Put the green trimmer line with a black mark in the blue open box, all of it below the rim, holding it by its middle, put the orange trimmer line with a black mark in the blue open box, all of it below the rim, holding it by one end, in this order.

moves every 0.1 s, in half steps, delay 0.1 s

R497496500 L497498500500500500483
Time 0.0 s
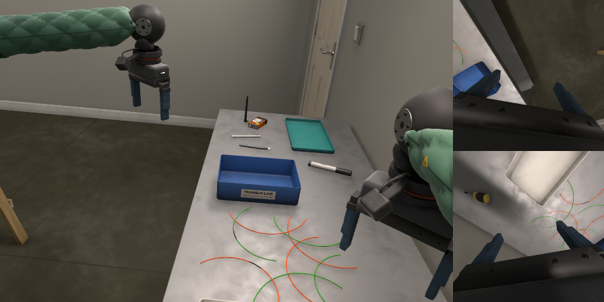C529 R562592336500600500427500568110e546554211 L456588460500600500427500568110e330548444

L503500492
L514506483500498500469
L526514469500496500500
L539520459500492500460
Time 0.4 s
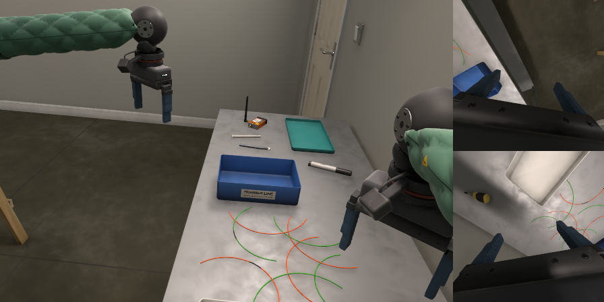C529 R562592336500600500427500568110e546554211 L458589457500600500426500568110e332549443

L551524446500484500460
L559530436500474500460e572518491
L562532434500468500460e577516489
L562532434502466499460e573518487
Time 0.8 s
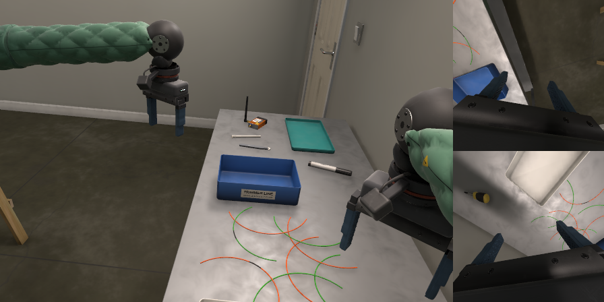C529 R562592336500600500427500568110e546554211 L469596446499600500418499557072e341551443

L562532434500464497471e579522485
L562532434499464498479
L559530436500464500500
L559532436500464500500
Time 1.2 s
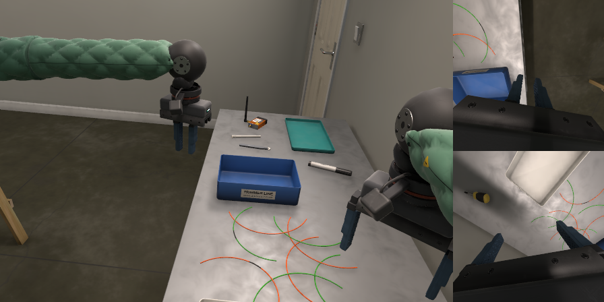C529 R562592336500600500427500568110e546555211 L483603432499600500406500534024e354554440

L560532435500464500500e576522475
L562532434500464497500e579524472
L560530435500464497500e582522469
L559536436500464500500
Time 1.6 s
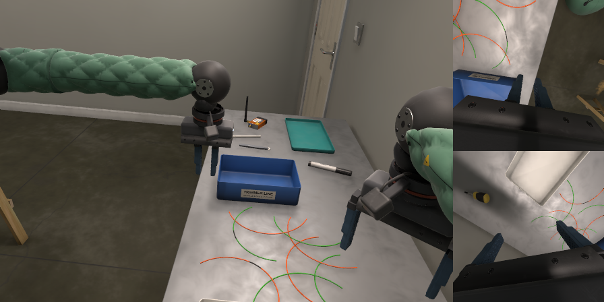C529 R562592336500600500427500568110e546554211 L496610419500600500400500508024e368557436

L560540438500466500500
L554550440502468499500
L543556452500476497500
L533556461499484498500e551536470
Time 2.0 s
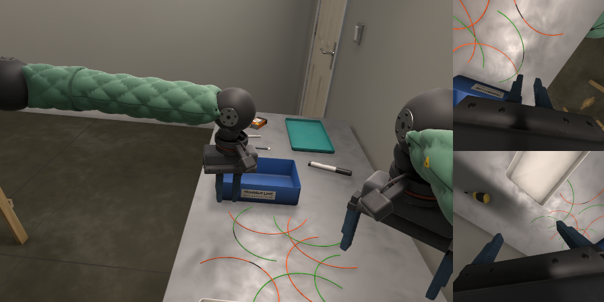C529 R562592336500600500427500568110e546554211 L509620406499600500401499484024e382563430

L519544479500492500500
L510532487
L503518492
L499506496
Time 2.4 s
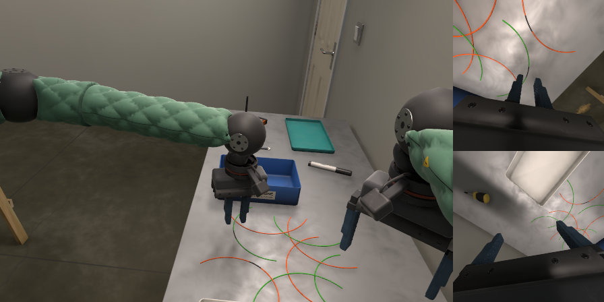C529 R562592336500600500427500568110e546554211 L513629402499600500402499478024e388568426

hold
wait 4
L496494501
hold
hold
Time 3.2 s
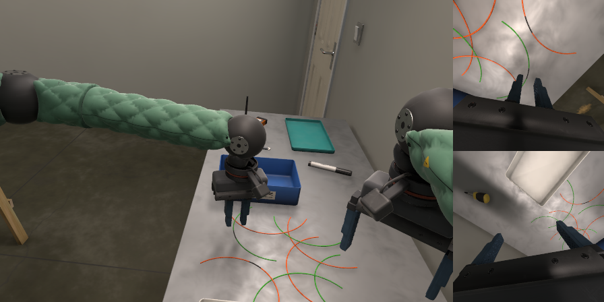C529 R562592336500600500427500568110e546554211 L513630402499600500402499479024e388569426

L496496498
hold
L497498500
L497512500
L497530500
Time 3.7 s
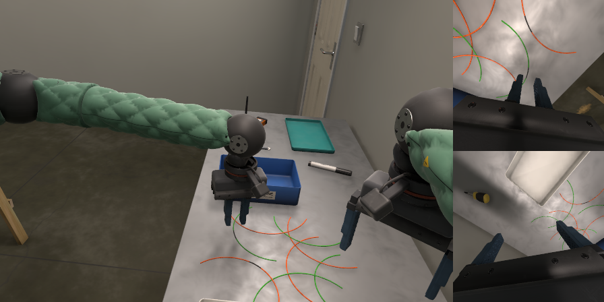C529 R562592336500600500427500568110e546554211 L513630402499600500402499479024e388568426

L497538500
L498534501
L498526501
L497518500
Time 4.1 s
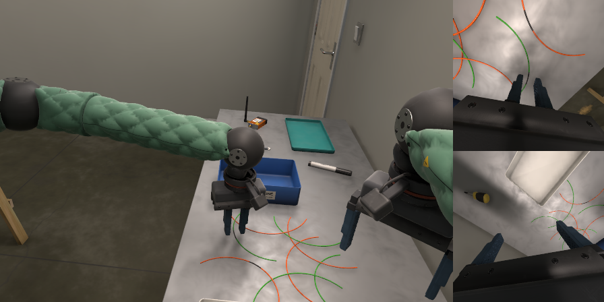C529 R562592336500600500427500568110e546554211 L513637402499600500402499479024e388572425

L497506500
Le513502491
L497498500500500500476
hold
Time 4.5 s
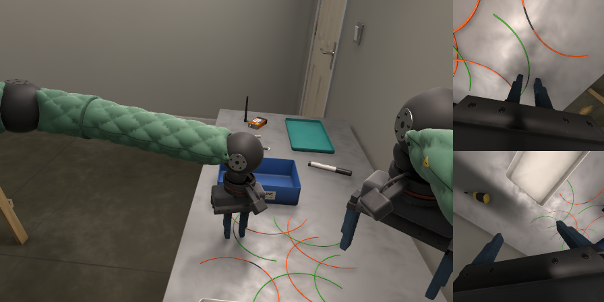C529 R562592336500600500427500568110e546554211 L513639402499600500402499479024e388574425

hold
hold
hold
hold
L497480500
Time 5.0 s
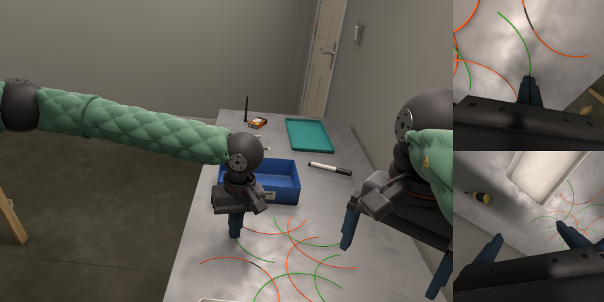C529 R562592336500600500427500568110e546554211 L513639402499600500402499479001e388573425

L497460500
L497436500
L496422498500504500500e511466498
L498402501500520500500
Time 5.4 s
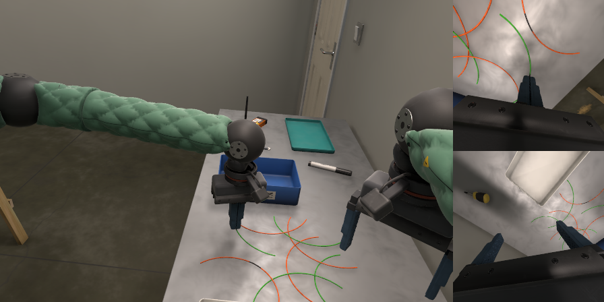C529 R562592336500600500427500568110e546554211 L513631402499600500402499479001e388570426

L499390508500538500500
L505400527500552500500
L508418549500562500500e519464492
L513442571500568500500e522472489
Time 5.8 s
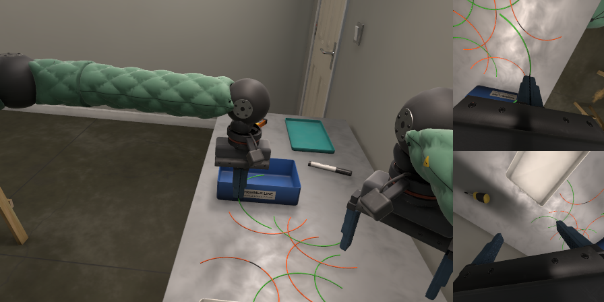C529 R562592336500600500427500568110e546554211 L514610406500600500400500508001e388560427

L515466585500568500500e521482487
L517486594500568500500e525494484
L518496595500568500500e530500480
L517500594500566500500e542506475
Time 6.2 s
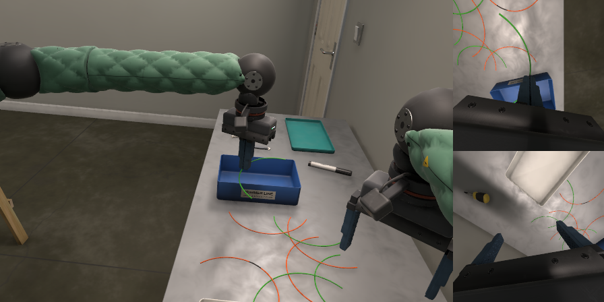C529 R562592336500600500427500568110e546554211 L518604424499600500416500555001e390554426

R496498498 L517502596502568499500e548506472
L518500595502568499500e555502466
L517500596502566499500e566502460
L516498592502554499500e567504453
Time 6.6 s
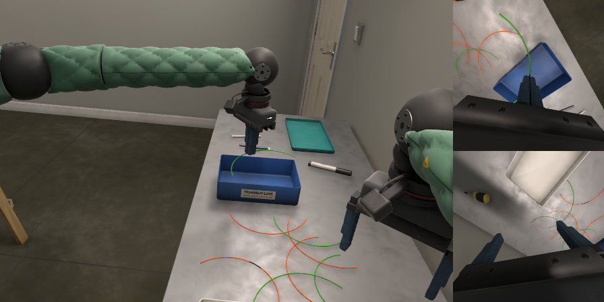C529 R562592336500600500427500568110e546554211 L522605444499600499452500588001e395553423

L512500582502538499500e572502449
L509500563502520499500
L506498547502510499500
L501498523
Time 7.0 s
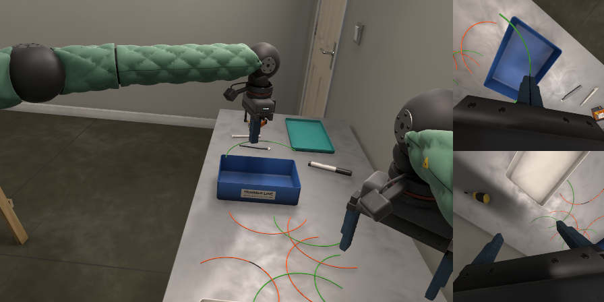C529 R562592336500600500427500568110e546554211 L526605460500600499474501597001e404552417

L495498507
hold
hold
L499514498
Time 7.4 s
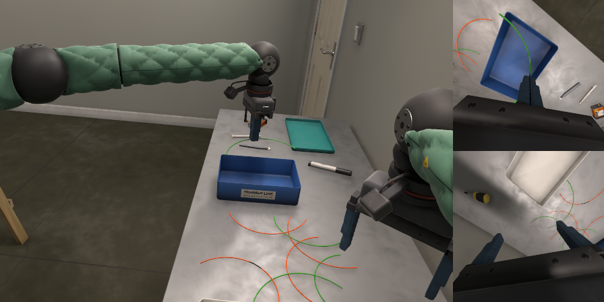C529 R562592336500600500427500568110e546554211 L526605462500600500475500597001e406552416

L499532498
L497552497500504500500
L496560498
L496574498500504500500
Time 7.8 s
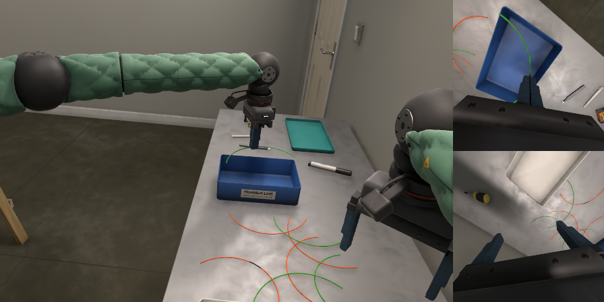C529 R562592336500600500427500568110e546554211 L526613462500600500477500597001e407555415

L496580498502504499500
L495578497e543548464
L493570498e543540461
L495552497500500500500e543530458
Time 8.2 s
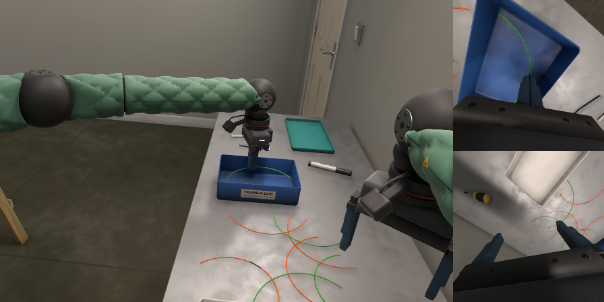C529 R562592336500600500427500568110e546554211 L526630462500600500479500598001e407564414

L495536497
L496518498
L496508498
hold
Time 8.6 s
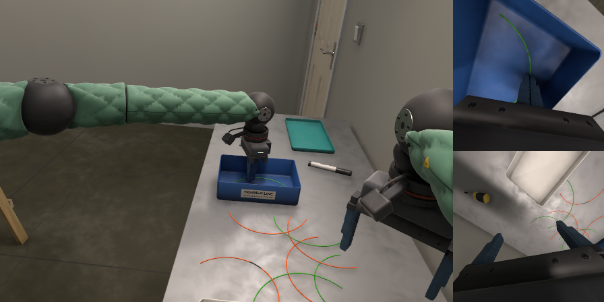C529 R562592336500600500427500568110e546554211 L526638462500600500479500598001e409568412

L495500497
hold
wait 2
L496496498500500500513
hold
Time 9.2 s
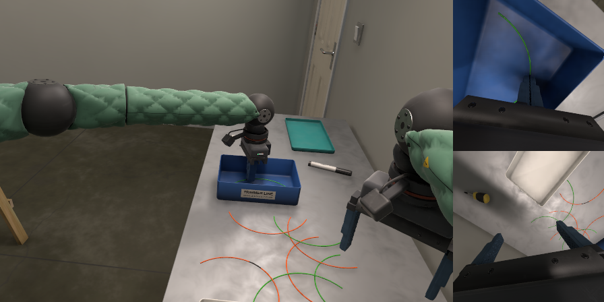C529 R562592336500600500427500568110e546554211 L526638462500600500479500598001e409568412

hold
hold
L495492497
L495478497
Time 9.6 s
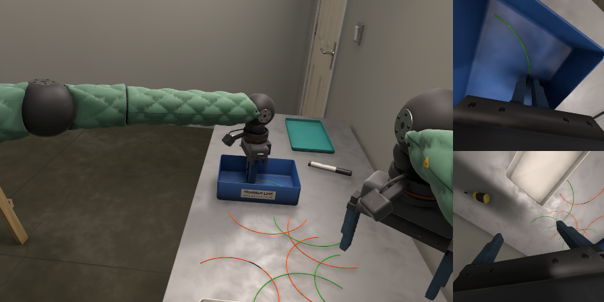C529 R562592336500600500427500568110e546554211 L526638462499600500479500598014e409568412

L496458495
L498438494
L498424491500500500504
L495422488
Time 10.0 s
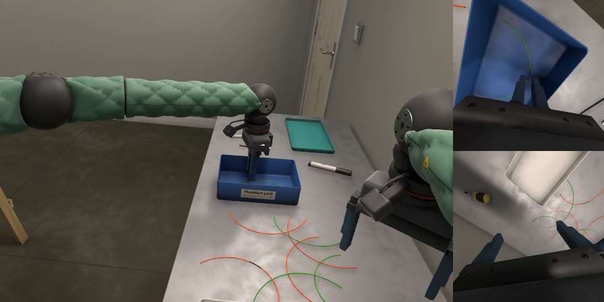C529 R562592336500600500427500568110e546554211 L527629461500600500479500598014e408565413

L493428480500500500510
L488446471
L487468466e502488496
L488486476e508498491
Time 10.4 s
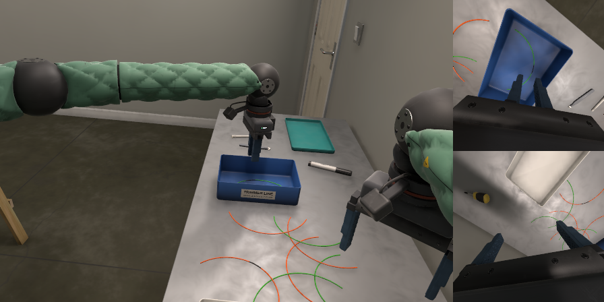C529 R562592336500600500427500568110e546554211 L526617456500600501479499598024e404559417

hold
hold
L497496500
L495496497
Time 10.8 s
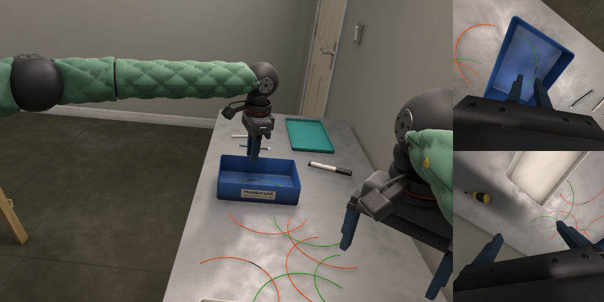C529 R562592336500600500427500568110e546554211 L525616454499600500479499598024e402557418

L490496485499504498500
L484498472499510498500
L479498463500524500500
L478498456500538500500
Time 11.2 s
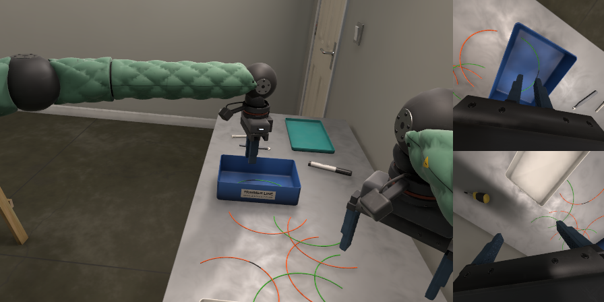C529 R562592336500600500427500568110e546554211 L523616451500600500484500599024e399558420

L479500454500550500500
L478500453500558500500e494510502
L478500453500562500500e494504502
L475498453500562500500e493504504
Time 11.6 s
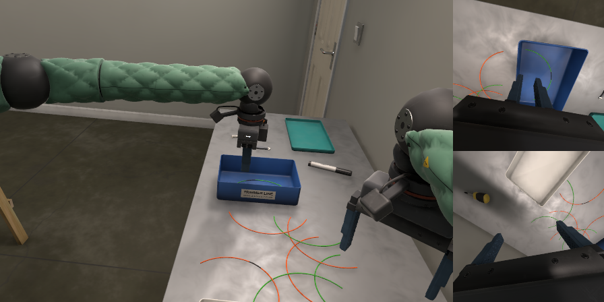C529 R562592336500600500427500568110e546554211 L519616441500600501521499598024e393559424

L476500450498564501500e493512501
L475500453498562501500e500512500
L478504453498562501500e499512498
L478510456497562500500e502518499
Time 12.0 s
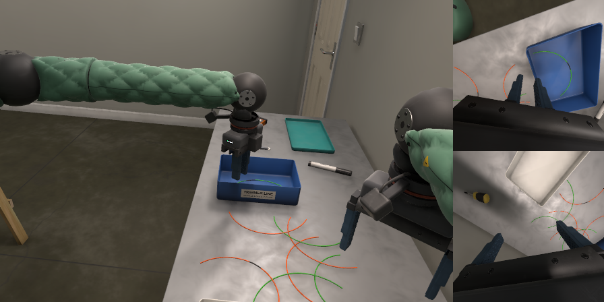C529 R562592336500600500427500568110e546554211 L515617431500600501562499578024e388558427

L479518460499560498500e504520499
L481528466500558500500
L487536472500552500500
L490538479500542500500
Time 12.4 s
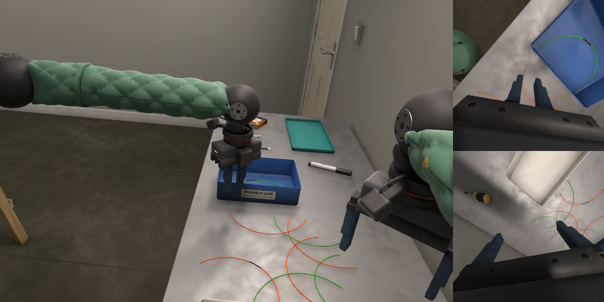C529 R562592336500600500427500568110e546554211 L511622423500600500589500545024e384561429

L492534491500524500500
L495528497500512500500
L496516498
hold
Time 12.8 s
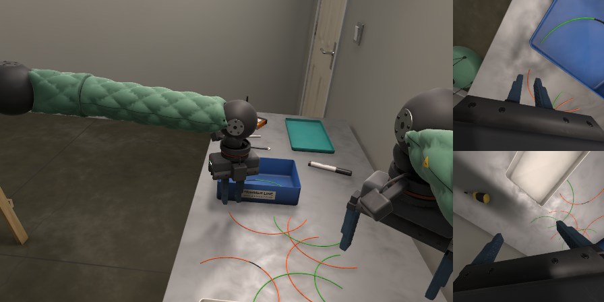C529 R562592336500600500427500568110e546554211 L511630421500600500596500530024e383565429

hold
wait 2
L498514501500502500500
L497532503e521520487
L497540503500502500500
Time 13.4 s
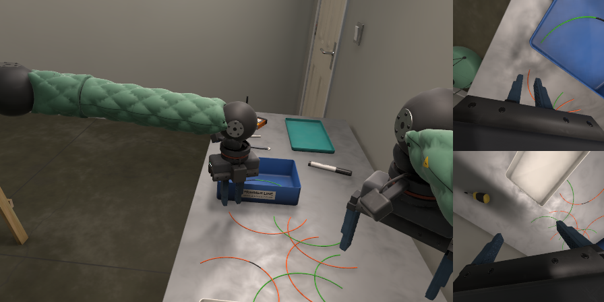C529 R562592336500600500427500568110e546554211 L511631421500600500596500529024e384566429

L497532503
L496522501
L497512500
L498504501
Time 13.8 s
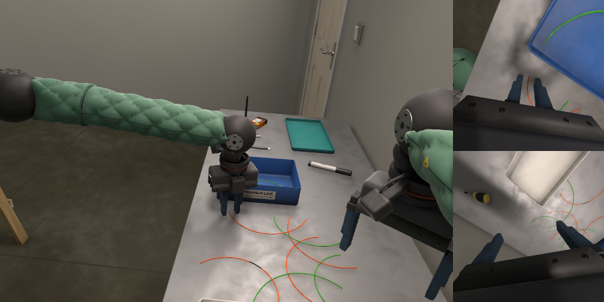C529 R562592336500600500427500568110e546554211 L511638422500600500596500528024e384569428

hold
L497498500
L497498500500500500476
hold
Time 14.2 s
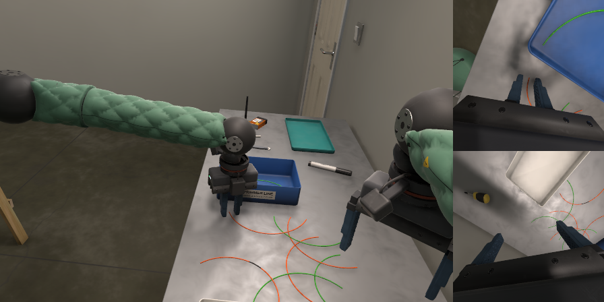C529 R562592336500600500427500568110e546554211 L511639422500600500596500528023e384570428

hold
hold
hold
hold
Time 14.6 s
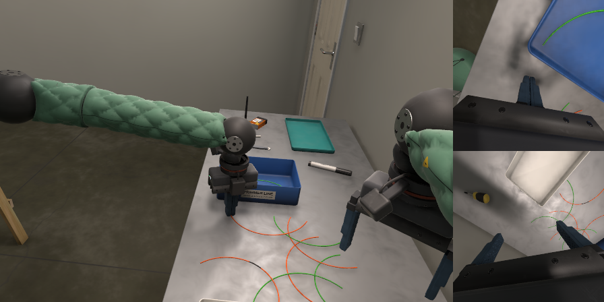C529 R562592336500600500427500568110e546554211 L511639422500600500596500528000e384569428

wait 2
L497484500
L497468500
L497446500
L496432498e515474495
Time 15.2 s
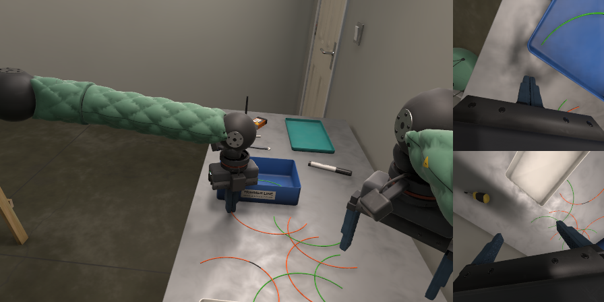C529 R562592336500600500427500568110e546554211 L511635422500600500596500528000e384568428

L497414500e515466495
L497402500e515460495
L497394500500498500500e516460494
Re502504517 L498390501500492500500e518454493
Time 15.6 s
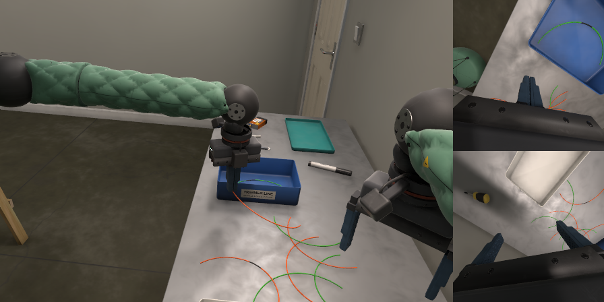C529 R562592336500600500427500568110e546554211 L511618422500600501596500529000e383560429

L497400503498480501500e519458492
L497408508500468500500e521464490
Re502508514 L498418513500462500500e515470490
L497426521500462500500e519474489
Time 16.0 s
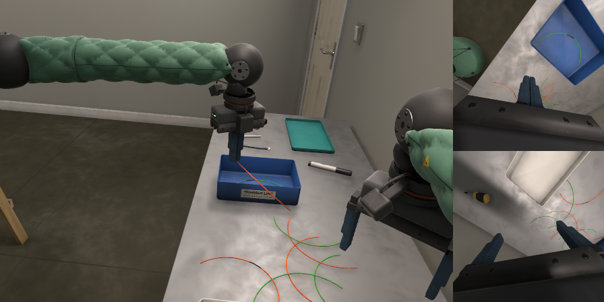C529 R562592336500600500427500568110e546553211 L511598423500600500590500544000e383550430

L499432533500462500500e518476487
L500436540500462500500e522476486
L499450548500464500500e527482485
L500460555500466500500
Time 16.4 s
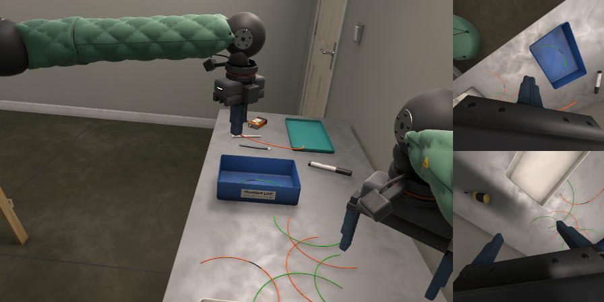C529 R562592336500600500427500568110e546554211 L511585430500600500574500567000e384543429

L498474557500472500500
L500482555500476500500
L499490548502486499500
L498494538502494499500
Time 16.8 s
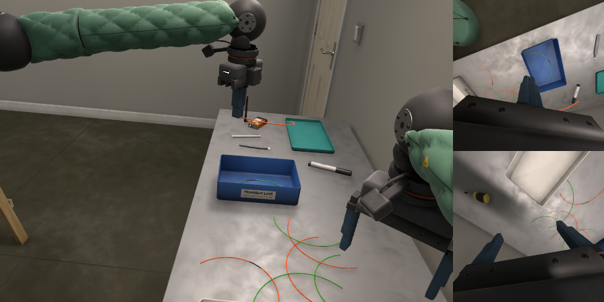C529 R562592336500600500427500568110e546554211 L512580442499600500560501580000e386540428

L495496522
hold
hold
hold
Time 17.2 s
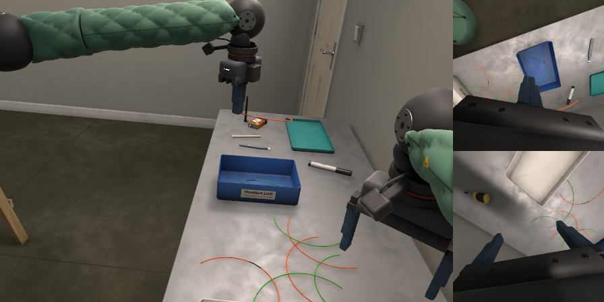C529 R562592336500600500427500568110e546554211 L512580446500600500559500581000e386540428

hold
hold
hold
hold
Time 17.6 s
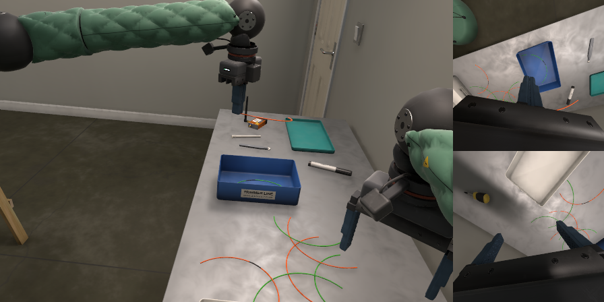C529 R562592336500600500427500568110e546554211 L512580446500600500559500581000e386540428

hold
L497496500
hold
hold
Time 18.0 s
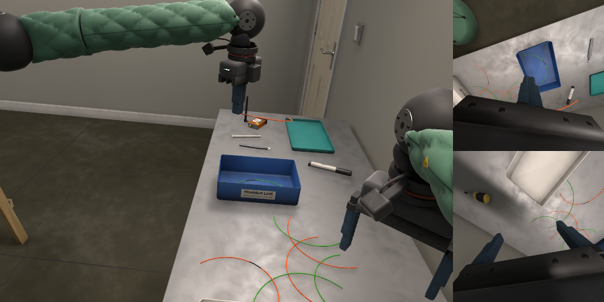C529 R562592336500600500427500568110e546554211 L512580446500600500559500581000e386540428

hold
hold
hold
hold
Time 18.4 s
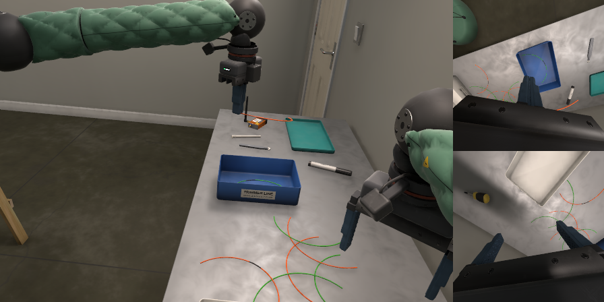C529 R562592336500600500427500568110e546554211 L512580446500600500559500581000e386540427

hold
hold
hold
hold
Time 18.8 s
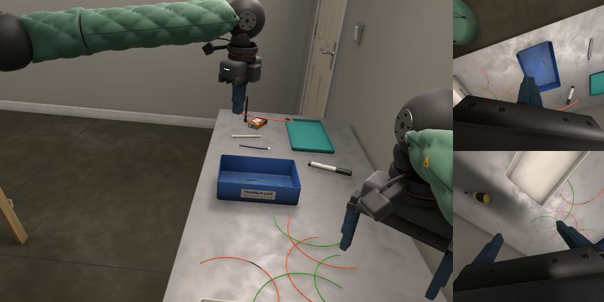C529 R562592336500600500427500568110e546554211 L512580446500600500559500581000e386540427

hold
hold
hold
hold
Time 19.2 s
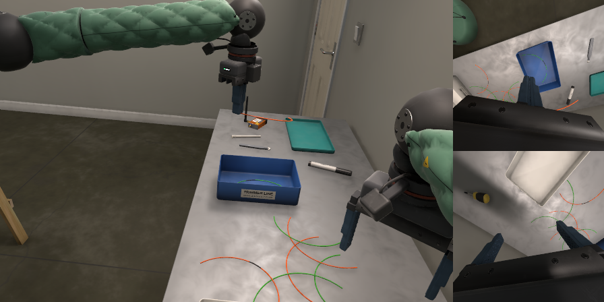C529 R562592336500600500427500568110e546554211 L512580446500600500559500581000e386540427

L497516500
L497536500500502500500
L497558500500508500500e515534493
L497568500499512498500e513538494
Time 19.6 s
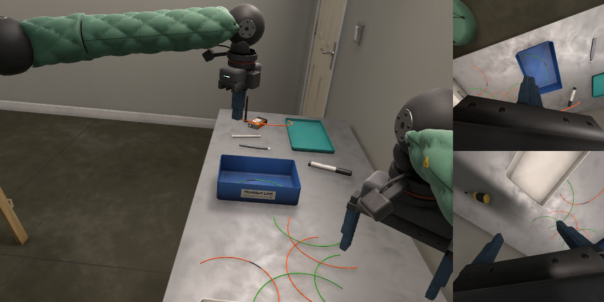C529 R562592336500600500427500568110e546554211 L512585446500600500560500580000e386542428

L494584500499516498500e519548494
L496594498500518500500
L499598498500516500500
L499596498500512500500
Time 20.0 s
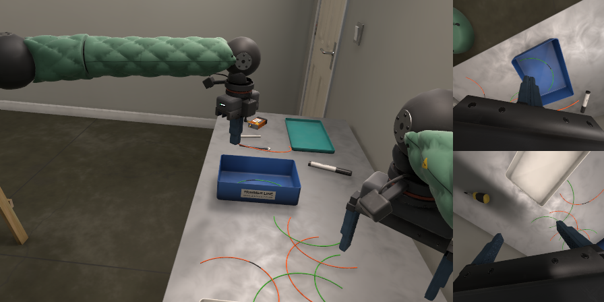C529 R562592336500600500427500568110e546555211 L512603446500600500569500573000e385550429

L497596500e522554486
L496594498
L497590500
L497580500
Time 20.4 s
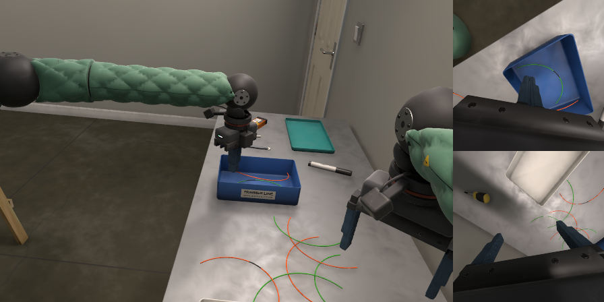C529 R562592336500600500427500568110e546554211 L512624446500600500571500570000e386560428

L497556500
L496538501
L496522501
L496514498
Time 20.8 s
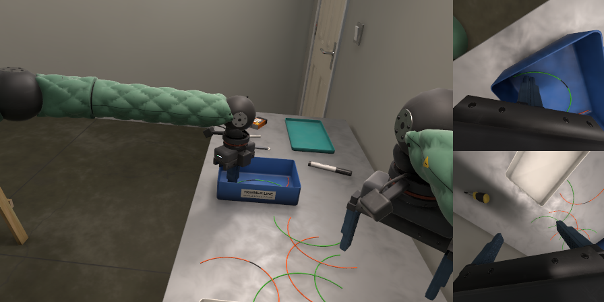C529 R562592336500600500427500568110e546554211 L512636446500600500571500570000e386567427

L497506500e522504486
Le522502486
hold
hold
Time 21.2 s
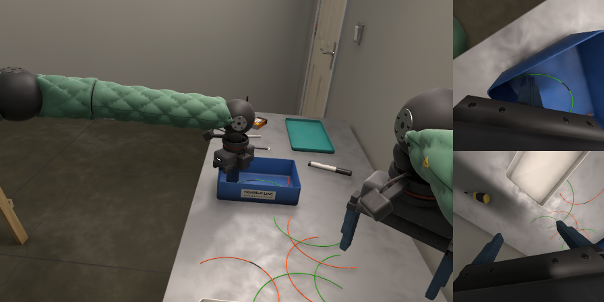C529 R562592336500600500427500568110e546554211 L512638446500600500571500570000e386568427

L496496498500502500514
hold
L497496500
hold
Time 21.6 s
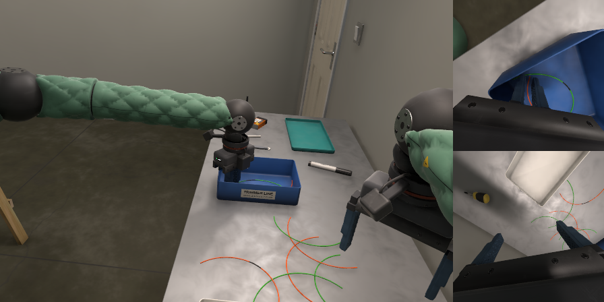C529 R562592336500600500427500568110e546554211 L512638446500600500572500570014e386568427

L497494500
L499474498
L501450502500500500503
L504424502
L504408502500500500534
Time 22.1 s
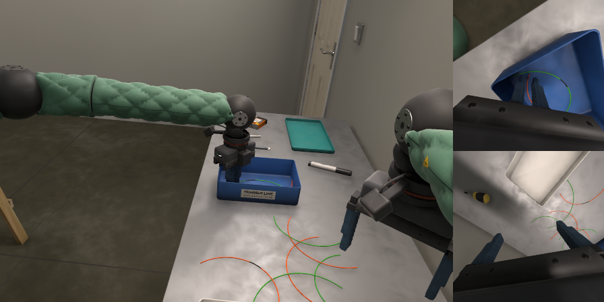C529 R562592336500600500427500568110e546554211 L513633446500600500572500570014e386566427

L505402503e528458487
L505406503500500500522
L504418502
L503438500
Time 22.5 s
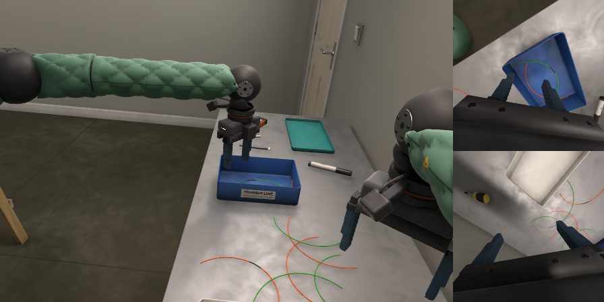C529 R562592336500600500427500568110e546554211 L514614447500600500572500570060e388556427

L500464500
hold
L497496500
hold
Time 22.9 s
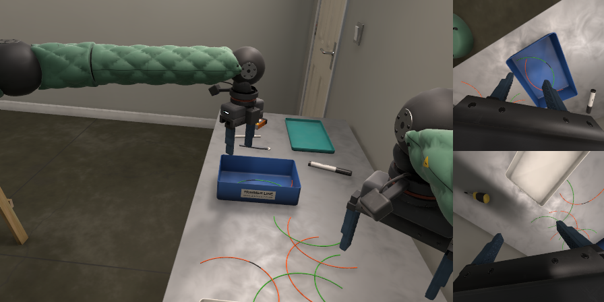C529 R562592336500600500427500568110e546554211 L515606447500600500572500570060e388553427

L497498500500498500460
L495512497500498500460
L495532494500498500460
L496554493500494500481e520534486
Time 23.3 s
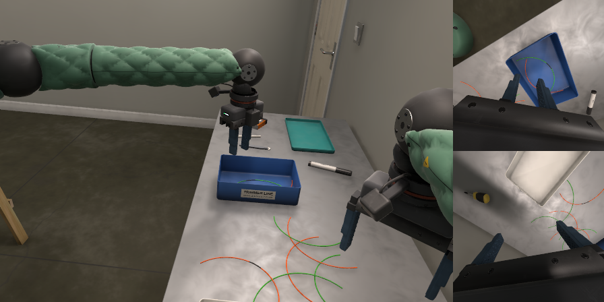C529 R562592336500600500427500568110e546554211 L515608447499600500571500570024e388553427

L497568490500490500500e520538486
L495572488502490499500
L494568490502490499500
L496550493
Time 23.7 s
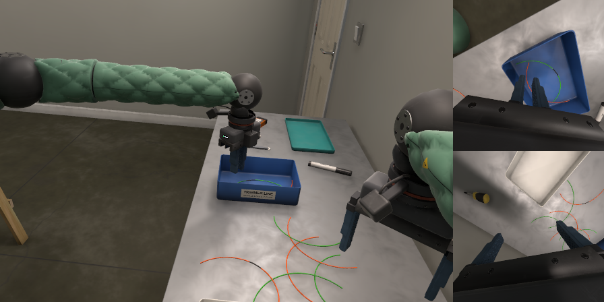C529 R562593336500600500427500568110e546554211 L515623445500600501567500575016e388559427

L495534494499496498500
L497514497
L496504498
hold
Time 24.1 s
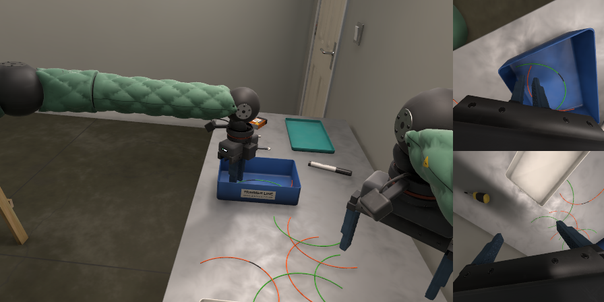C529 R562592336500600500427500568110e546554211 L515629444500600500565500576016e388564427

hold
L497516500
L497534500
L497540500
L497530500e525518484
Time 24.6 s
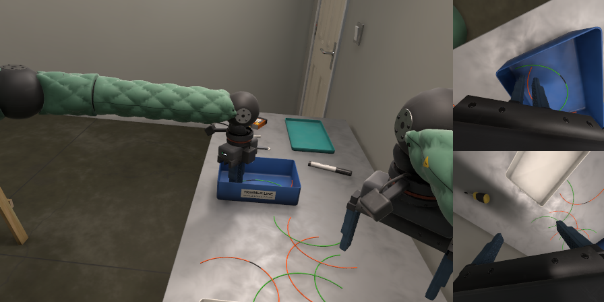C529 R562592336500600500427500568110e546554211 L514633444500600500565500576016e388567427

L496524498
L497514500500500500500
hold
hold
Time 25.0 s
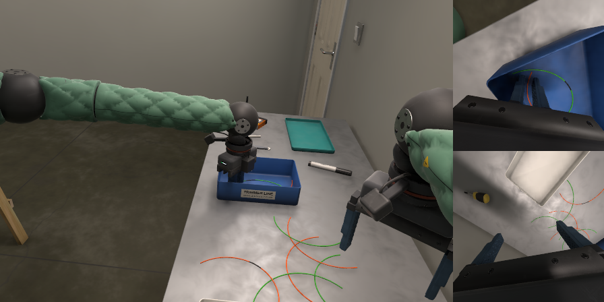C529 R562592336500600500427500568110e546554211 L514639444500600500565500576016e388568426

hold
L497500500500500500484
hold
hold
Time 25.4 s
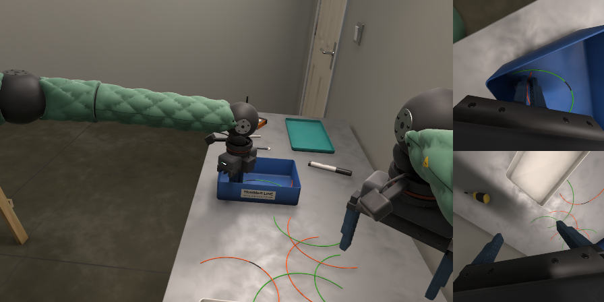C529 R562592336500600500427500568110e546554211 L515639444500600500565500576002e389568426

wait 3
L496484498
L496468498
L497446500
L497430500
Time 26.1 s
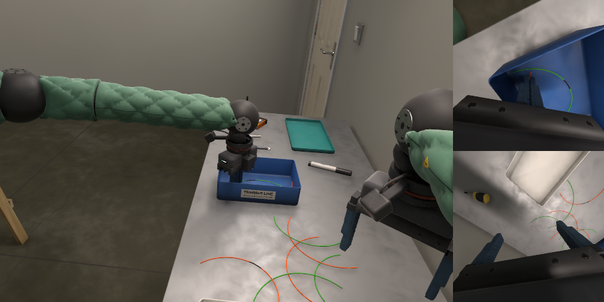C529 R562592336500600500427500568110e546554211 L514636444500600500565500576001e388567426

L497410500e518462493
L497400500
L497388500500502500500
L497386497500506500500
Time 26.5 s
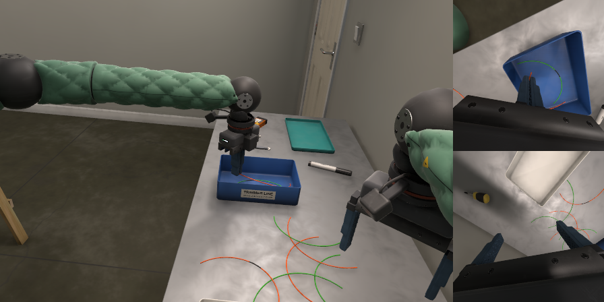C529 R562592336500600500427500568110e546554211 L514620444500600500565500576001e387559427

L495394491500518500500e521454487
L492410481500530500500
L493422467500538500500
L491440455500540500500
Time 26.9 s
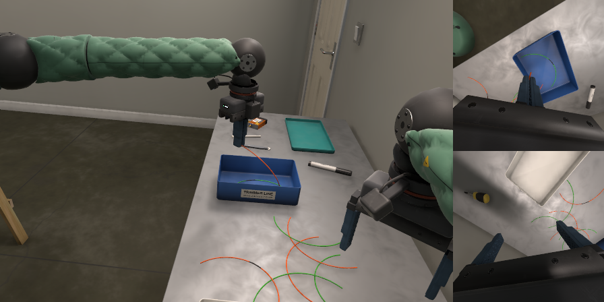C529 R562592336500600500427500568110e546554211 L514598442500600500574500568001e387548428

L490454445500538500500
L488468439498536501500
L488480439498532501500
L489488444500526500500e510500494
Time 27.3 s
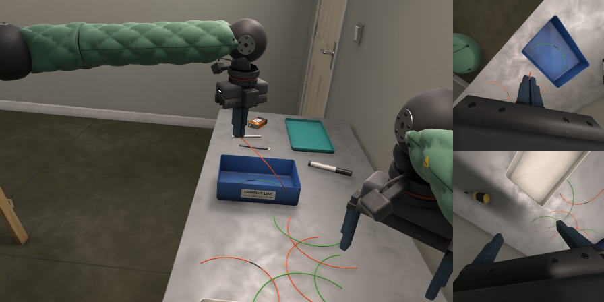C529 R562592336500600500427500568110e546554211 L513589432500600500589500545001e385545428

L491494452500516500500e512500492
L492496460
L493498477
hold
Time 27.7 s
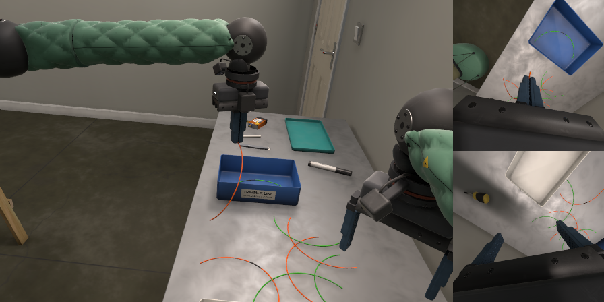C529 R562592336500600500427500568110e546554211 L511588421500600501594500533001e384544429

L497498500499502498500
hold
hold
hold
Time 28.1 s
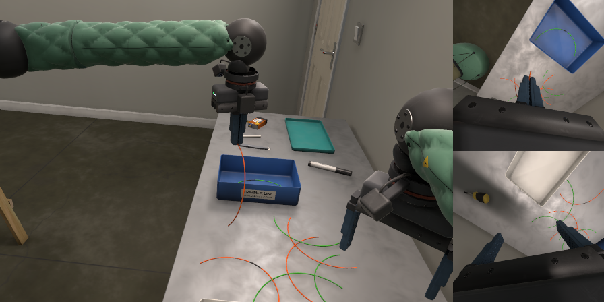C529 R562592336500600500427500568110e546554211 L511588421500600500595500532001e384544429

hold
L496496498
hold
L497496500
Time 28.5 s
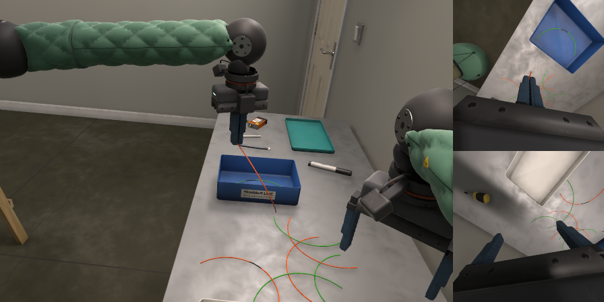C529 R562592336500600500427500568110e546554211 L511588420500600500595500532001e384544429

hold
hold
hold
hold
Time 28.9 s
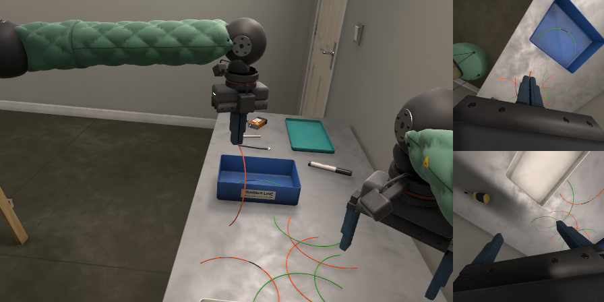C529 R562592336500600500427500568110e546554211 L511588420500600500595500532001e384544429

hold
hold
hold
hold
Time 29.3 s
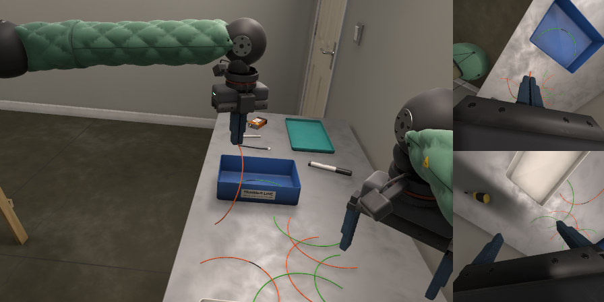C529 R562592336500600500427500568110e546554211 L511588420500600500595500532001e384544429

hold
hold
hold
hold
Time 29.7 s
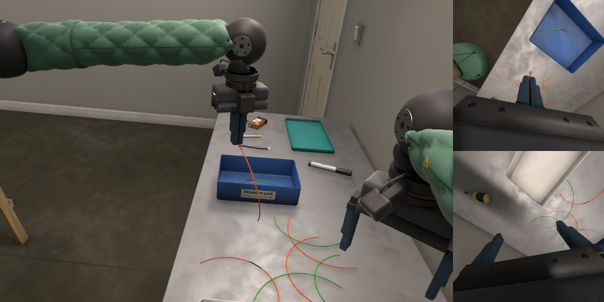C529 R562592336500600500427500568110e546554211 L511588420500600500595500532001e384544429

hold
L511500504
L523502509
L534504513
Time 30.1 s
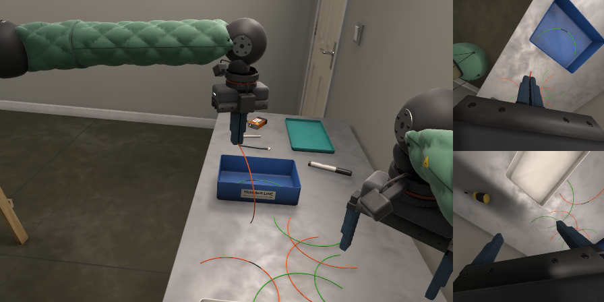C529 R562592336500600500427500568110e546554211 L512588421500600500595500532001e385544429

L538504517
L547506518
L552508521
L559508523e587506444
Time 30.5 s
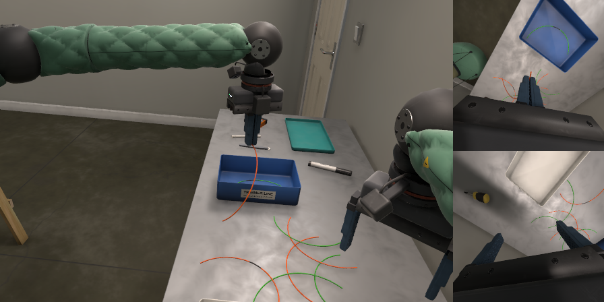C529 R562592336500600500427500568110e546554211 L521590424500600500595500532001e393545424

L559512526e590506439
L552530521e583518440
L530552514
L484558503
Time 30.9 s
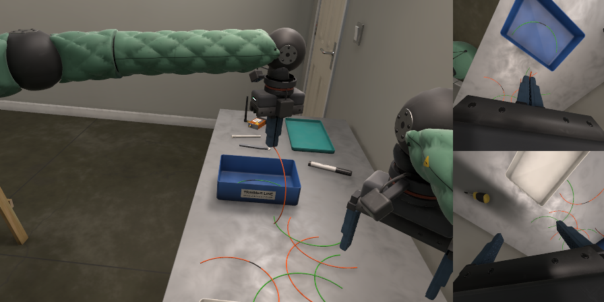C529 R562592336500600500427500568110e546554211 L534594429500600500595500532001e406545415

L441554493
R493494501 L420554487
L423556481500500500500e449542533
L438560480e466536521
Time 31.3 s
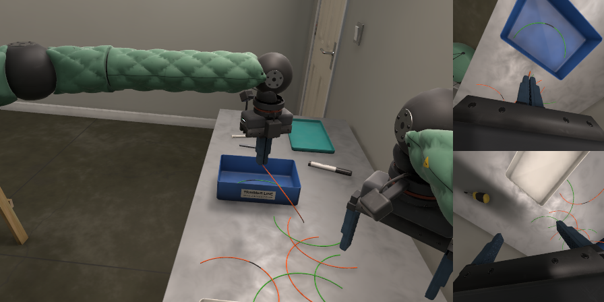C529 R561592336500600500427500568110e546554211 L526606428501600500595499532001e397553422

L453564482
R502500499 L464568486
R500496500 L469560492
L477554491
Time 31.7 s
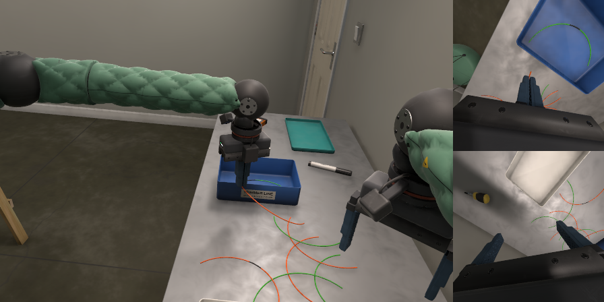C529 R562592336500600500427500568110e546554211 L516620425500600501595500532001e388560427

L478552490
L485542489e509526492
L490540488
L494532487
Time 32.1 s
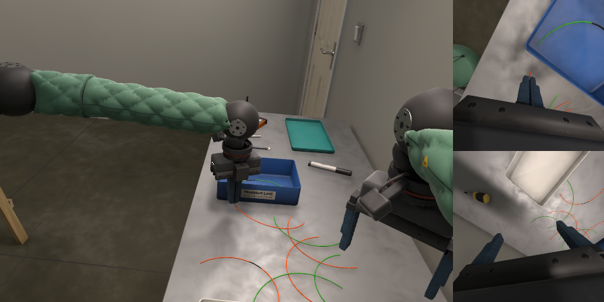C529 R561592336500600500427500568110e546554211 L512631423500600500595500533001e384565428

L494528490
L495518494
L496514495
hold
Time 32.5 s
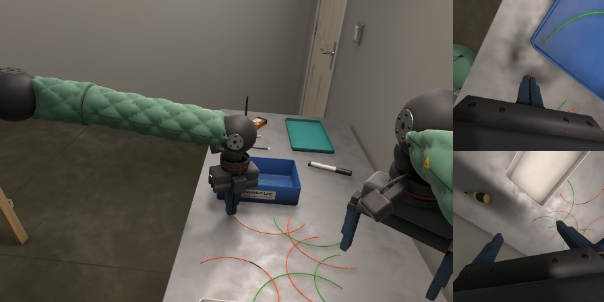C529 R562592336500600500427500568110e546554211 L511638421500600500595500532001e384569428

L496498498
hold
hold
L497498500500500500513
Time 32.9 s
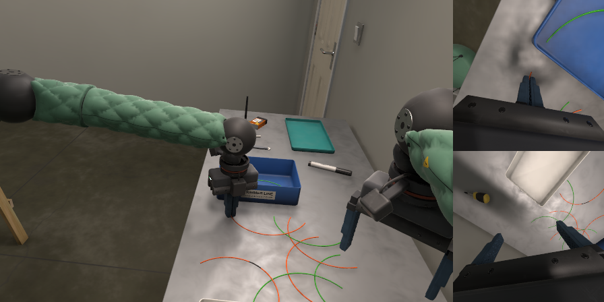C529 R562592336500600500427500568110e546554211 L511639420500600500595500532001e384569428

hold
hold
hold
L497494500
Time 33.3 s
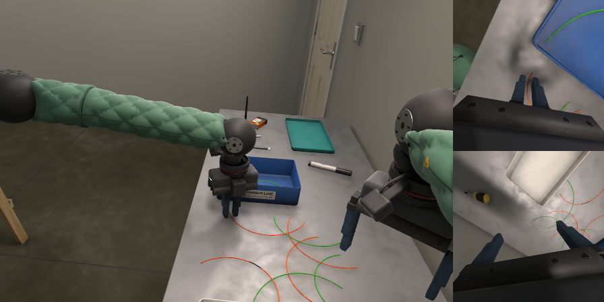C529 R562592336500600500427500568110e546554211 L511639421500600500595500532014e384569428

L497482500
L499468498
L496454493
L492450488500500500510
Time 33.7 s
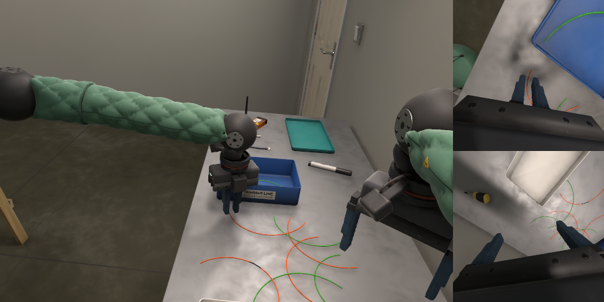C529 R562592336500600500427500568110e546554211 L511635420500600500595500532014e384568428

L489458481
L489472478e512490495
L493486485
hold
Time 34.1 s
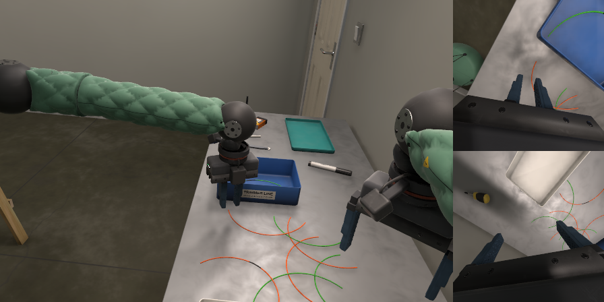C529 R562592336500600500427500568110e546554211 L510628417500600500595500532024e383564429

hold
L497496500
hold
hold
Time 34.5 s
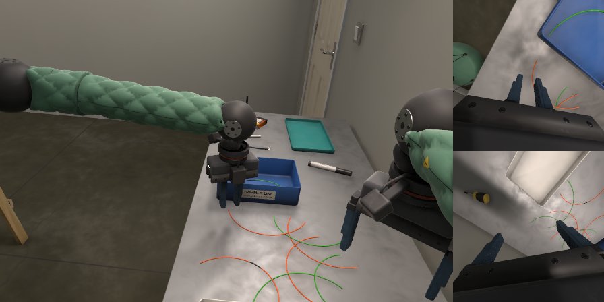C529 R562592336500600500427500568110e546554211 L510628416500600500595500532024e383563429

hold
L491498487500494500500
L488500474500484500500
L486500465500472500500
L486498465500462500500
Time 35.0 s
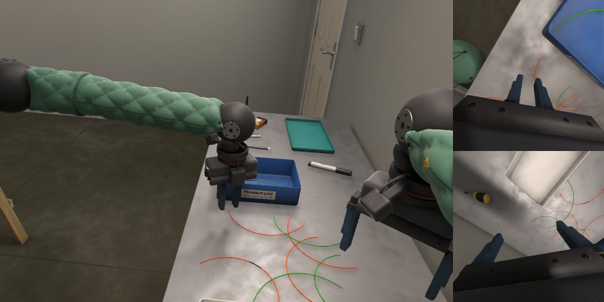C529 R562592336500600500427500568110e546554211 L509628414500600500593500537024e382564430

L484498466500450500500
L485500468499442498500e509510495
L487500466499440498500
L486498465500438500500
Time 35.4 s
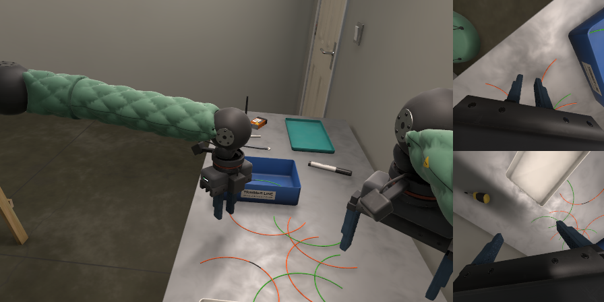C529 R562592336500600500427500568110e546554211 L506629407500600500575500566024e381565430

L484500463500438500500
L487498466500440500500
L487498466500440500500
L486498465500438500500e512514492
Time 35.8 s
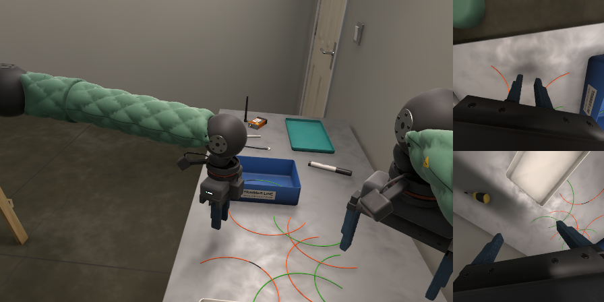C529 R562592336500600500427500568110e546554211 L504629399500600500539500592024e380567430

L484500463500438500500e512514492
L486500465499438498500e510512494
L486500465499438498500
L485498468500442500500
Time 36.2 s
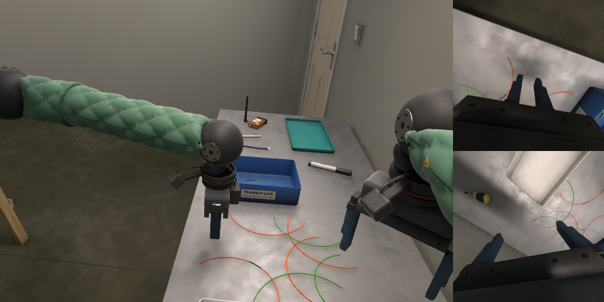C529 R562592336500600500427500568110e546554211 L501629392500600501495499600024e380568430

L486498465498448501500
L487500466498458501500
L487500469500472500500
L488498474500484500500
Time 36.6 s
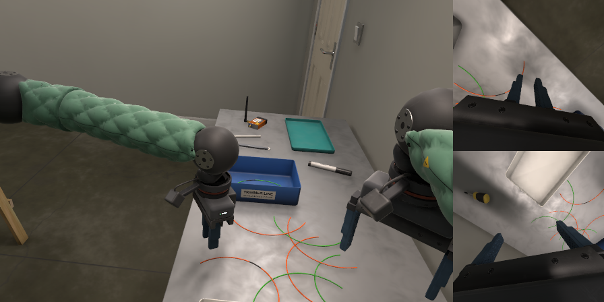C529 R562592336500600500427500568110e546554211 L499630385500600500459500591024e380571430

L491498484
hold
hold
L497496500
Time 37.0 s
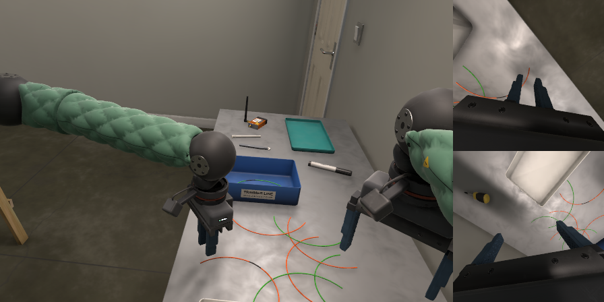C529 R562592336500600500427500568110e546554211 L498630382499600500452500588024e380572429

L497498500
L496514498e510508494
L495530497
L495534497
L495530497
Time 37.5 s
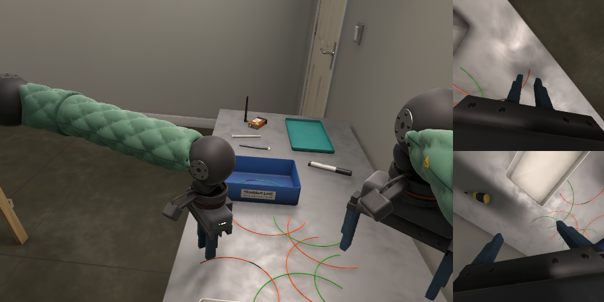C529 R562592336500600500427500568110e546554211 L497633381500600500453500588024e380573429

L496520498
L496512498
hold
hold
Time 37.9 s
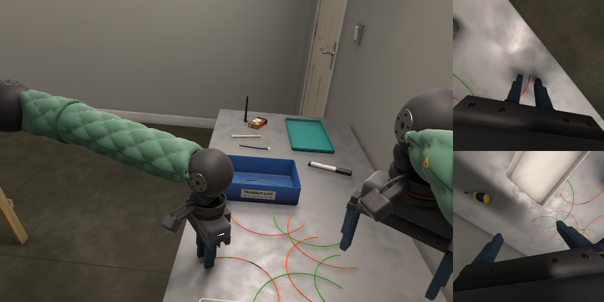C529 R562592336500600500427500568110e546554211 L497639381499600500453500588024e380576429

L497496500500500500476
hold
hold
hold
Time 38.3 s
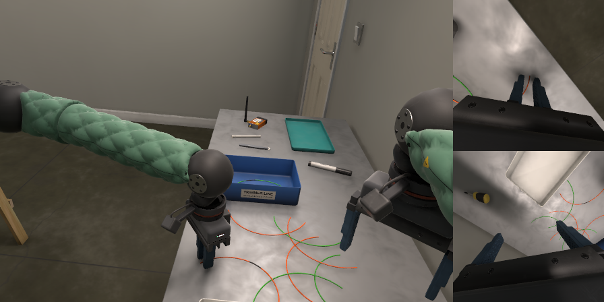C529 R562592336500600500427500568110e546554211 L497639381499600500453500588008e380576429

hold
hold
hold
hold
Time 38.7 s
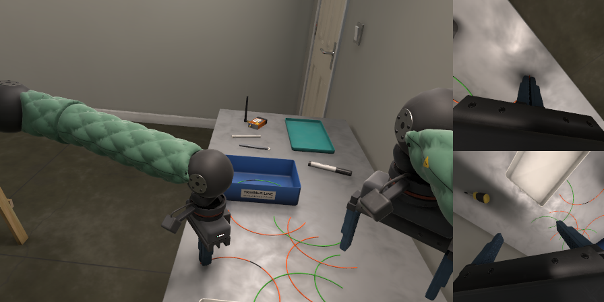C529 R562592336500600500427500568110e546554211 L497639381499600500453500588001e380576429

hold
hold
hold
hold
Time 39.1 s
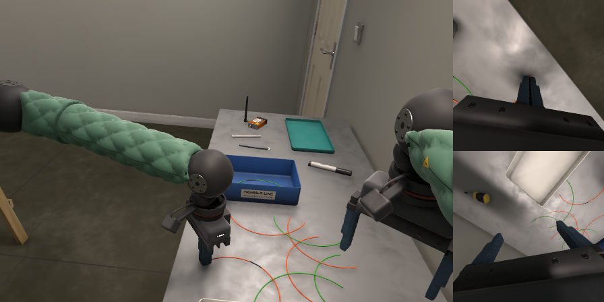C529 R562592336500600500427500568110e546554211 L497639381499600500453500588001e380576429

hold
hold
L497482500
L497464500
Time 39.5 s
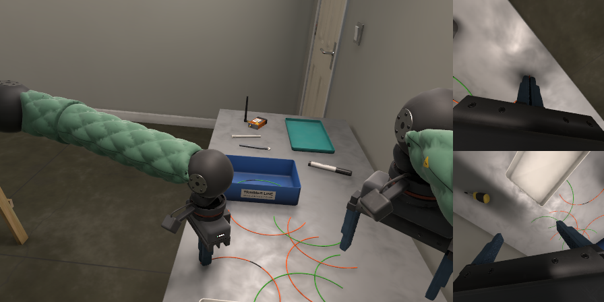C529 R562592336500600500427500568110e546554211 L497639381499600500453500588001e380576429

L497444500
L497430500e508470501
L497412500e511458501
L497398500e513456500
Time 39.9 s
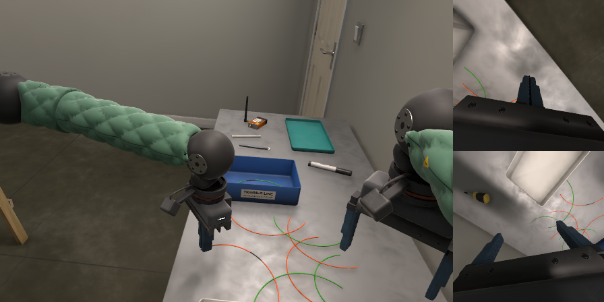C529 R562592336500600500427500568110e546554211 L497627381500600500453500588001e380571430

L497390500e514452498
L498382501e516444497
L501382510500498500500
L502386524500496500500
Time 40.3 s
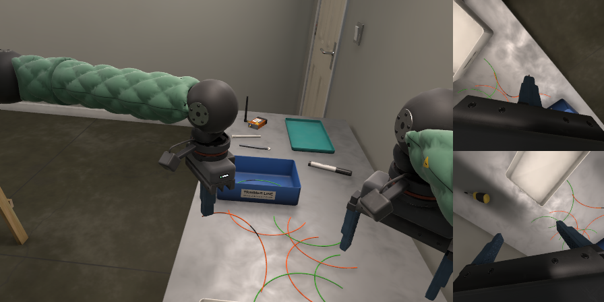C529 R562592336500600500427500568110e546554211 L497604381500600500453500588000e381559431

L507398542500494500500
L503444534
hold
hold
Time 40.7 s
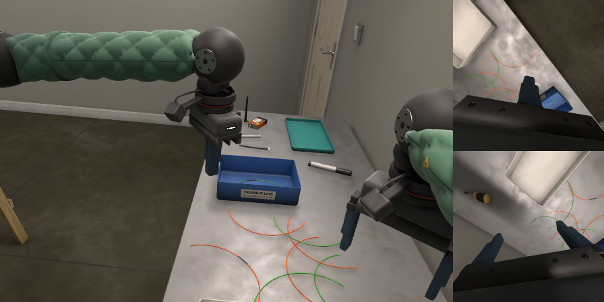C529 R562592336500600500427500568110e546554211 L498588388499600500450500587000e381550431

hold
hold
L494512500500500500524
L492528499
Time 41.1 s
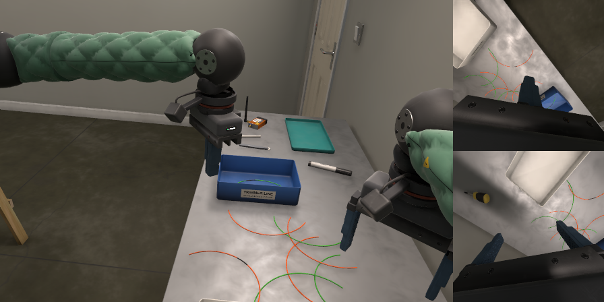C529 R562592336500600500427500568110e546554211 L498588388499600500450499587000e381550431

L487550500500504500500
L486562499500506500500
L483580499500508500500
L482590497499510498500e493550501
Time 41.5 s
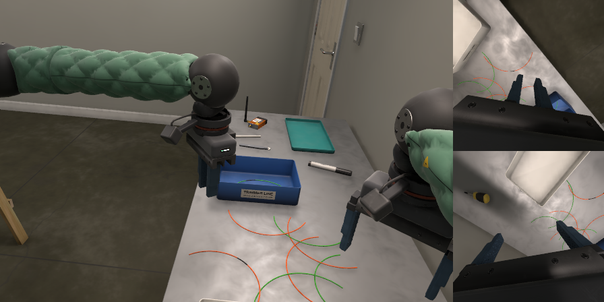C529 R562592336500600500427500568110e546554211 L496600387499600500452499588024e379556432

L480596498500512500500
L482592497500512500500
L485582497500510500500
L486566499
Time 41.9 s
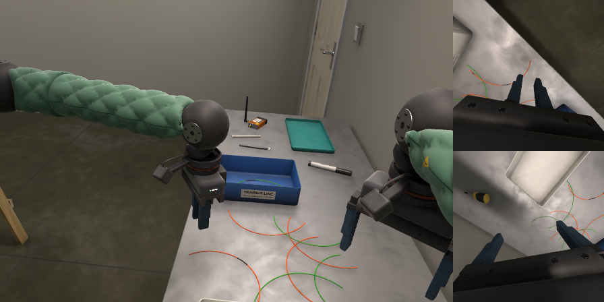C529 R562592336500600500427500568110e546554211 L493620387499600500460500592024e376565432

L489546499500504497500
L490530498
L494514500
hold
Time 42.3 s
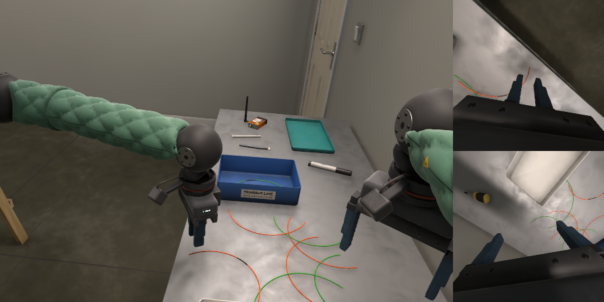C529 R562592336500600500427500568110e546554211 L491630387500600500462500593024e373572433

hold
hold
L496514498500498500500e509508495
L494532500e510514494
L494538500
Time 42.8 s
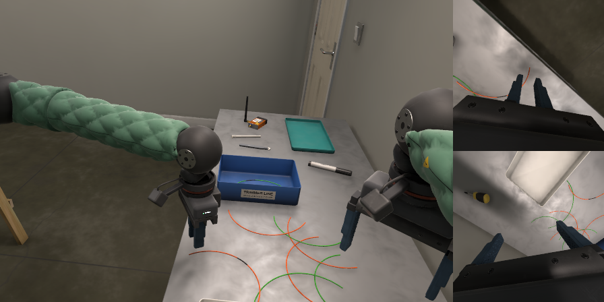C529 R562592336500600500427500568110e546554211 L492631387500600500462500592024e373572433

L494532500
L496522498
L496512498
L497504500
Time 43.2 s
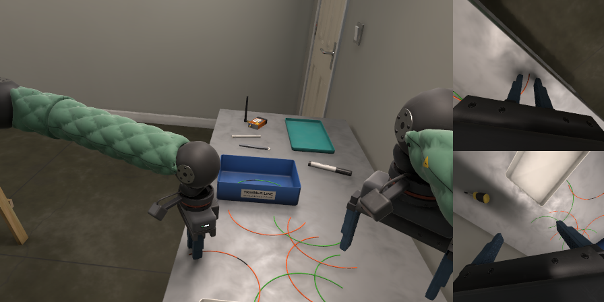C529 R562592336500600500427500568110e546554211 L491638387500600500462500592024e373576432

L497500500
L497500500500500500476
hold
hold
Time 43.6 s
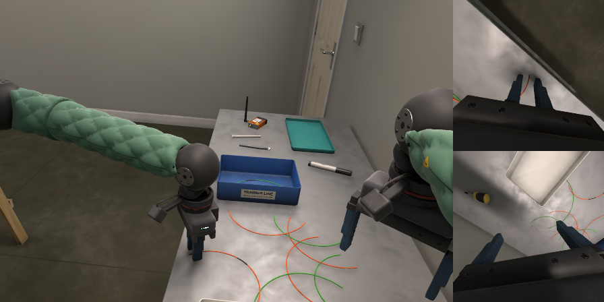C529 R562592336500600500427500568110e546554211 L491639387500600500462500592017e373576432

hold
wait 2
L496484501
L496466501
L497446500
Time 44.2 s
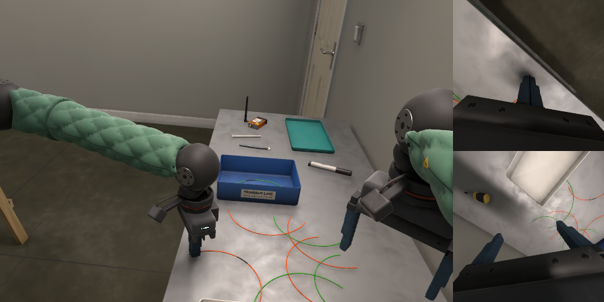C529 R562592336500600500427500568110e546554211 L491639387500600500462500592001e373576432

L499432498
L499414498e517462498
L499400498e516452500
L497390500
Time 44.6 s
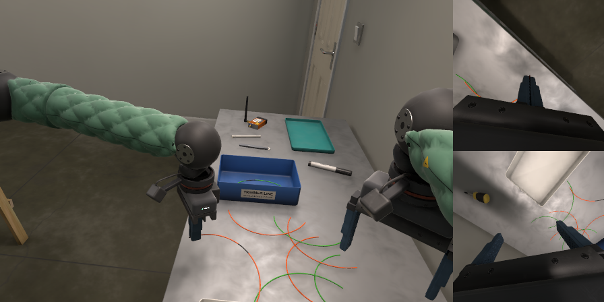C529 R562592336500600500427500568110e546554211 L491625387500600500462500592001e373569433

L497388503500498500500
L499386508500496500500
L503386519500494500500
Re502504514 L508394538500492500500e515448495
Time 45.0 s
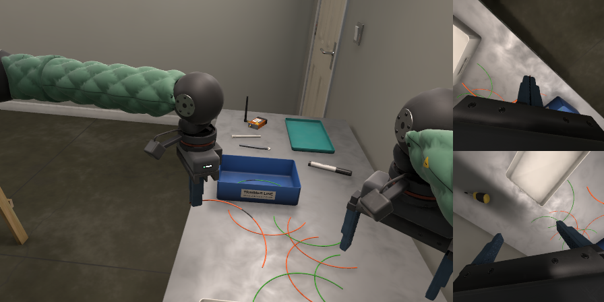C529 R562592336500600500427500568110e546554211 L491603387500600500460500592001e374558434

L514408556498492501500e513450494
L520430575500490500500
L526450591500490500500
L527470603500490500500
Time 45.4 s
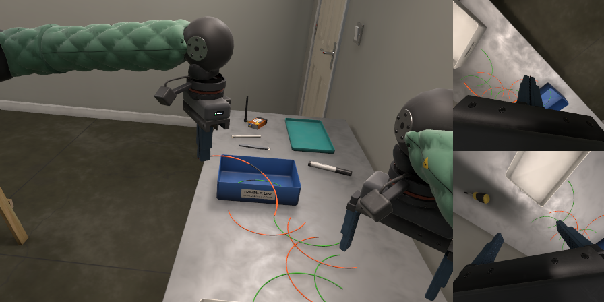C529 R562592336500600500427500568110e546555211 L495584398499600500455500589001e374548434

L528486610500490500500
L528494610502490499500e529496488
L530496609502490499500e537494484
L530496606502490499500e541496481
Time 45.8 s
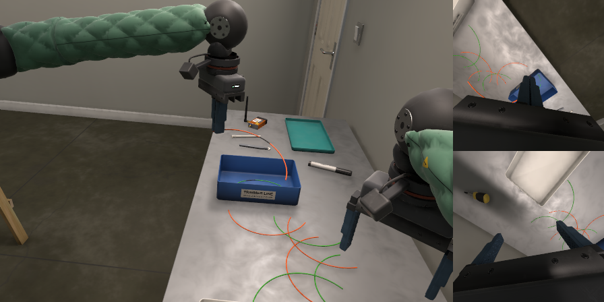C529 R562592336500600500427500568110e546555211 L501580421499600499448500586001e377546433

L530500609503490500500e547500475
L529498604503492500500e555498472
L527498596502492499500e558498469
L522500584
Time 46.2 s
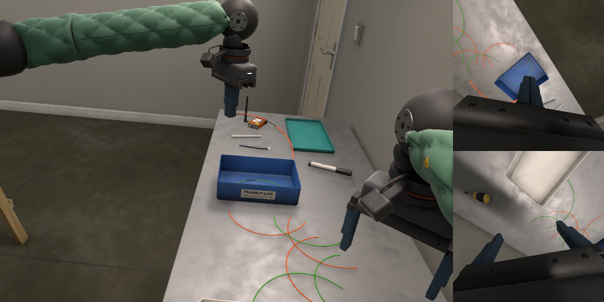C529 R562592336500600500427500568110e546554211 L508580443499600499443500582001e383543429

L517498569
L513496552503498500500
L508498538
L501500520
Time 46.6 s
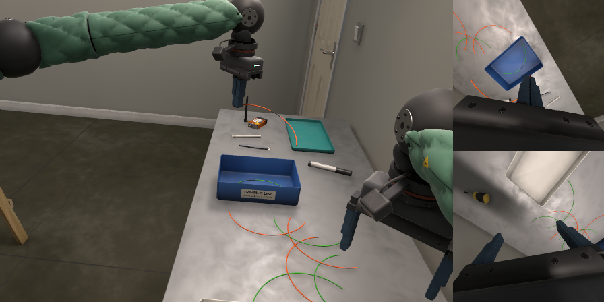C529 R562592336500600500427500568110e546554211 L513580458499600499440500580001e391542425

L498498507
L497498500
hold
hold
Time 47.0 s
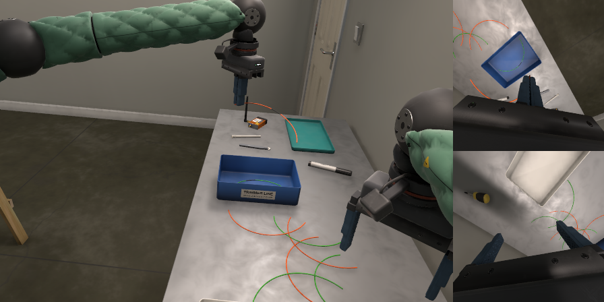C529 R562592336500600500427500568110e546554211 L513580461499600500440499580001e392542424

hold
hold
hold
hold
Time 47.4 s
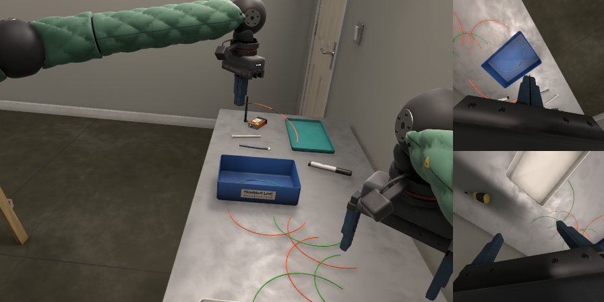C529 R562592336500600500427500568110e546554210 L514580461499600500440499580001e392542424

hold
hold
hold
hold
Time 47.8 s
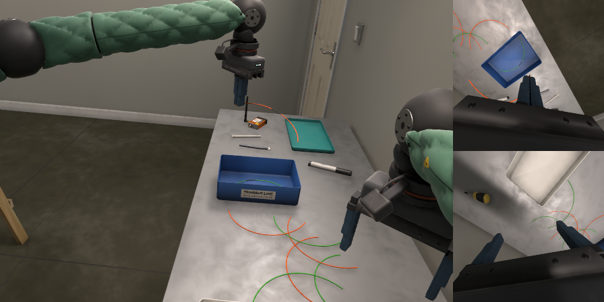C529 R562592336500600500427500568110e546554210 L514580461499600500440499580001e392542424

hold
hold
hold
hold
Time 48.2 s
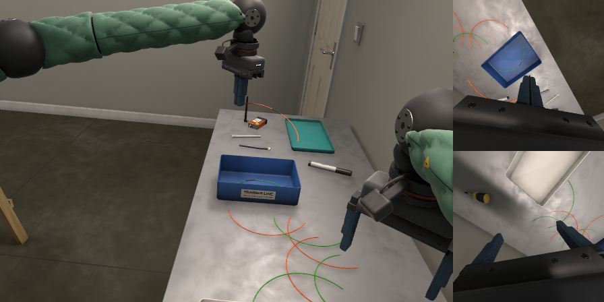C529 R562592336500600500427500568110e546554210 L514580461499600500440499580001e392542424

L496514501
L496536501500502497500
L495558504499504498500
L497570505500506500500e522536486
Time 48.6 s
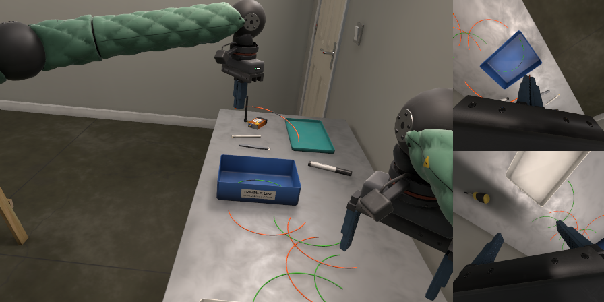C529 R562592336500600500427500568110e546554211 L513584461499600500441499580001e392544425

L495584504500506500500
L495590504502506499500
L495594504500506500500
L496594501
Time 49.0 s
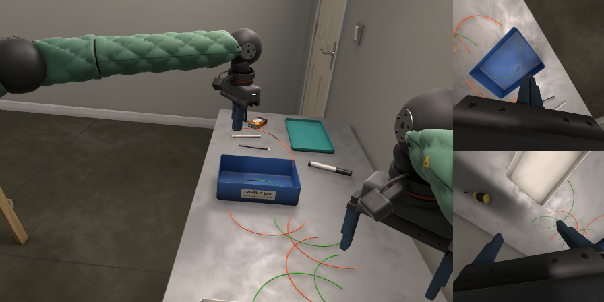C529 R562592336500600500427500568110e546554211 L513601462499600500444500583001e391552426

L496596498500502500500
L494596500e526550481
L497588500
L497578500
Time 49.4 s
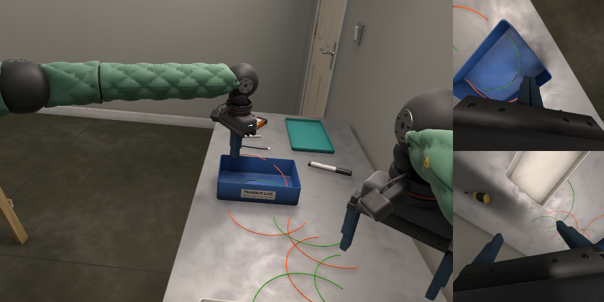C529 R562592336500600500427500568110e546554211 L513622462499600500446499584001e391563425

L497556497
L496540498
L496524498
L497514500
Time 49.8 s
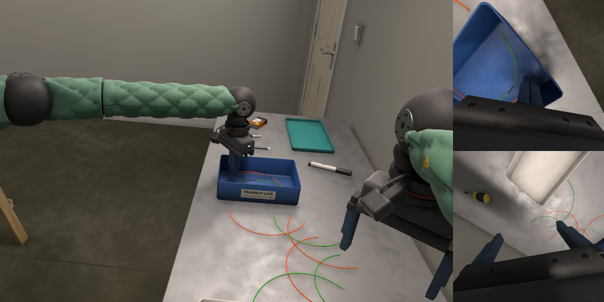C529 R562592336500600500427500568110e546554211 L513635463499600500446499584001e392569424

L497504500
hold
hold
hold
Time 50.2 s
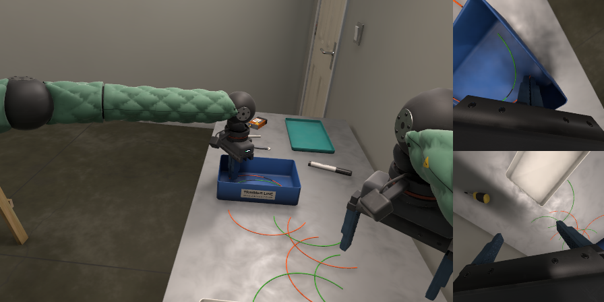C529 R562592336500600500427500568110e546554211 L513638462499600500446499584001e392571424

L497496500499500498513
hold
hold
hold
L496484498
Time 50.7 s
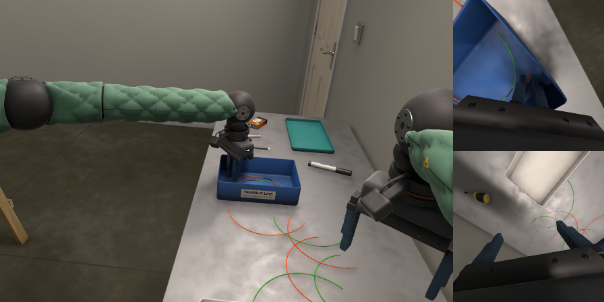C529 R562592336500600500427500568110e546554211 L513638463499600500446500584014e392571424

L499462498
L502436496502500499504
L505414493e532464485
L503404495500500500534e537454484
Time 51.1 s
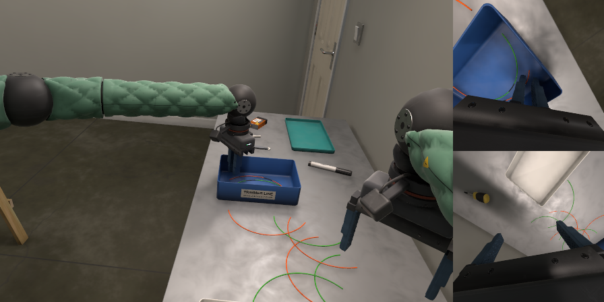C529 R562592336500600500427500568110e546554211 L514631462500600500446500584014e392568424

L506398495
L503414495500500500521
L505424496
L500450497
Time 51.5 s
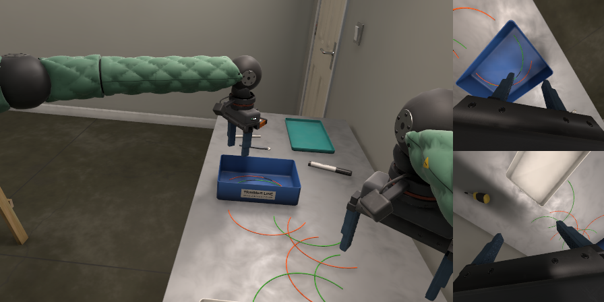C529 R562592336500600500427500568110e546554211 L515612461500600500446500584059e393558424

L499476498
hold
L494498500
hold
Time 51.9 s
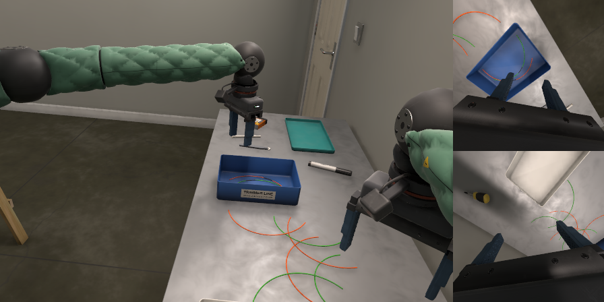C529 R562592336500600500427500568110e546554211 L516606461500600500446500584059e393555424

hold
hold
hold
hold
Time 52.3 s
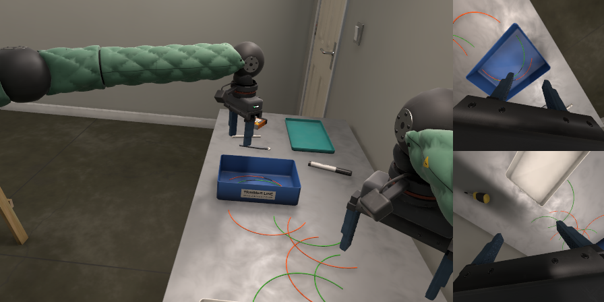C529 R562592336500600500427500568110e546554211 L516606461500600500446500584059e393555424

hold
hold
hold
hold
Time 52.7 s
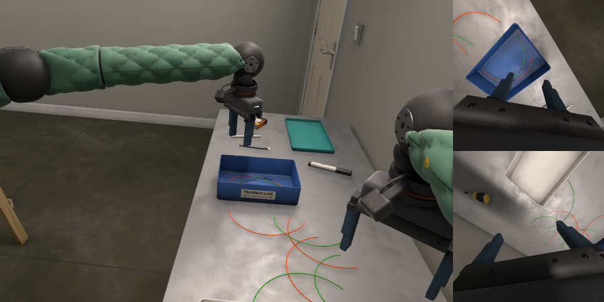C529 R562592336500600500427500568110e546554211 L516606461500600500446500584059e393555424

hold
hold
hold
hold
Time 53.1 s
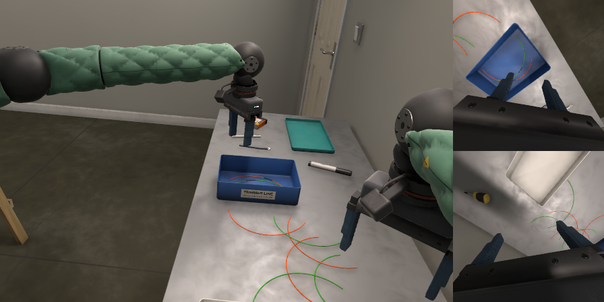C529 R562592336500600500427500568110e546554211 L516606461500600500446500584059e393555424

done
